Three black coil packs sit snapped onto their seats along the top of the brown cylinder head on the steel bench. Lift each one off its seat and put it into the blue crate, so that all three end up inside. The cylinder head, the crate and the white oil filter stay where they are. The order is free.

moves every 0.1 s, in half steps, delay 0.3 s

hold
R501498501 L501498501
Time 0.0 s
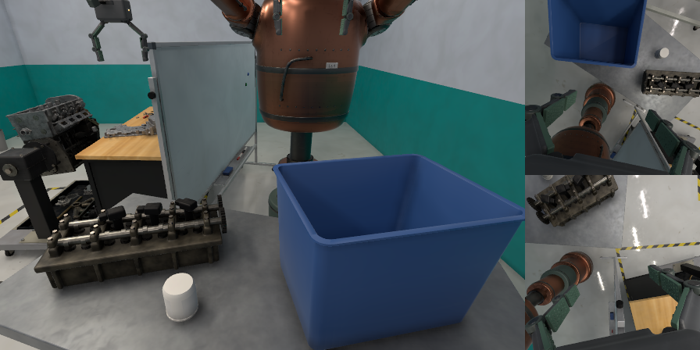C526 R381515510500600500400500496138e457453463 L529496435500600500400500496138e612445467

hold
Re501506501 Le499506501
R500498500e500510503 Le497510503
Re500516503 Le495516506
Re502516504 Le495516506
Re500520506 Le492518506
Re500522506 Le492522506
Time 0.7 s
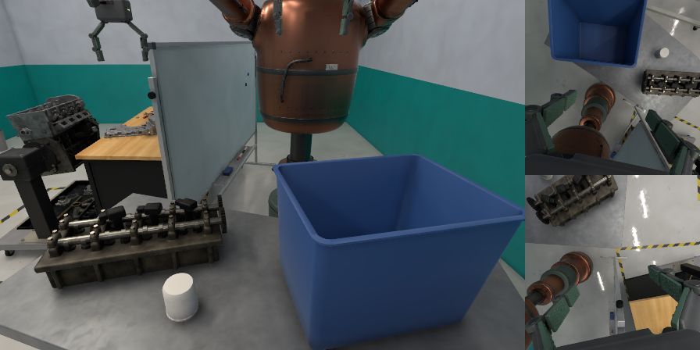C526 R381515510500600500400500496138e457455463 L529496435500600500400500496138e611446467

R501498501e500524506 Le491524508
Re499526507 Le489526509
Re499528507 L500496500e486528509
Re499530507 Le486528509
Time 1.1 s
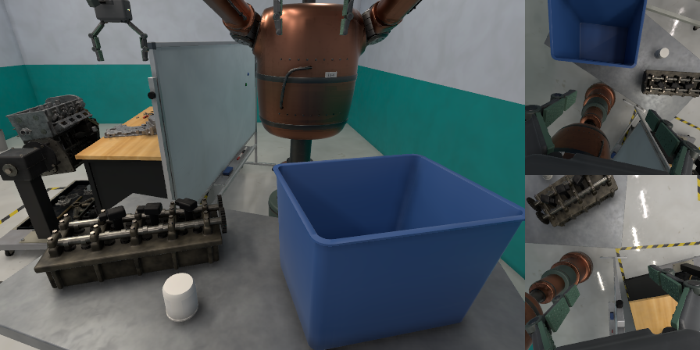C526 R381515510500600500400500496138e458458464 L529496435500600500400500496138e610450468

Re498528509 Le486528509
Re498528509 Le486528509
Re498528509 Le486530509
Re498530509 L501500501e485530508
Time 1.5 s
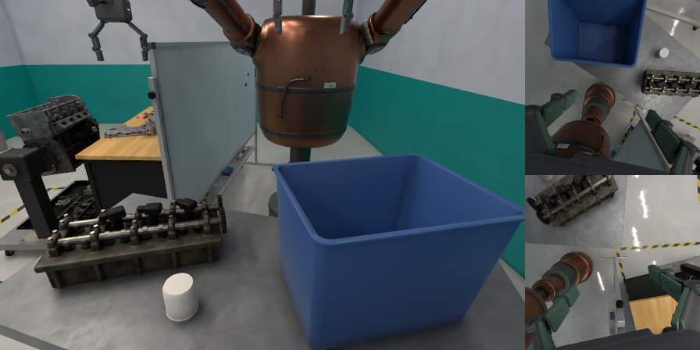C526 R381515510500600500400500496138e458463465 L529496435500600500400500496138e608455470

Re496530507 Le485530508
Re496528507 Le485528508
R501500501e496524507 L500500500e486524506
Re497520506 Le488522505
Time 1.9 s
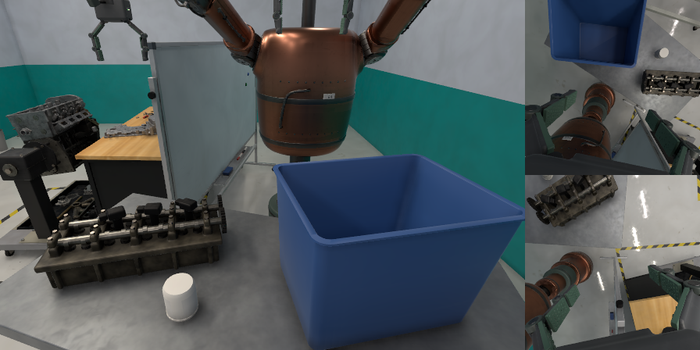C526 R381515510500600500400500496138e457468467 L529496435500600500400500496138e606460471

Re497518506 Le490518505
R500502500e497516503 L501502501e492516503
Re497512503 Le495512503
hold
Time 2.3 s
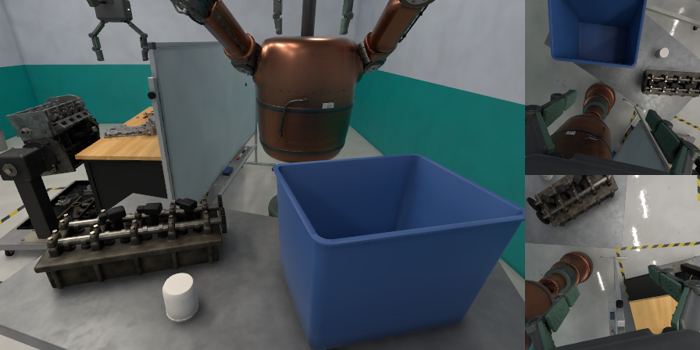C526 R381515510500600500400500496138e457472468 L529496435500600500400500496138e603464472

hold
R501500501
hold
hold
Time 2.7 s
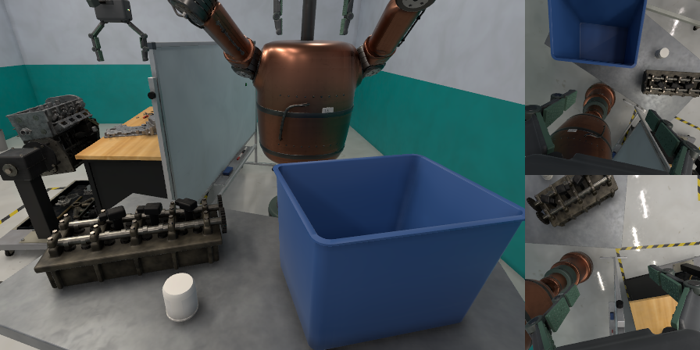C526 R381515510500600500400500496138e456473468 L529496435500600500400500496138e603465472

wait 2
R515514481500496500460e531486498 L500472500494500500500e497472521
R532530459500492500460e557486490 L500442500486500501500e493440544
R550548432497484500460 L500406500476500500500e490408574
R564558420497478500460 L503392500466500499500e492406581
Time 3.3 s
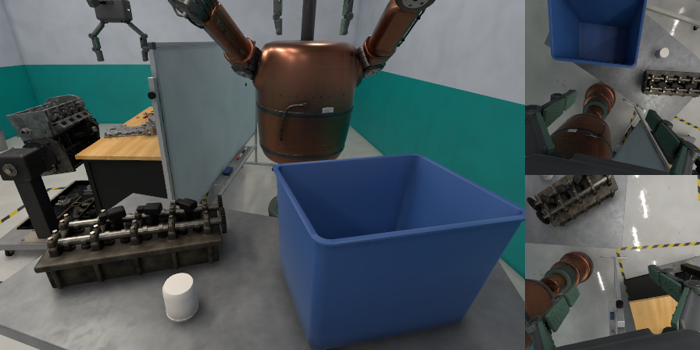C526 R381516510500600500400500496136e457473468 L529496435500600500400500496138e602464473

R569564411497472500460 L503386500460500499500e496420574
R568568406497470500460 L501390499459500498500e499438564
R570568404496468499460 L501396496459500498500
R571568405494464497467 L501398496459500498500
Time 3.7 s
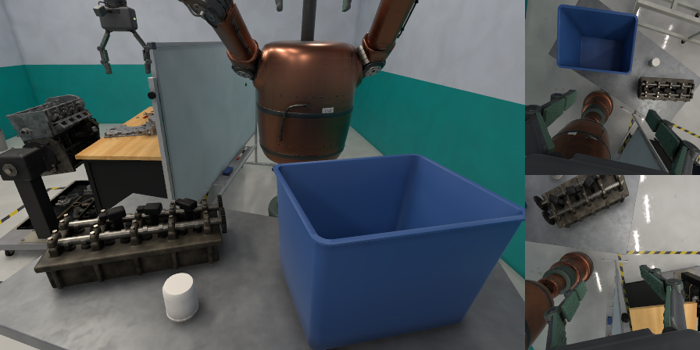C526 R391525497500600499401500485104e472475463 L529479435501599483400500496138e601450485

R571568405494462497500 L501398499457500500500
R571568405494460497500 L500394500457500500500
R570568404494460497500 L501390499457500500500e496464550
R571568405494458497500 L501386499460500499500e487466550
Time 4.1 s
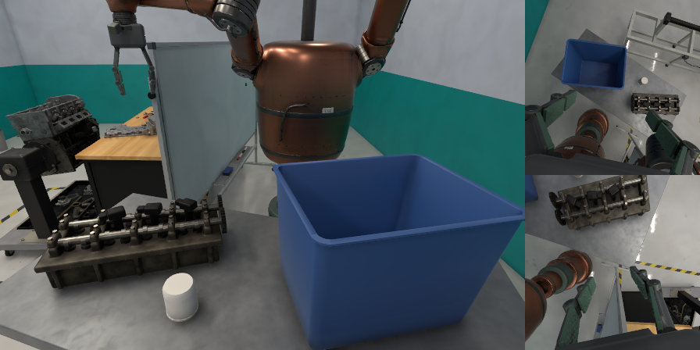C526 R403537481501600497406500465068e487483459 L529461434502592460400500496138e600442494

R568568406496458496500 L501396499469500499500e483472543
R568568406496458496500 L499414501477500498500
R568568406496460496500 L500448500487500499500
R570570404496460496500 L501476499
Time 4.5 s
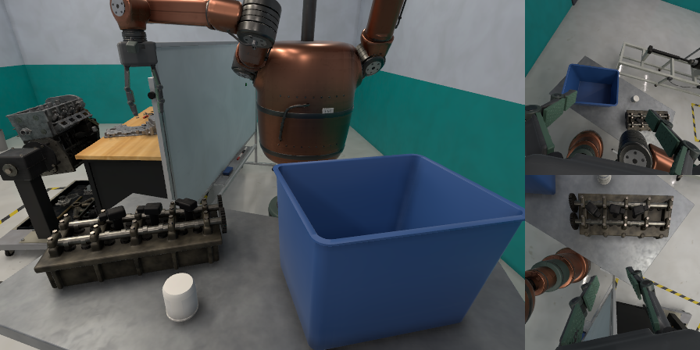C526 R415549464503600495418500443062e501490458 L529442434502580440400500496138e599436502

R571568405496460496500e554540505
R570568407494462495500e548540506
R567572410494464495500e541542505
R565580413496466496500e536548502
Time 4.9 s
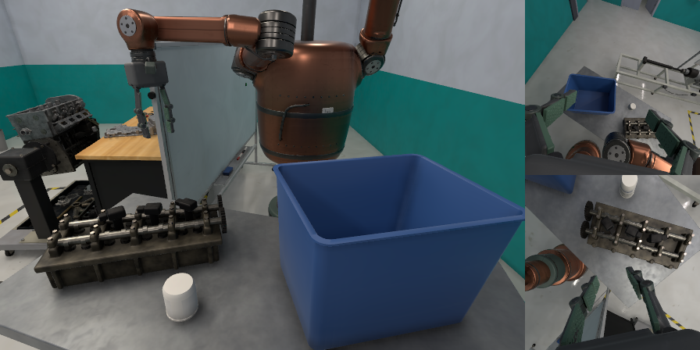C526 R427561448507600495434501425062e511498458 L529436434502577436400500496138e596435504

R561588417496468496500e531548504
R555594423497472497500
R545590438497478497500
R534578453497484497500
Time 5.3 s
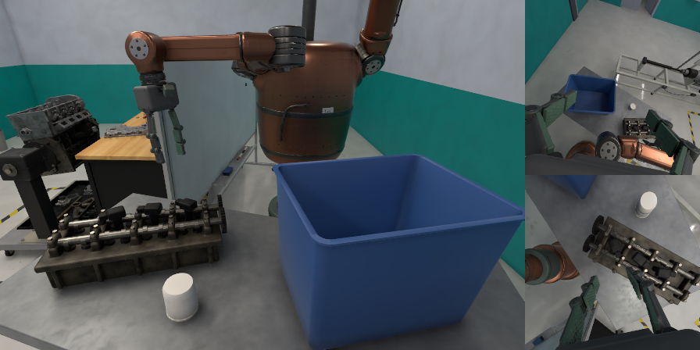C526 R438574433511599495451501413062e518506459 L529436434502577436400500496138e597435504

R520550472
R509524487497496500500
hold
hold
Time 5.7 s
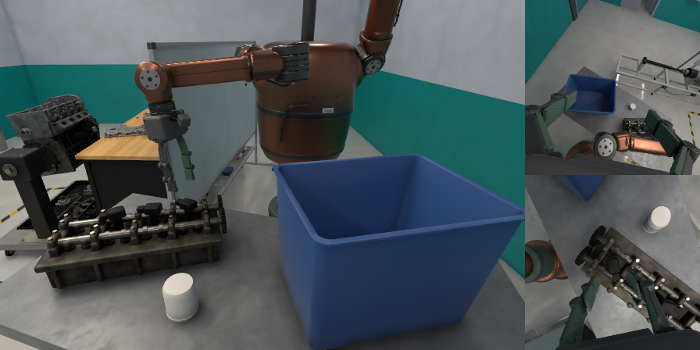C526 R445588424513599496461501408062e520514459 L529436434502577436400500496138e597435504

hold
R504512498503498508500
R510524498507496517500
R515536498510496522500
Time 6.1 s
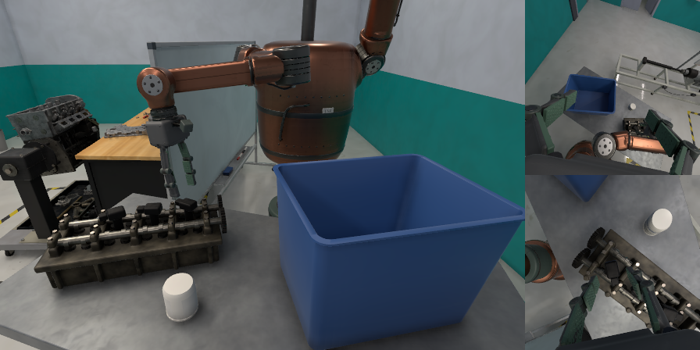C526 R445588424513599495461500408062e520515459 L529436434502577436400500496138e597435504

R517538496508496524500
R510544498507498517500
R504550498
R499546501
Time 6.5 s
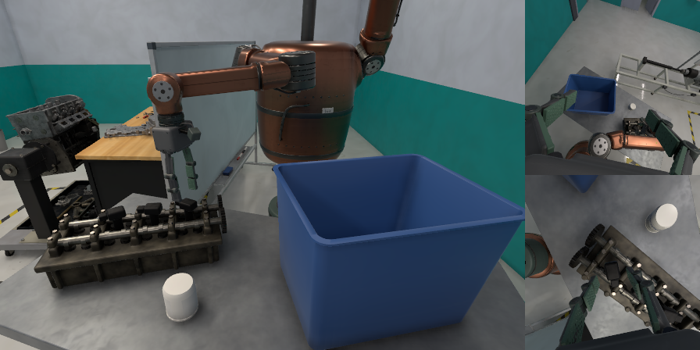C526 R447593423502600499463500407062e527520462 L529436434502577436400500496138e597435504

R500536500500500500460
R500520500500500500460
R501510501500498500461
hold
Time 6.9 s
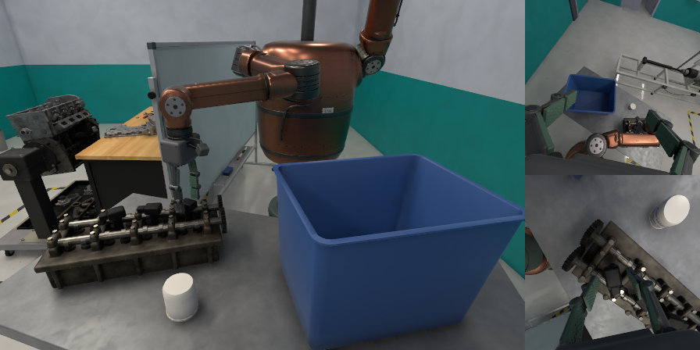C526 R447601423498600501463500407060e528525463 L529436434502577436400500496138e597435504

hold
hold
hold
R501492501500500500500
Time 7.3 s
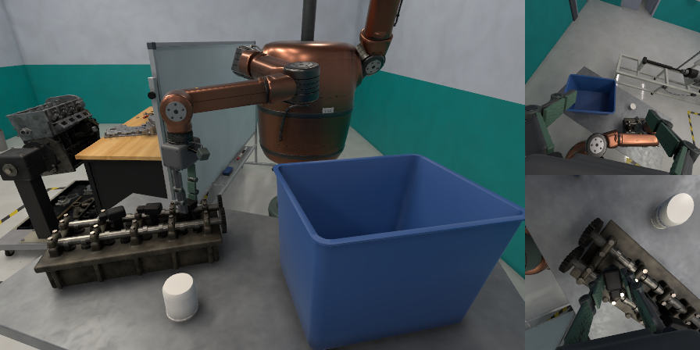C526 R448602423498600501464500407035e528526463 L529436434502577436400500496138e597435504

R500484503
R500468503
R500448503
R501420501500498500490
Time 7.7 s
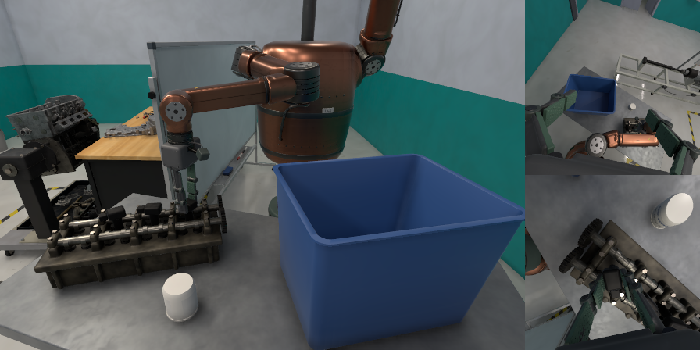C526 R448602423498600501463500407034e528526463 L529436434502577436400500496138e597435504

R501412501500500500490e503448500
R500398500500500500490e500438500
R500394500e499434501
R501420501
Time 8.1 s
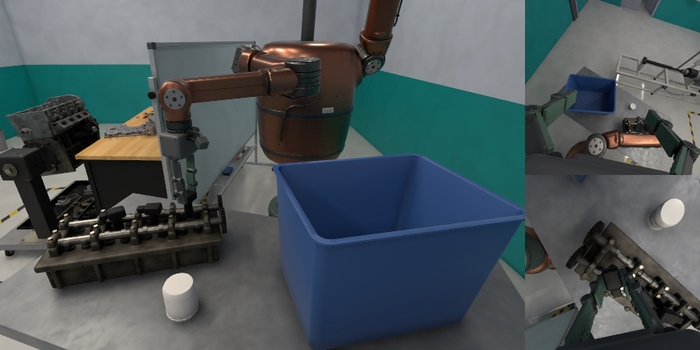C526 R448592423498600501464500407033e529521463 L529436434502577436400500496138e597435504

R501456501
hold
hold
L499500499
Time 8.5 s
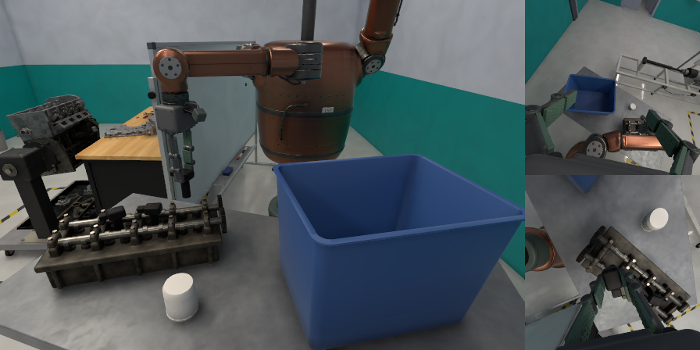C526 R448578423498600501464500407033e529512463 L529436434502577436400500496138e597435504

hold
hold
hold
hold
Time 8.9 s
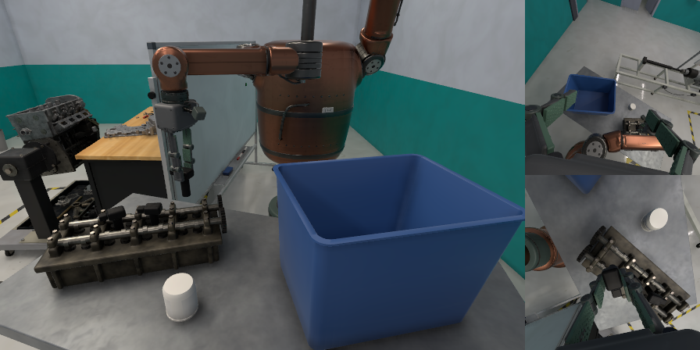C526 R448578423498600501464500407033e529512463 L529436434502577436400500496138e597435504

R528474487
R558446474500502500500
R585418458
R594410452
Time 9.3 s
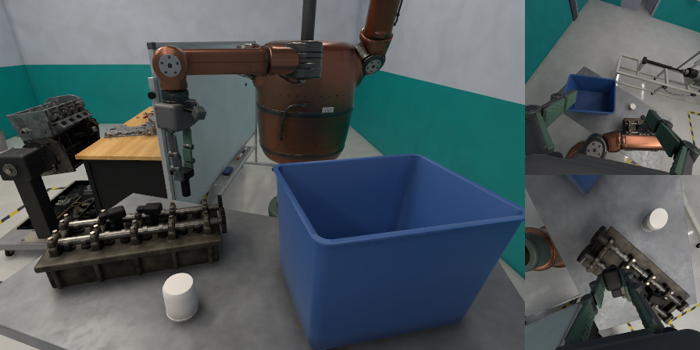C526 R448577423499600501464500407033e529512463 L529436434502577436400500496138e597435504

R595408448500502500500
R593408444501504499500e521442524
R593410441e514426526
R594410439500504497500e506412527
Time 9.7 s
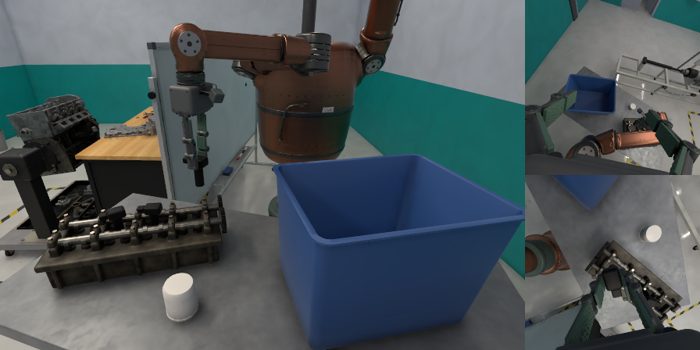C526 R465561414497600501463500407033e536506468 L529436434502577436400500496138e597435504

R597412439499504499500e503426524
R603418439e499448516
R609432442500504500500e498452517
R616442443499504499500e498464511
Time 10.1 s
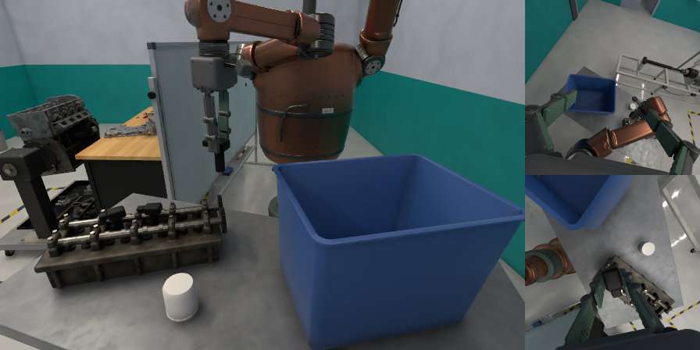C526 R479548405498600501461501408033e538493472 L529436434502577436400500496138e596435504

R622454445499504499500e498474509
R629462449499504499500e497494500
R633472453499504499500e497502497
R635480457499504499500e493504493
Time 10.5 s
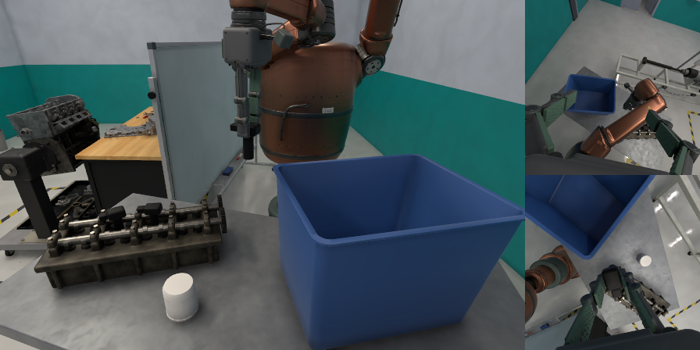C526 R501536394498600502458500409033e537487474 L529436434502577436400500496138e597435504

R637488461499504499500
R637496467500504497500
R632520473500506497500
R621548479
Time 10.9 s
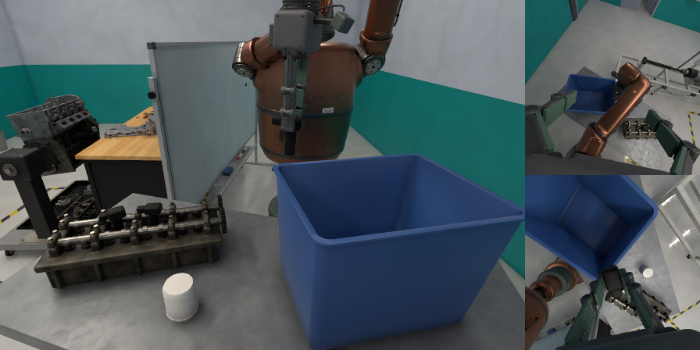C526 R521533388497600501456500410033e536487473 L529436434502577436400500496138e596435504

R597586488500506497500
R572612495
R544634499499504499500
R524642500499504499500
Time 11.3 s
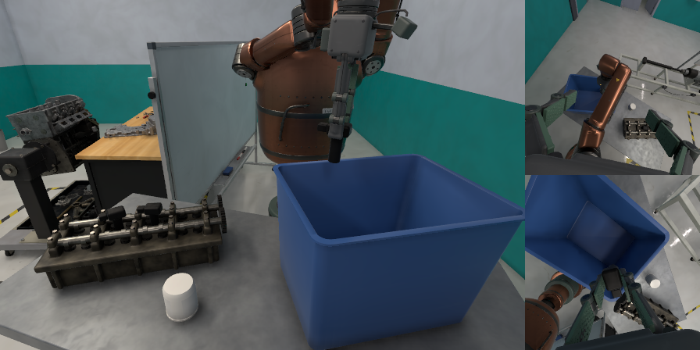C526 R544541384497600502453500412033e534492470 L529436434502577436400500496138e596435504

R513642498
R508642497e522564506
R508642497500502500500e511562502
R507642498
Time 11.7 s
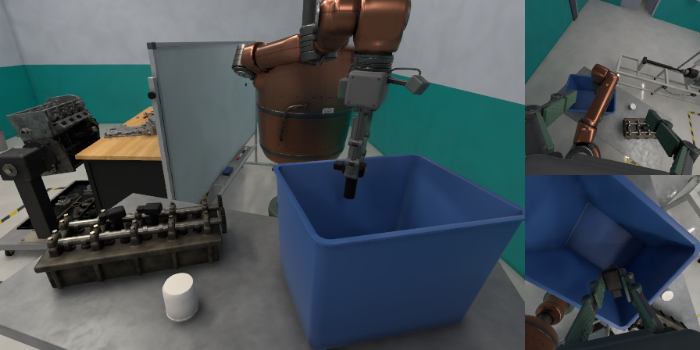C526 R548562384498600502451501413033e541504472 L529436434502577436400500496138e596435504

R508642500
R507642498
R505640497
R504638498
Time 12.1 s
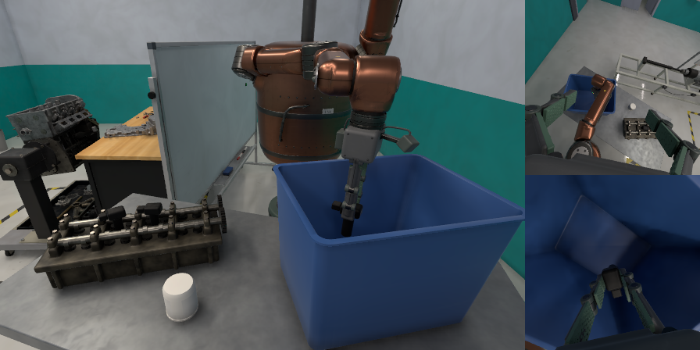C526 R550590383498600502451501413033e542515471 L529436434502577436400500496138e596436504

R503626500
R500610500
R500584500
R500560500
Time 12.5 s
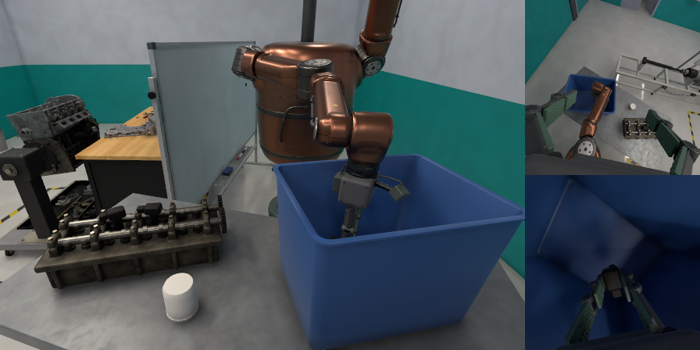C526 R551611383498600502451501413033e538528469 L529436434502577436400500496138e596436504

R500536500
R501520501497500500529
hold
hold
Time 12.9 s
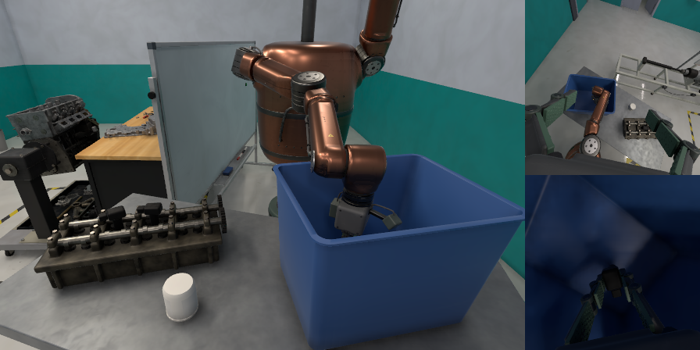C526 R551623383498600502451501413033e534535467 L529436434502577436400500496138e596436504

hold
hold
hold
hold
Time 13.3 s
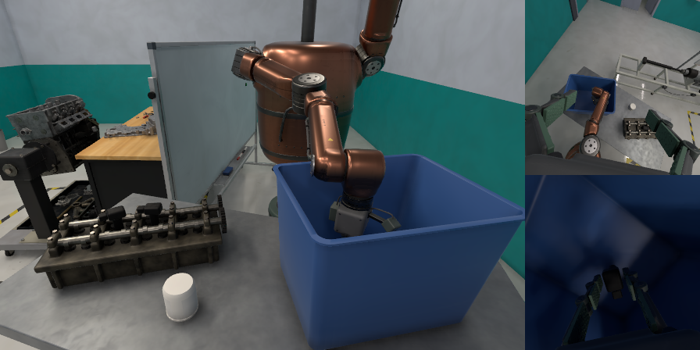C526 R551624383498600501451500413056e535535468 L529436434502577436400500496138e596436504

hold
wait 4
R500470500
R500440500
R500400500e529440510
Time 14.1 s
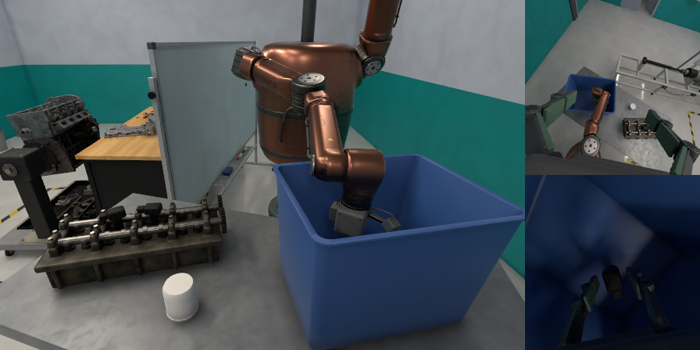C526 R551624383498600501451500413062e535535468 L529436434502577436400500496138e596436504

R499380501
R497366503
R495364503
R492364503501498499500
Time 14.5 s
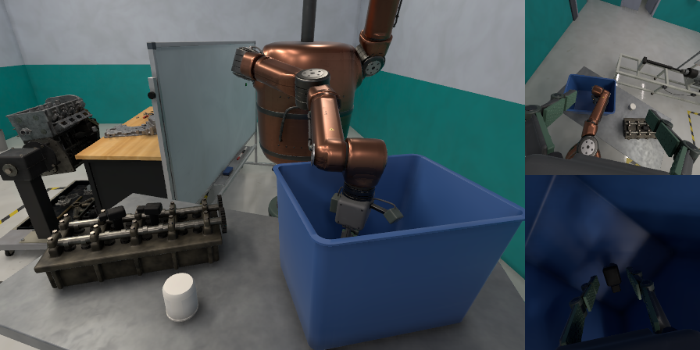C526 R551614383498600500451500413062e539527470 L529436434502577436400500496138e596435504

R490362502501496499500
R490362502501492499500
R489362503500490500500
R490362505500490500500
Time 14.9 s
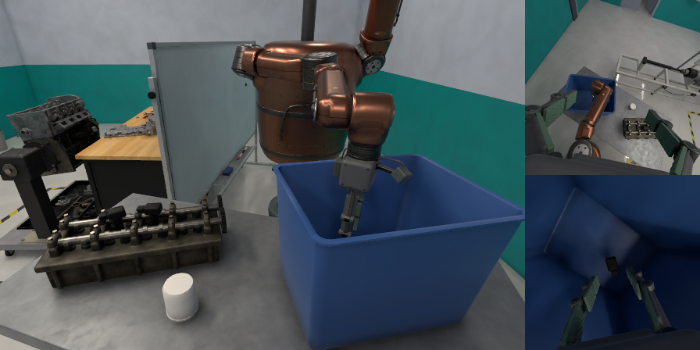C526 R550591383499600500451500413062e543516472 L529436434502577436400500496138e597435504

R485364505500488497500
R471368509500486497500e486426504
R450380514498484496500e493432507
R419406522498482496500e501442514
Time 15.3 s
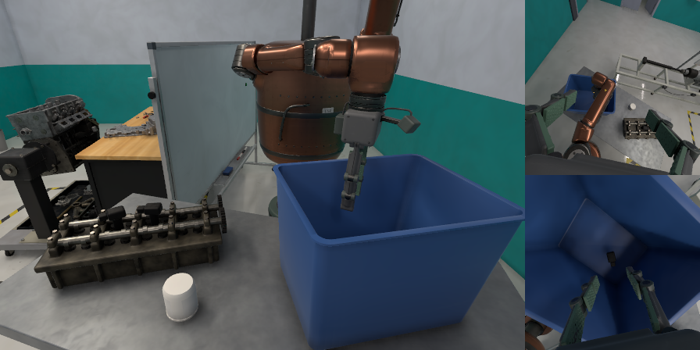C526 R548564383500600500457499410062e543505473 L529436434502577436400500496138e597435504

R395438527498480496500
R378472531501480496500
R372496533500482497500
R367512534500484497500
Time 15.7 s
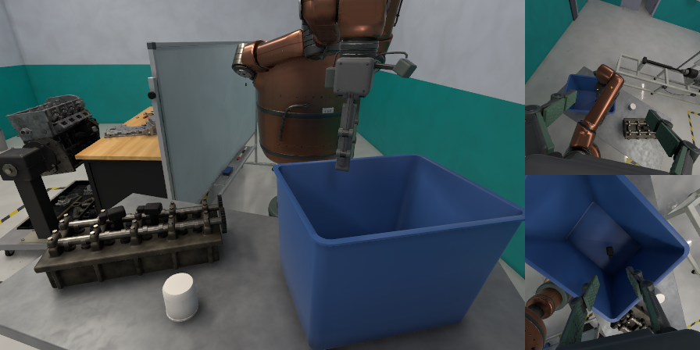C526 R539548386502600499465499406062e543495476 L529436434502577436400500496138e596435504

R367518534500484497500
R367520534500482497500e480488490
R367522534501482499500e469484483
R369528536501482499500
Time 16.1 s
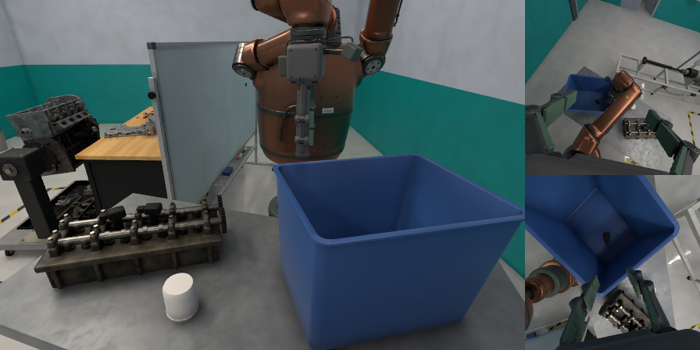C526 R514547392506600498476500403062e542493476 L529436434502577436400500496138e596435504

R370532537501484499500
R373536537500484497500
R374538535500484497500
R374540535500484497500
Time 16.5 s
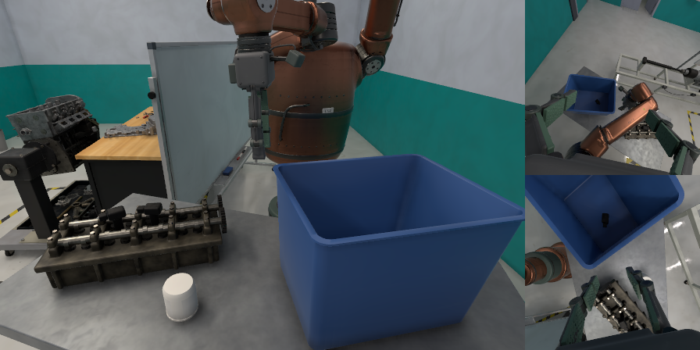C526 R495551397507600499486500401062e536490472 L529436434502577436400500496138e597435504

R376544537500484497500
R376544537499484499500e433498467
R376546539499486499500
R377546538500486497500
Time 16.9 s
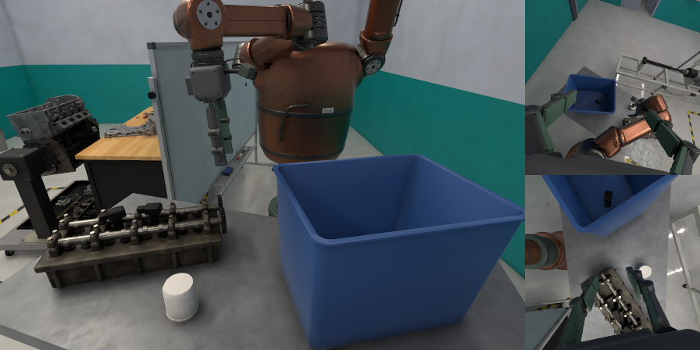C526 R470558403510599500496500400062e527491467 L529436434502577436400500496138e597435504

R378548541501488499500
R377550538501488499500
R382554536500488500500
R390566533499488499500
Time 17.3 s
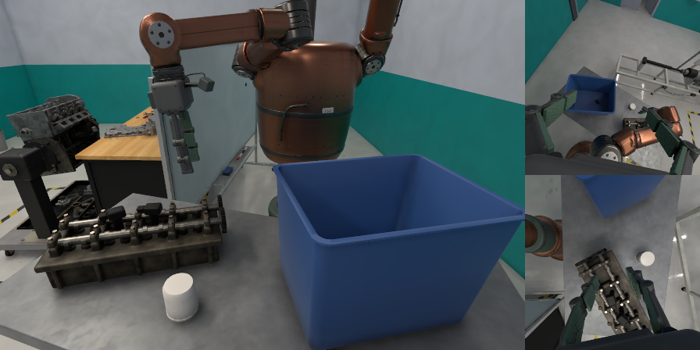C526 R449566409513599501505500400062e514491461 L529436434502577436400500496138e597435504

R403580531499490499500
R424584526500492500500
R443578519
R469550510
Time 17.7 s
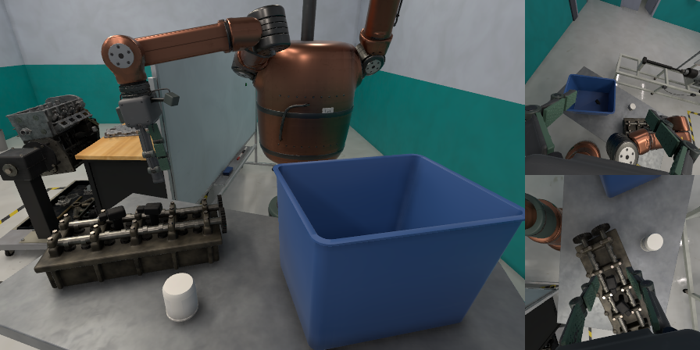C526 R430577415514599502512500401062e499496456 L529436434502577436400500496138e597435504

hold
hold
hold
R500500500
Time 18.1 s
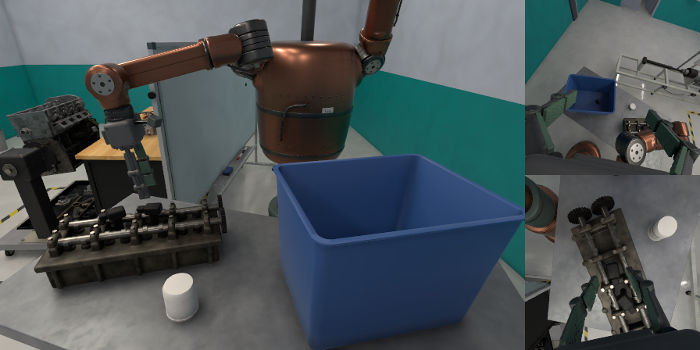C526 R422587417514599502514500401062e493502454 L529436434502577436400500496138e597435504

R500504500
R503528500500502500500e497512497
R504554501500504500500e495524493
R507570501
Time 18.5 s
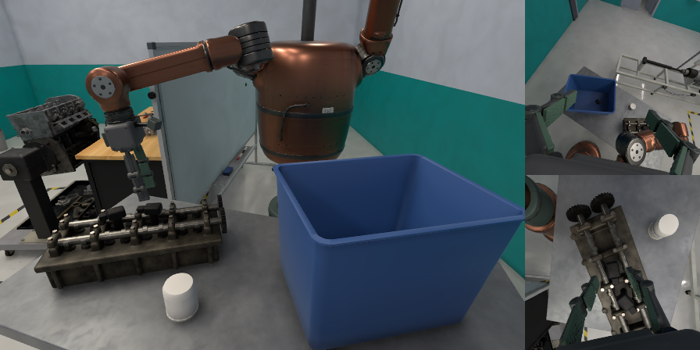C526 R422587417513599502514500401062e493503454 L529436434502577436400500496138e597435504

R507564501
R507548501
R506534503500500500460
R504520501500500500460
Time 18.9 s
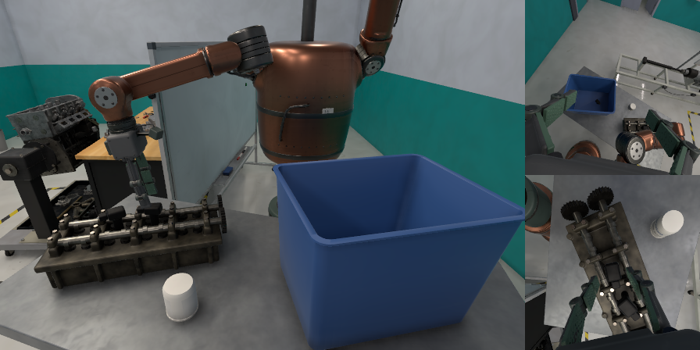C526 R423596417514599502512500401062e493507453 L529436434502577436400500496138e596435504

R503512500500500500460
hold
hold
hold
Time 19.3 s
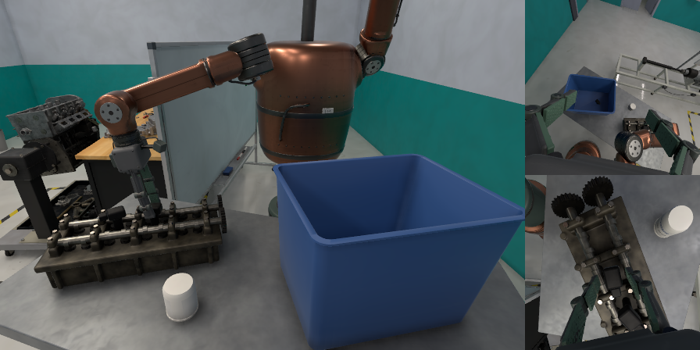C526 R424602417514599502512500401047e493510453 L529436434502577436400500496138e596435504

hold
R500490503
R500482503
R500466503
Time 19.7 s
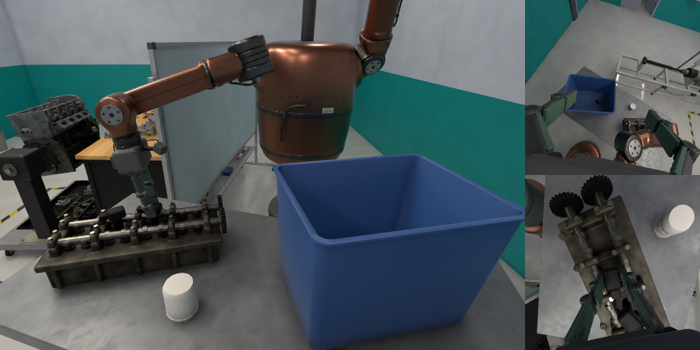C526 R424602417514599502512500401034e493510453 L529436434502577436400500496138e596435504

R500446503
R501422501
R501412501
R500398497
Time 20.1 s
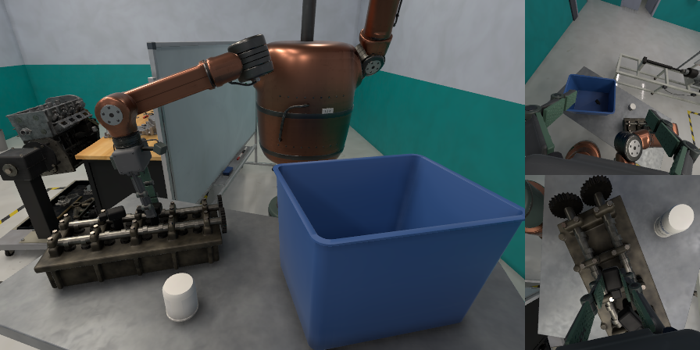C526 R424600417514599502512500401033e493508453 L529436433502577436400500496138e596435504

R500394500
R501420501
hold
R500488500
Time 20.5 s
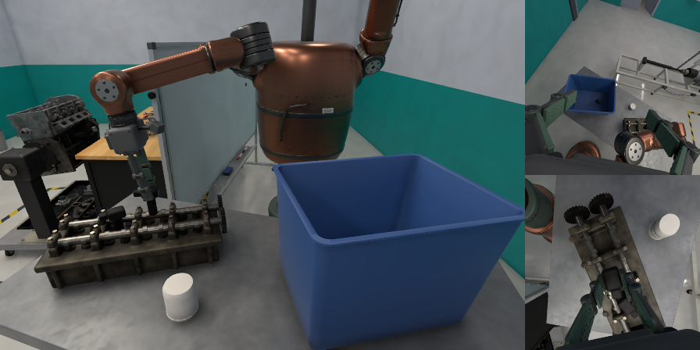C526 R424583417513599502512500401033e495499454 L529436434502577436400500496138e596435504

hold
hold
R534478495
R570456490500498500500e556470515
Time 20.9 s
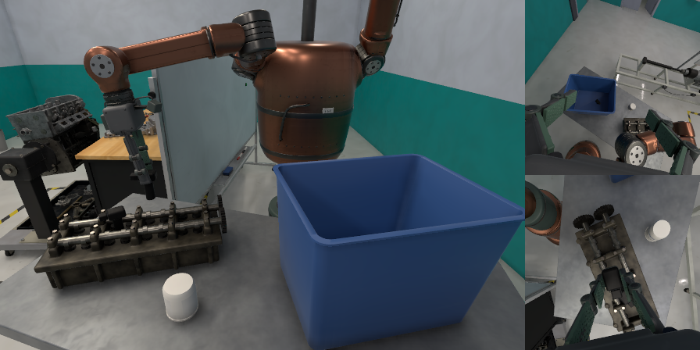C526 R424577417514599502512500401033e495497455 L529436434502577436400500496138e596435504

R605436481500496500500e585460525
R618428479e591460530
R623426479500496500500e588462533
R621426479500494500500
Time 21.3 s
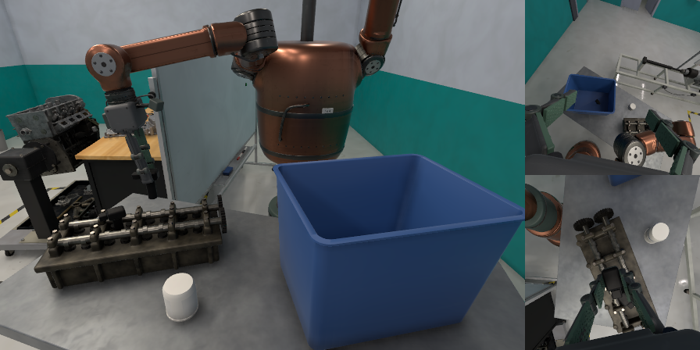C526 R430573416514599502512500401033e502493457 L528436434503577436400500496138e596435504

R619426481501494499500
R621426479501494499500
R621426479501494499500
R622428478500494500500
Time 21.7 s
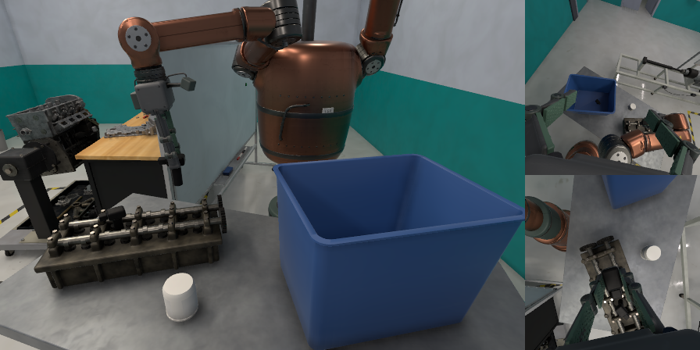C526 R451561413513599502515500401033e518487463 L529436434502577436400500496138e596435504

R623430479499492499500
R626436479500492497500e553480540
R629444479500492497500e549484538
R630450477501492499500e544490534
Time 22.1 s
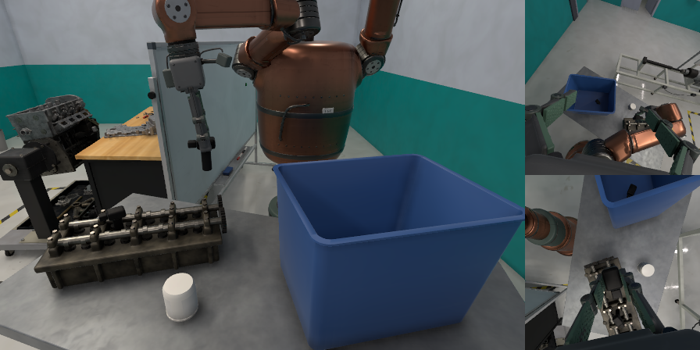C526 R474547409512599503519500402033e529484470 L529436434502577436400500496138e596435504

R635458475500492500500e544498532
R635464475500492500500
R639474477500492497500e533494529
R639480477500492497500e526486531
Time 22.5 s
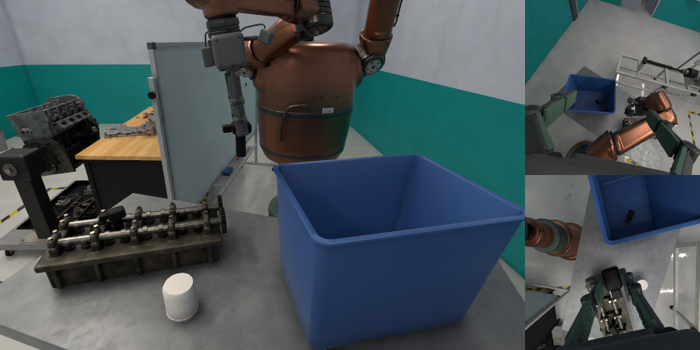C526 R496539405512599504524501403033e538482477 L529436434502577436400500496138e596435504

R639482477500494497500e520488523
R637484475499494499500e518500516
R637484475499494499500e513510506
R640488475499492499500e507514501
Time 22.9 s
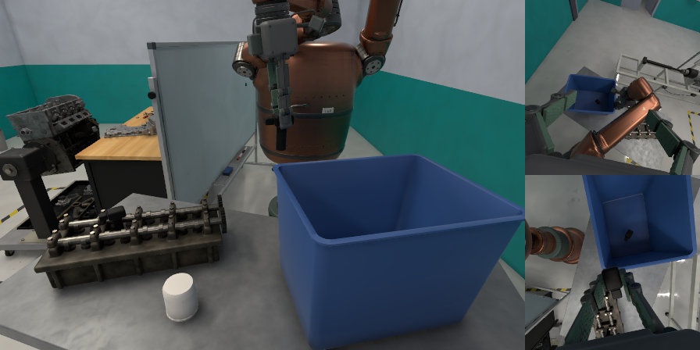C526 R517535401513599505528501404033e543481481 L529436434502577436400500496138e596435504

R640494475500492497500e498516490
R637506475500492497500e491520484
R630528477500492497500
R619554478499492499500
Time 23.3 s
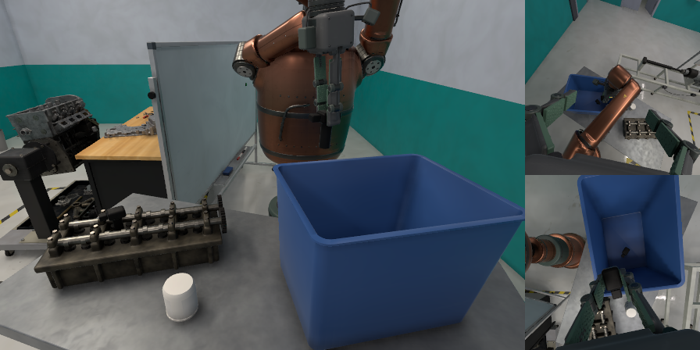C526 R544533397512599505532501405033e544483482 L529436434502577436400500496138e596435504

R598586480499492499500
R576610484500492497500
R549628490500494497500
R531638493
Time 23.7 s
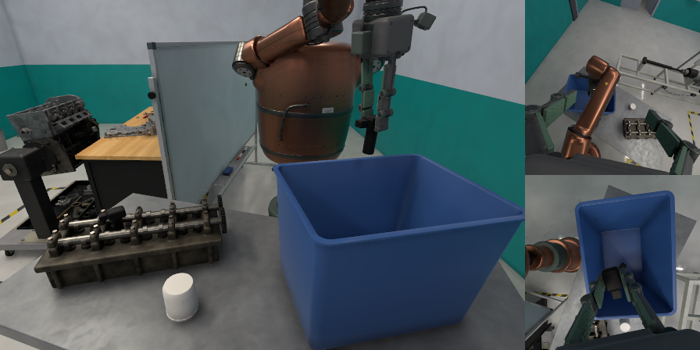C526 R565540394511599506537501407033e542489477 L529436434502577436400500496138e597435504

R518642495499496499500
R515642498
R514640499
R513640498
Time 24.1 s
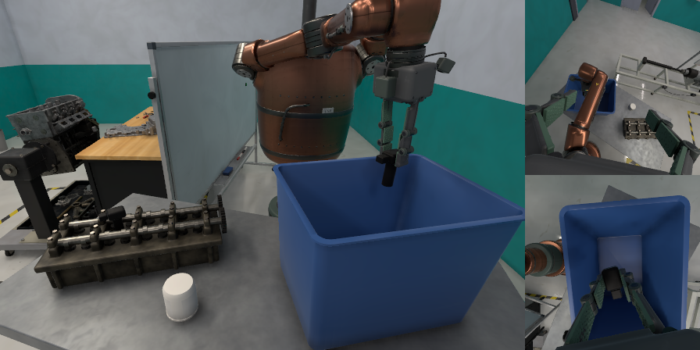C526 R572562392512599506540501408033e545501475 L529436434502577436400500496138e596435504

R513640498
R510640498
R508642500
R508640500
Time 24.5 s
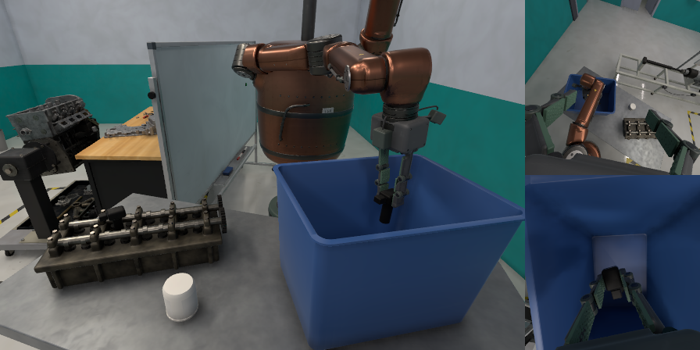C526 R574584392512599506541501409033e546513475 L529436434502577436400500496138e596435504

R506628500
R504610498
R501582499
R501558499
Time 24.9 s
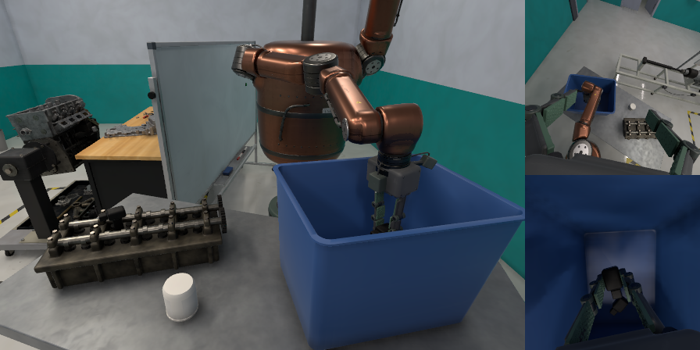C526 R576608392512599507541501409033e541527471 L529436434502577436400500496138e597435504

R500534500
R500520500499500499529
hold
hold
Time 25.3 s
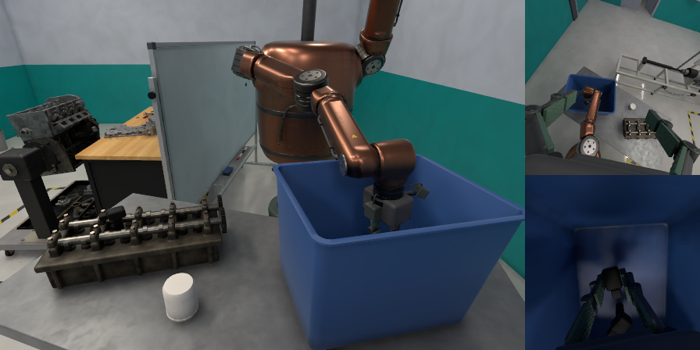C526 R576622392512599506541501409033e535535468 L529436434502577436400500496138e597435504

hold
hold
hold
hold
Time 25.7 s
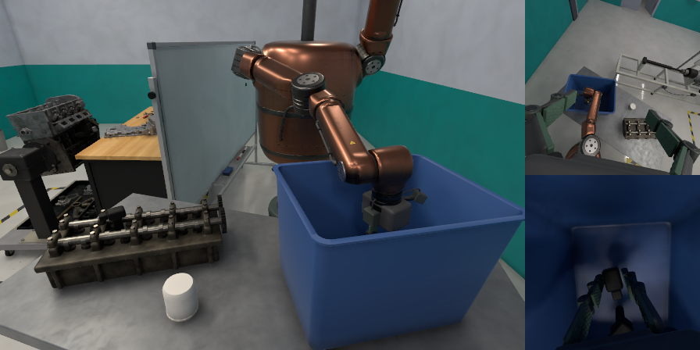C526 R576624392513599506541500409050e535535468 L529436434502577436400500496138e597435504

hold
R499470499
R497438500
R497398500
R496378504
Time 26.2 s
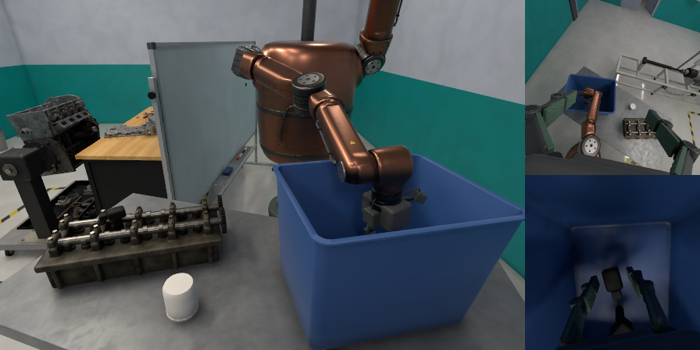C526 R576624392513599506541500409062e536535469 L529436434502577436400500496138e597435504

R495364503
R492360503e528420517
R489360501e515424511
R487360502e506424505
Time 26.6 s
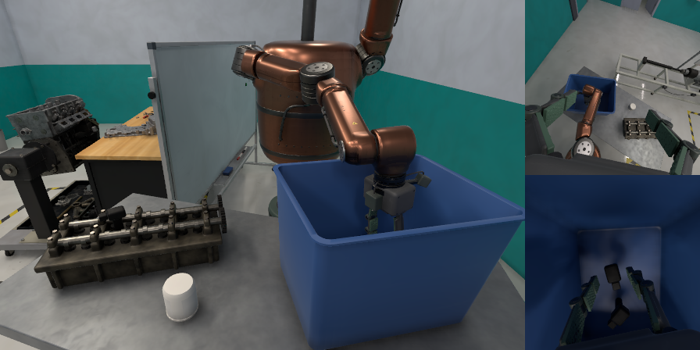C526 R576605392513599505541499409062e545523474 L529436434502577436400500496138e596435504

R485360502501498501500
R482358502
R478362504501496499500
R469364505
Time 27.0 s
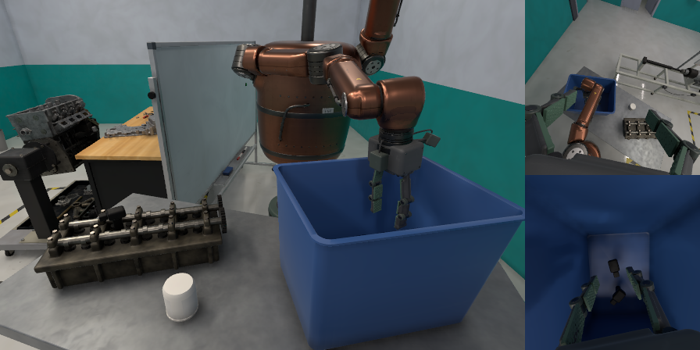C526 R574584391513599505541499409062e547510476 L529436434502577436400500496138e597435504

R448374507503496497500
R427386510503496497500
R401412511503496497500
R385440512503496497500e489454506
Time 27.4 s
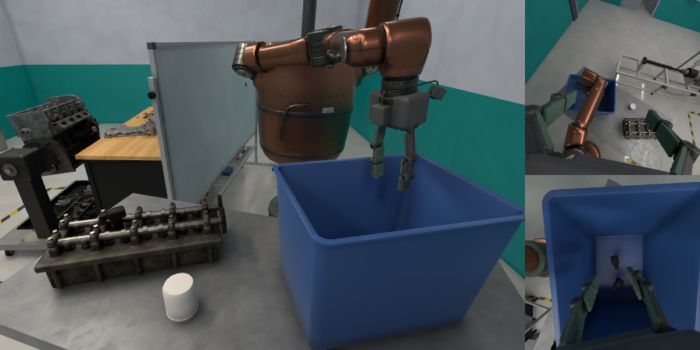C526 R569558392514599506543499410062e546499477 L529436434502577436400500496138e597435504

R369472512503496497500
R362492513504496498500
R359508514503494500500
R359510511503494500500
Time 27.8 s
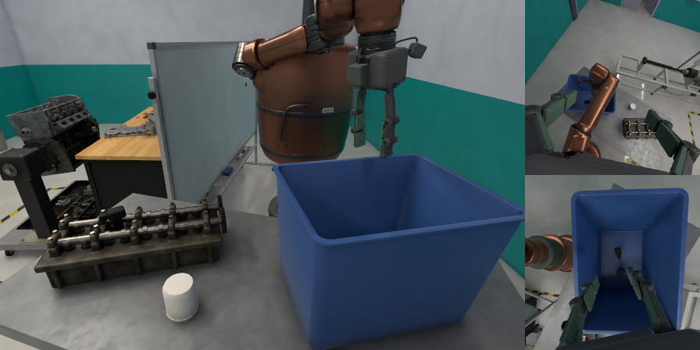C526 R550545394516598507545499410062e544491478 L529436434502577436400500496138e597435504

R360514512
R362512511501496499500e457486473
R360514512501496499500e452486470
R360516512501496499500e444484469
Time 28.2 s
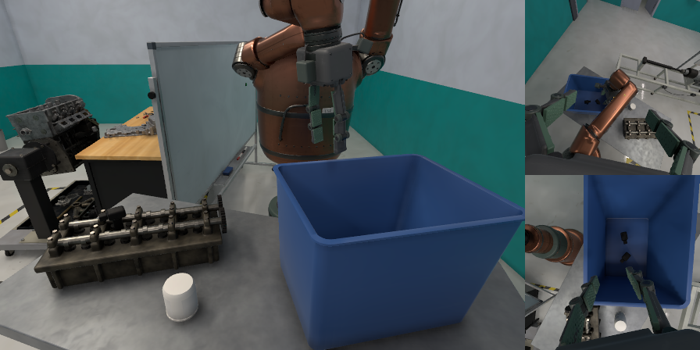C526 R530546395517598509547500412062e540489475 L529436434502577436400500496138e597435504

R360520512501496499500
R363520512501496499500
R362524513501496499500
R362526513503496500500
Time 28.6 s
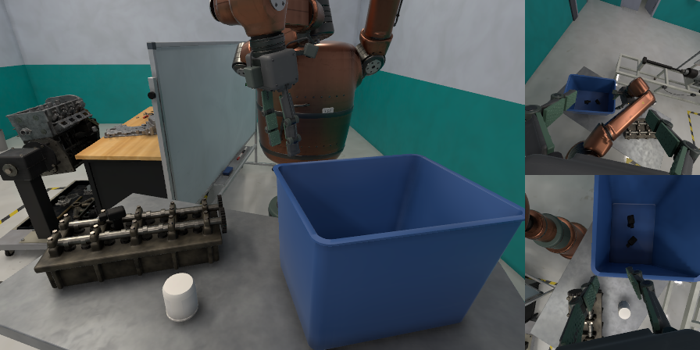C526 R506549397518598510549500413062e531486470 L529436434502577436400500496138e597435504

R363530515503496500500
R365532516501496499500
R365536516501496499500
R365536516501496499500e406512470
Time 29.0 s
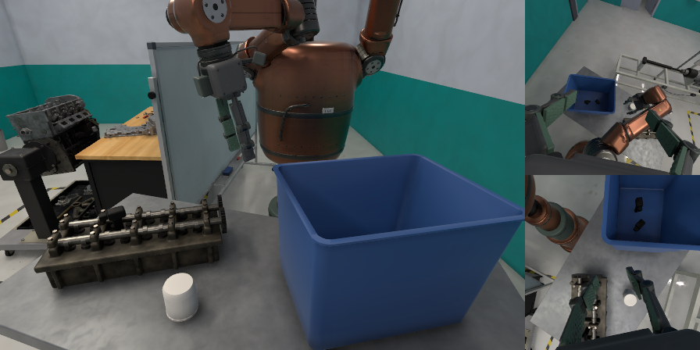C526 R482553399519597512551500414062e519487464 L529436434502577436400500496138e597435504

R366538517501496499500e401512473
R366536517501496499500
R367536520501496499500
R367538520501496499500
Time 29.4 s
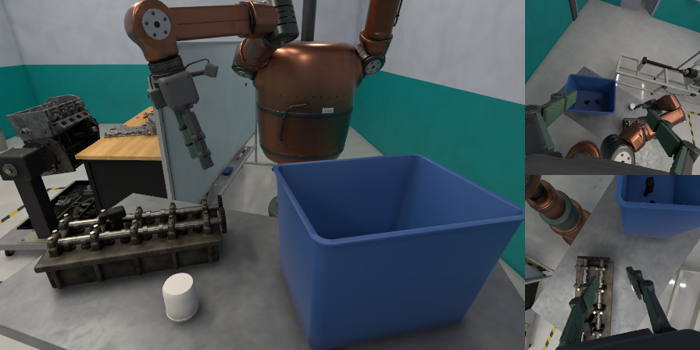C526 R459559401521597513553500415062e503489458 L529436434502577436400500496138e597435504

R367538520
R368538519500496500500
R368542519
R372548520500496500500
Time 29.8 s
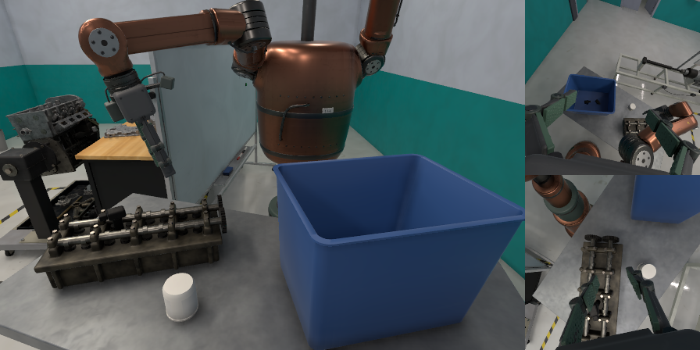C526 R433566404522596515556500417062e484494455 L529436434502577436400500496138e597435504

R379564518
R392578516500498497500
R411582512
R433572509
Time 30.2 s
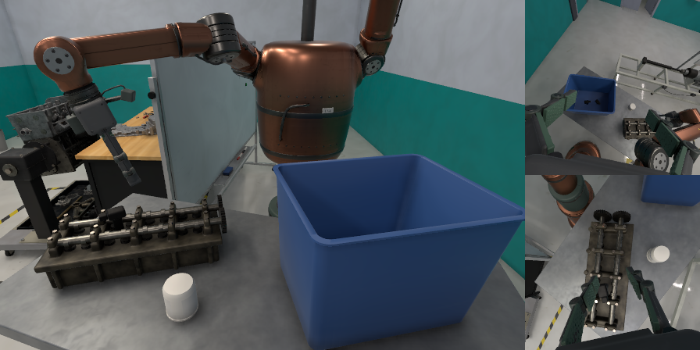C526 R414573407522596516557501418062e464502456 L529436434502577436400500497138e597435504

R461546505
hold
hold
hold
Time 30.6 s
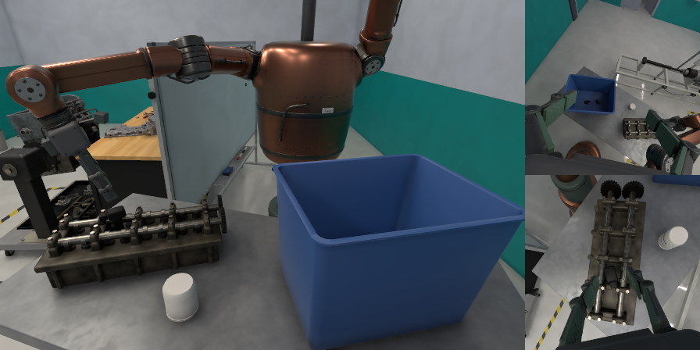C526 R399586409523596517558500418062e447513460 L529436434502577436400500497138e597435504

hold
R507528504
R513554509
R519570512
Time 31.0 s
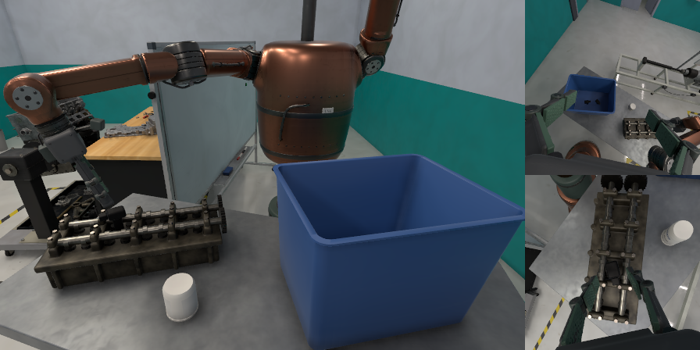C526 R398588409523596516558500418062e447514460 L529436434502577436400500496138e596435504

R518562510
R512546508
R510532507499500501460
R506520505499500501460
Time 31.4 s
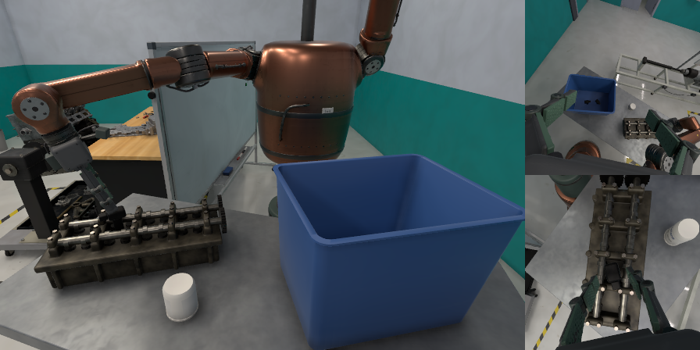C526 R400597410523596516558500418062e451518458 L529436434502577436400500496138e596435504

R504510504500500500460
hold
R500500500
R500500500
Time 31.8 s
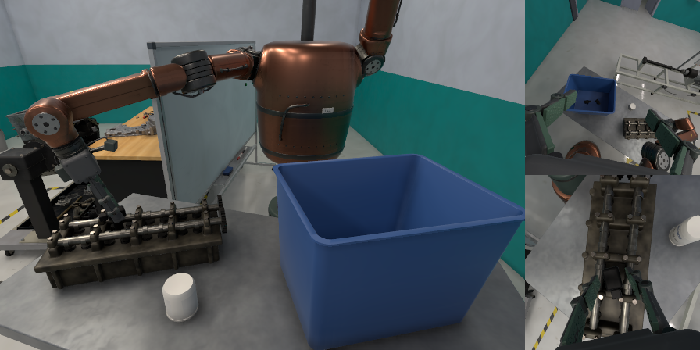C526 R401602411523596516557500418051e454519457 L529436434502577436400500496138e596435504

R500498500
R500492500
R500482500
R500466500
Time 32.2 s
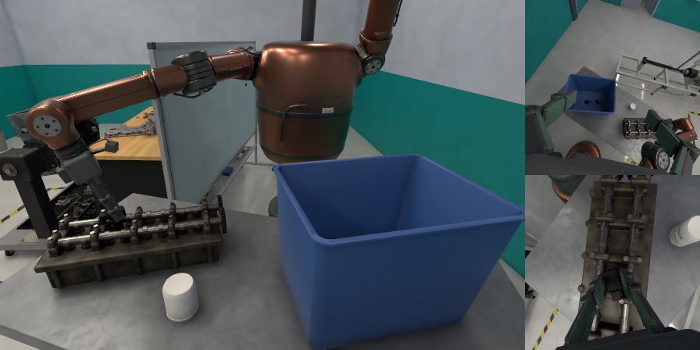C526 R401602411523596516557500418033e453520457 L529436434502577436400500496138e596435504

R500446500
R501426501
R501414501
R500398500e503438503
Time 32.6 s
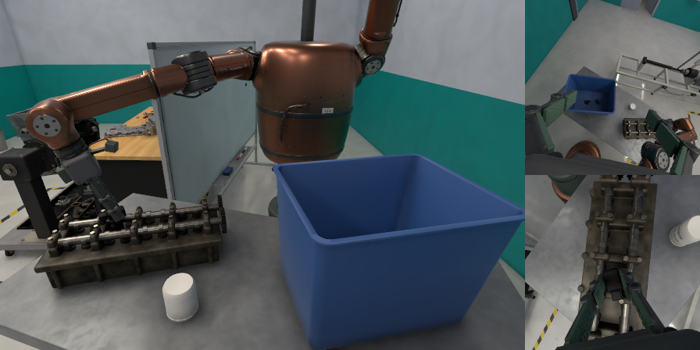C526 R401599411523596516557500418033e454517457 L529436433502577436400500496138e596435504

R507392498e506434508
R538404491500504500500
R567428485500508500500
R567460485501508501500
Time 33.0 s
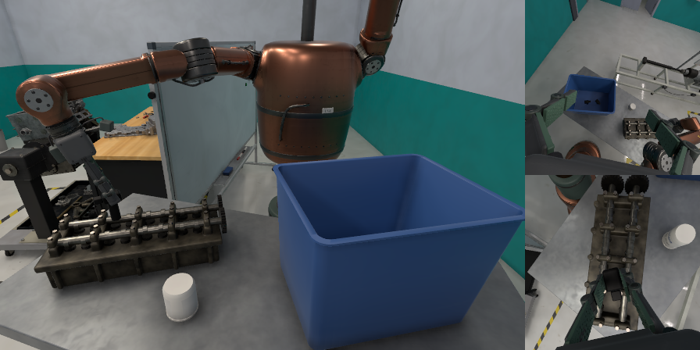C526 R401585411523596516557500418033e455507457 L529436434502577436400500496138e596435504

hold
hold
hold
hold
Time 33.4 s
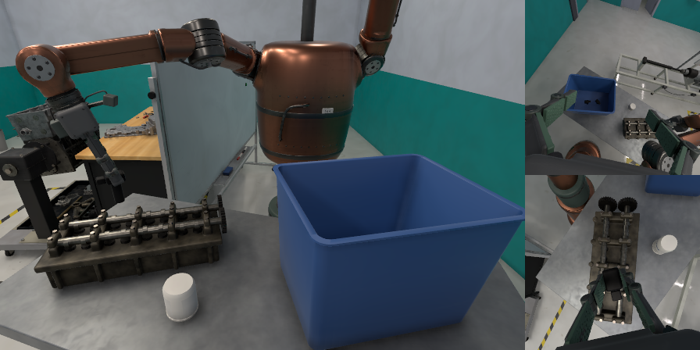C526 R411573409522596515554501416033e465500456 L529436434502577436400500496138e596435504

R542480489499508499500
R585462477500516500500
R620446468500522500500
R627444469501526501500
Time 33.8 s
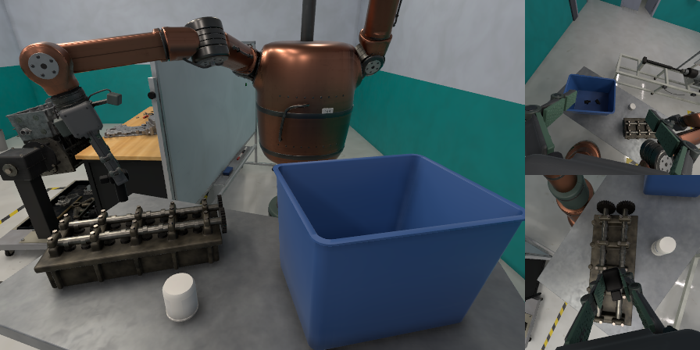C526 R411573409523596515553500415033e465500456 L528436434502577436400500496138e596435504

R626444467500528500500
R623446468501530499500
R623446468501530499500
R626446467501532499500
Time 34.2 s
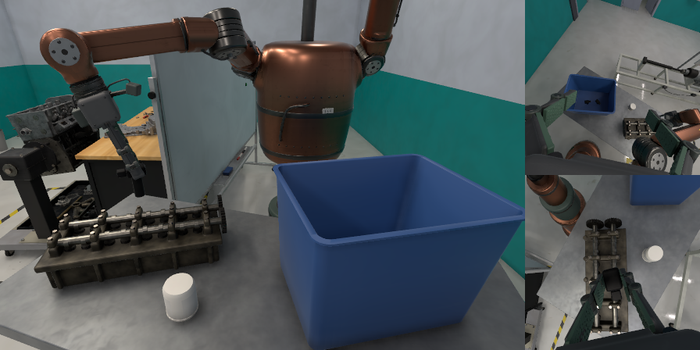C526 R429565404524596512543500409033e483493455 L529436434502577436400500496138e596435504

R627444466500532500500e588466522
R626444467500534500500
R623444468499536499500
R623446468500536497500
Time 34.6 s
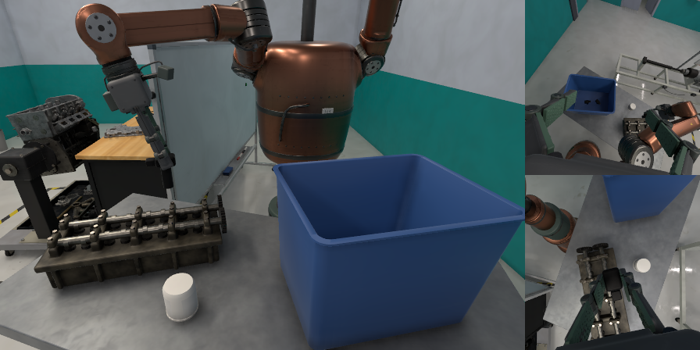C526 R453555398526596507523500403033e498489458 L529436434502577436400500496138e596435504

R624450469500538497500
R626452467501538499500
R628454467500538500500
R628458467500538500500
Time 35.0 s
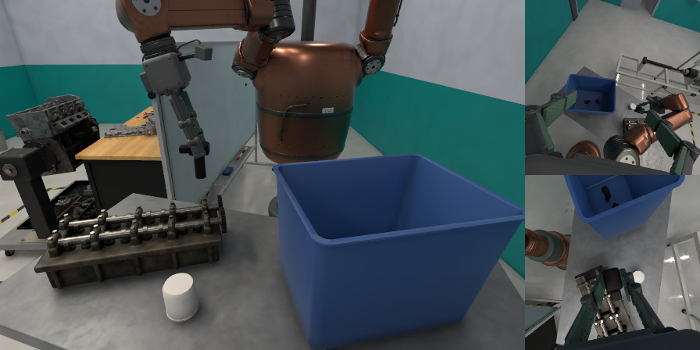C526 R471547393527596501504500400033e512485462 L529436434502577436400500496138e596435504

R628462467499538499500
R628468467499540499500
R631472467499540499500e557500529
R633476469500538500500
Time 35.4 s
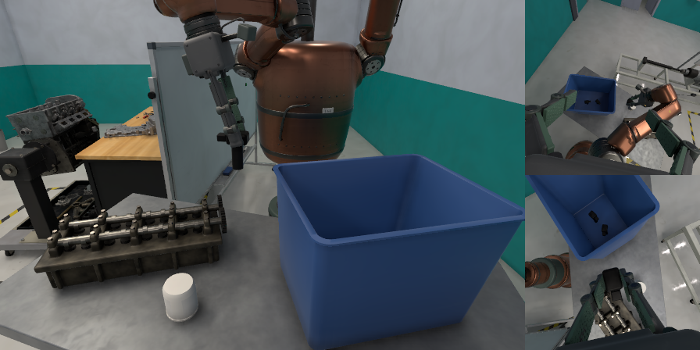C526 R493540388527596495482500402033e524484467 L529436434502577436400500496138e596435504

R634478467500538500500
R633482469500536500500
R634484467499536499500
R633488469499536499500
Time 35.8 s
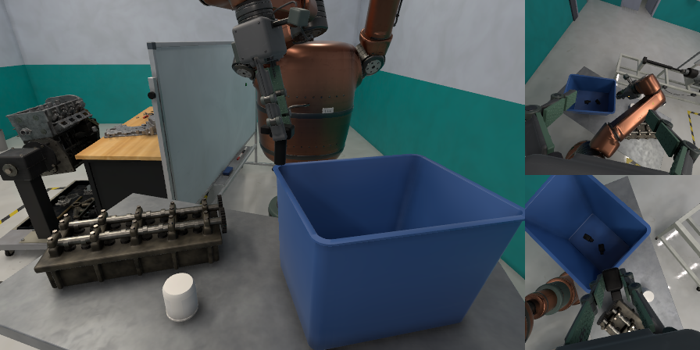C526 R518535382524596489457500410033e533485472 L529436434502577436400500496138e596435504

R633498469499538499500
R630510469500538497500
R622538469500540497500
R609562471497540497500
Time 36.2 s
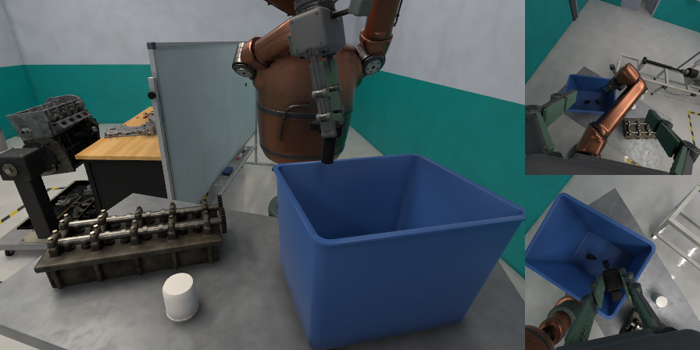C526 R541532376521596484439500421033e538488474 L529436434502577436400500496138e596435504

R588592477499538499500
R567610482499534499500
R542626489499528499500
R525634493499522499500
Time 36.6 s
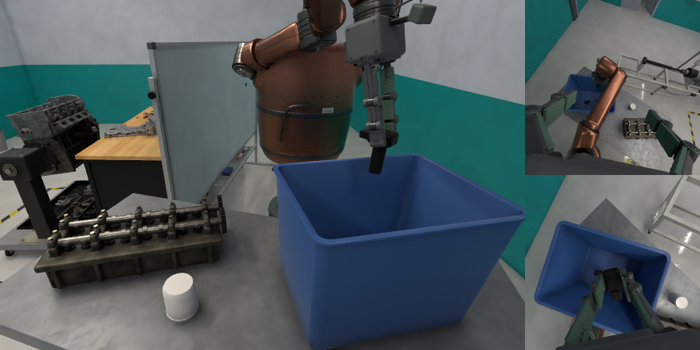C526 R561541371517596479422500437033e540495473 L529436434502577436400500496138e596435504

R514638496499516499500e530562511
R511638497500512500500
R510638498
R510636498
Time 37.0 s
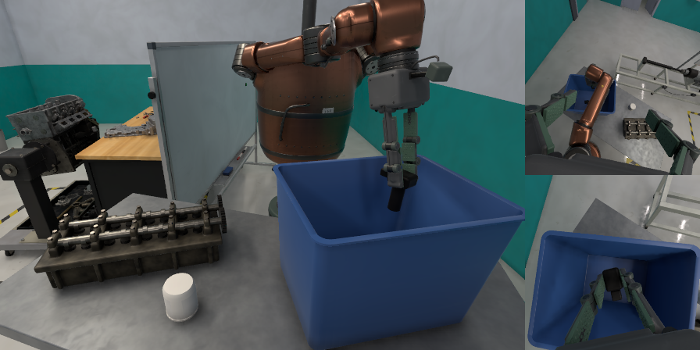C526 R567561370515596477415500448033e544506474 L529436434502577436400500496138e596435504

R510636498
R508636500
R507636498
R506634500
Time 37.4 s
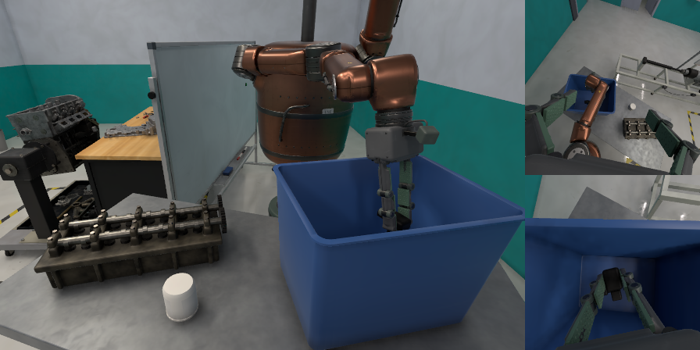C526 R569584369513596476413500451033e544518473 L529436434502577436400500496138e596436504

R504624498
R503608500
R501582499
R500558500
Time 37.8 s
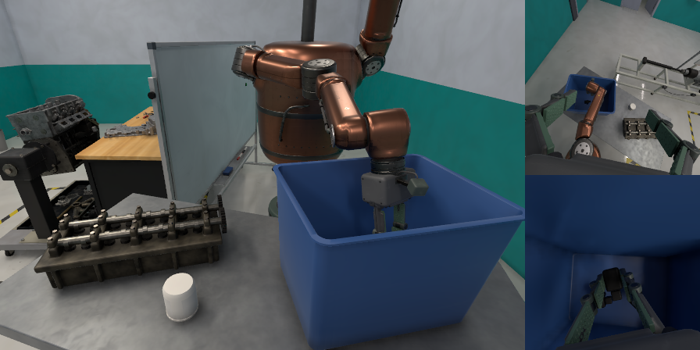C526 R570608369513596476413500451033e540530470 L529436434502577436400500496138e596436504

R501536501
R500520500500500500529
hold
R500504500500500500500
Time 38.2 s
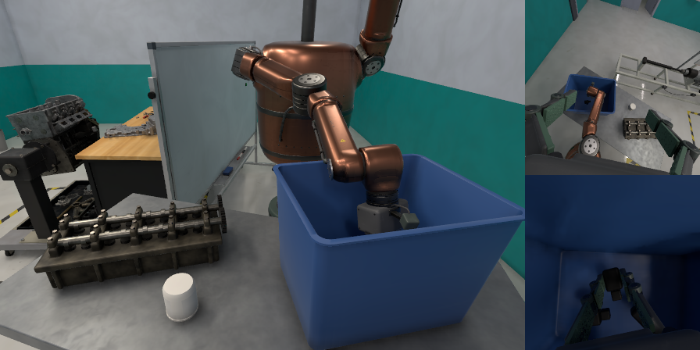C526 R570622369513596476413500451033e534537468 L529436434502577436400500496138e596436504

hold
hold
R500498503
hold
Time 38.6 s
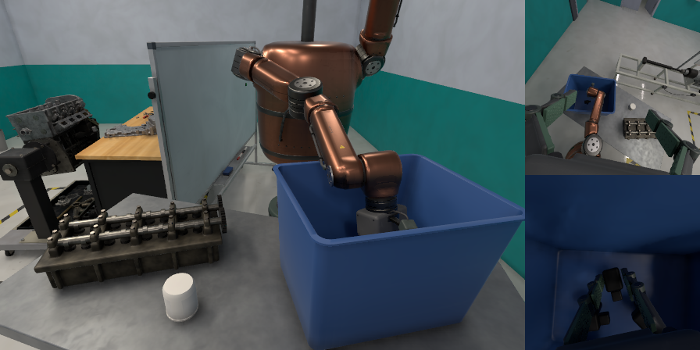C526 R570624369513596476413500451049e532538467 L529436434502577436400500496138e596436504

hold
hold
R500472500
R500440500
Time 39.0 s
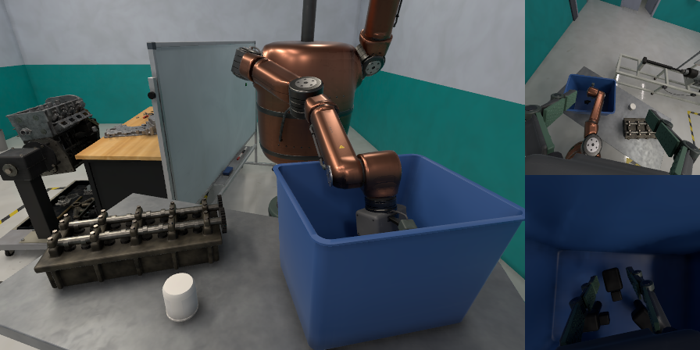C526 R570624369513596476413500451062e533538467 L529436434502577436400500496138e596436504

R500404500
R501386501e542430522
R501380501
R500376500
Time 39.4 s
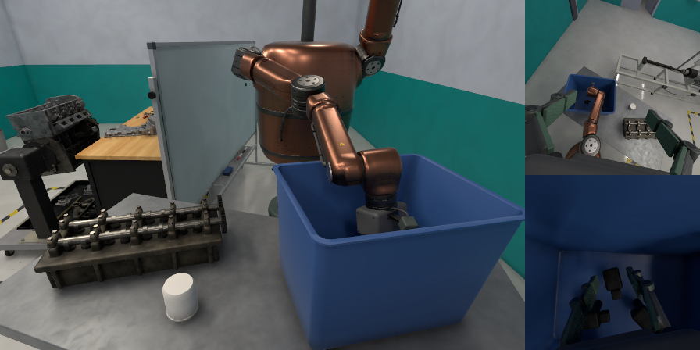C526 R570616369514596476413500451062e538533470 L529436434502577436400500496138e596436504

R499378501
R499376501
R500376503
R500374500
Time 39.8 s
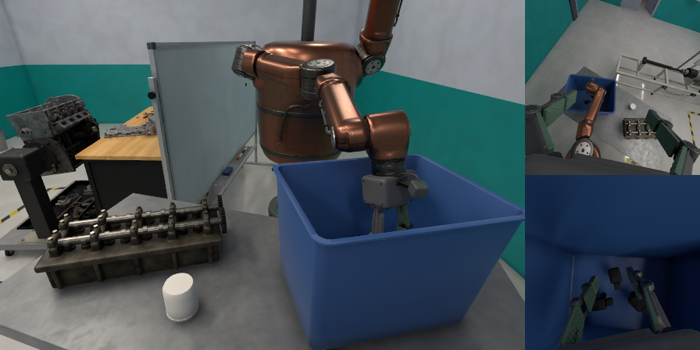C526 R570598369514596476413500451062e543522472 L529436434502577436400500496138e596435504

R500376500
R499376499
R500376500
R500378500
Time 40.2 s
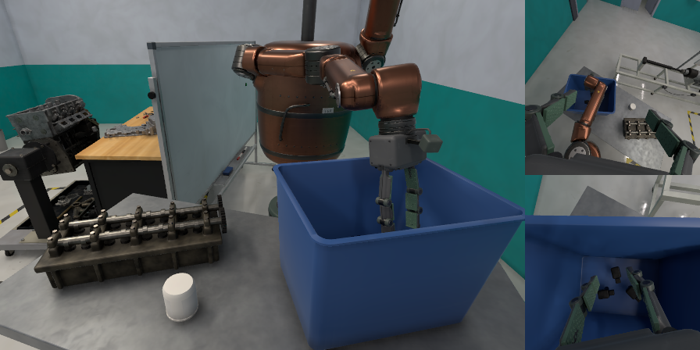C526 R570577369513596476413500451062e544512473 L529436434502577436400500496138e596435504

R499386501
R499404501
R499438501
hold
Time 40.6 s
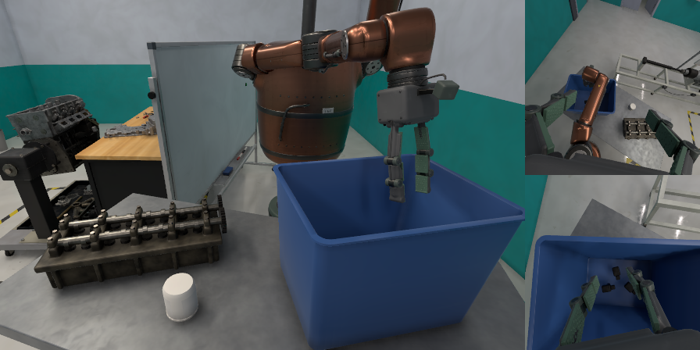C526 R570553369513596476413500451062e539502471 L529436434502577436400500496138e596435504

hold
hold
hold
hold
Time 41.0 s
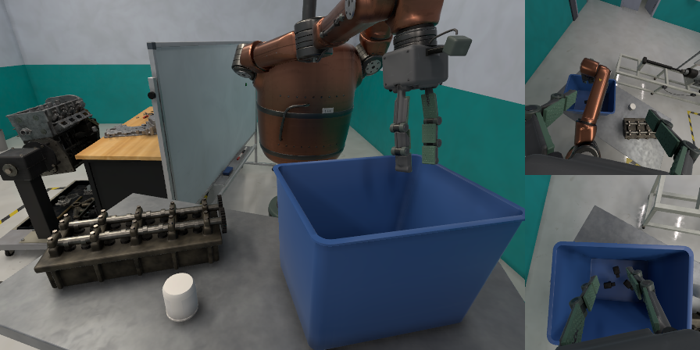C526 R570546369513596476413500451062e536498469 L529436434502577436400500496138e596435504

hold
hold
hold
hold
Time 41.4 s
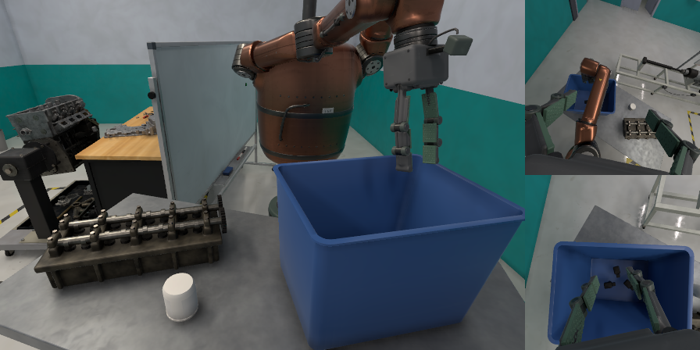C526 R570546369513596476413500451062e536499469 L529436434502577436400500496138e596435504

hold
hold
hold
hold
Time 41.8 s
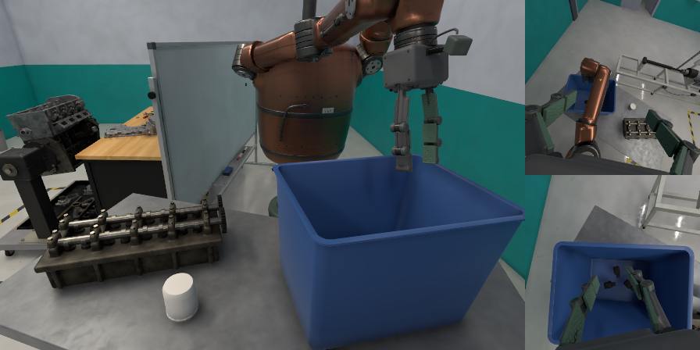C526 R570546369513596476413500451062e536499469 L529436434502577436400500496138e596435504

done
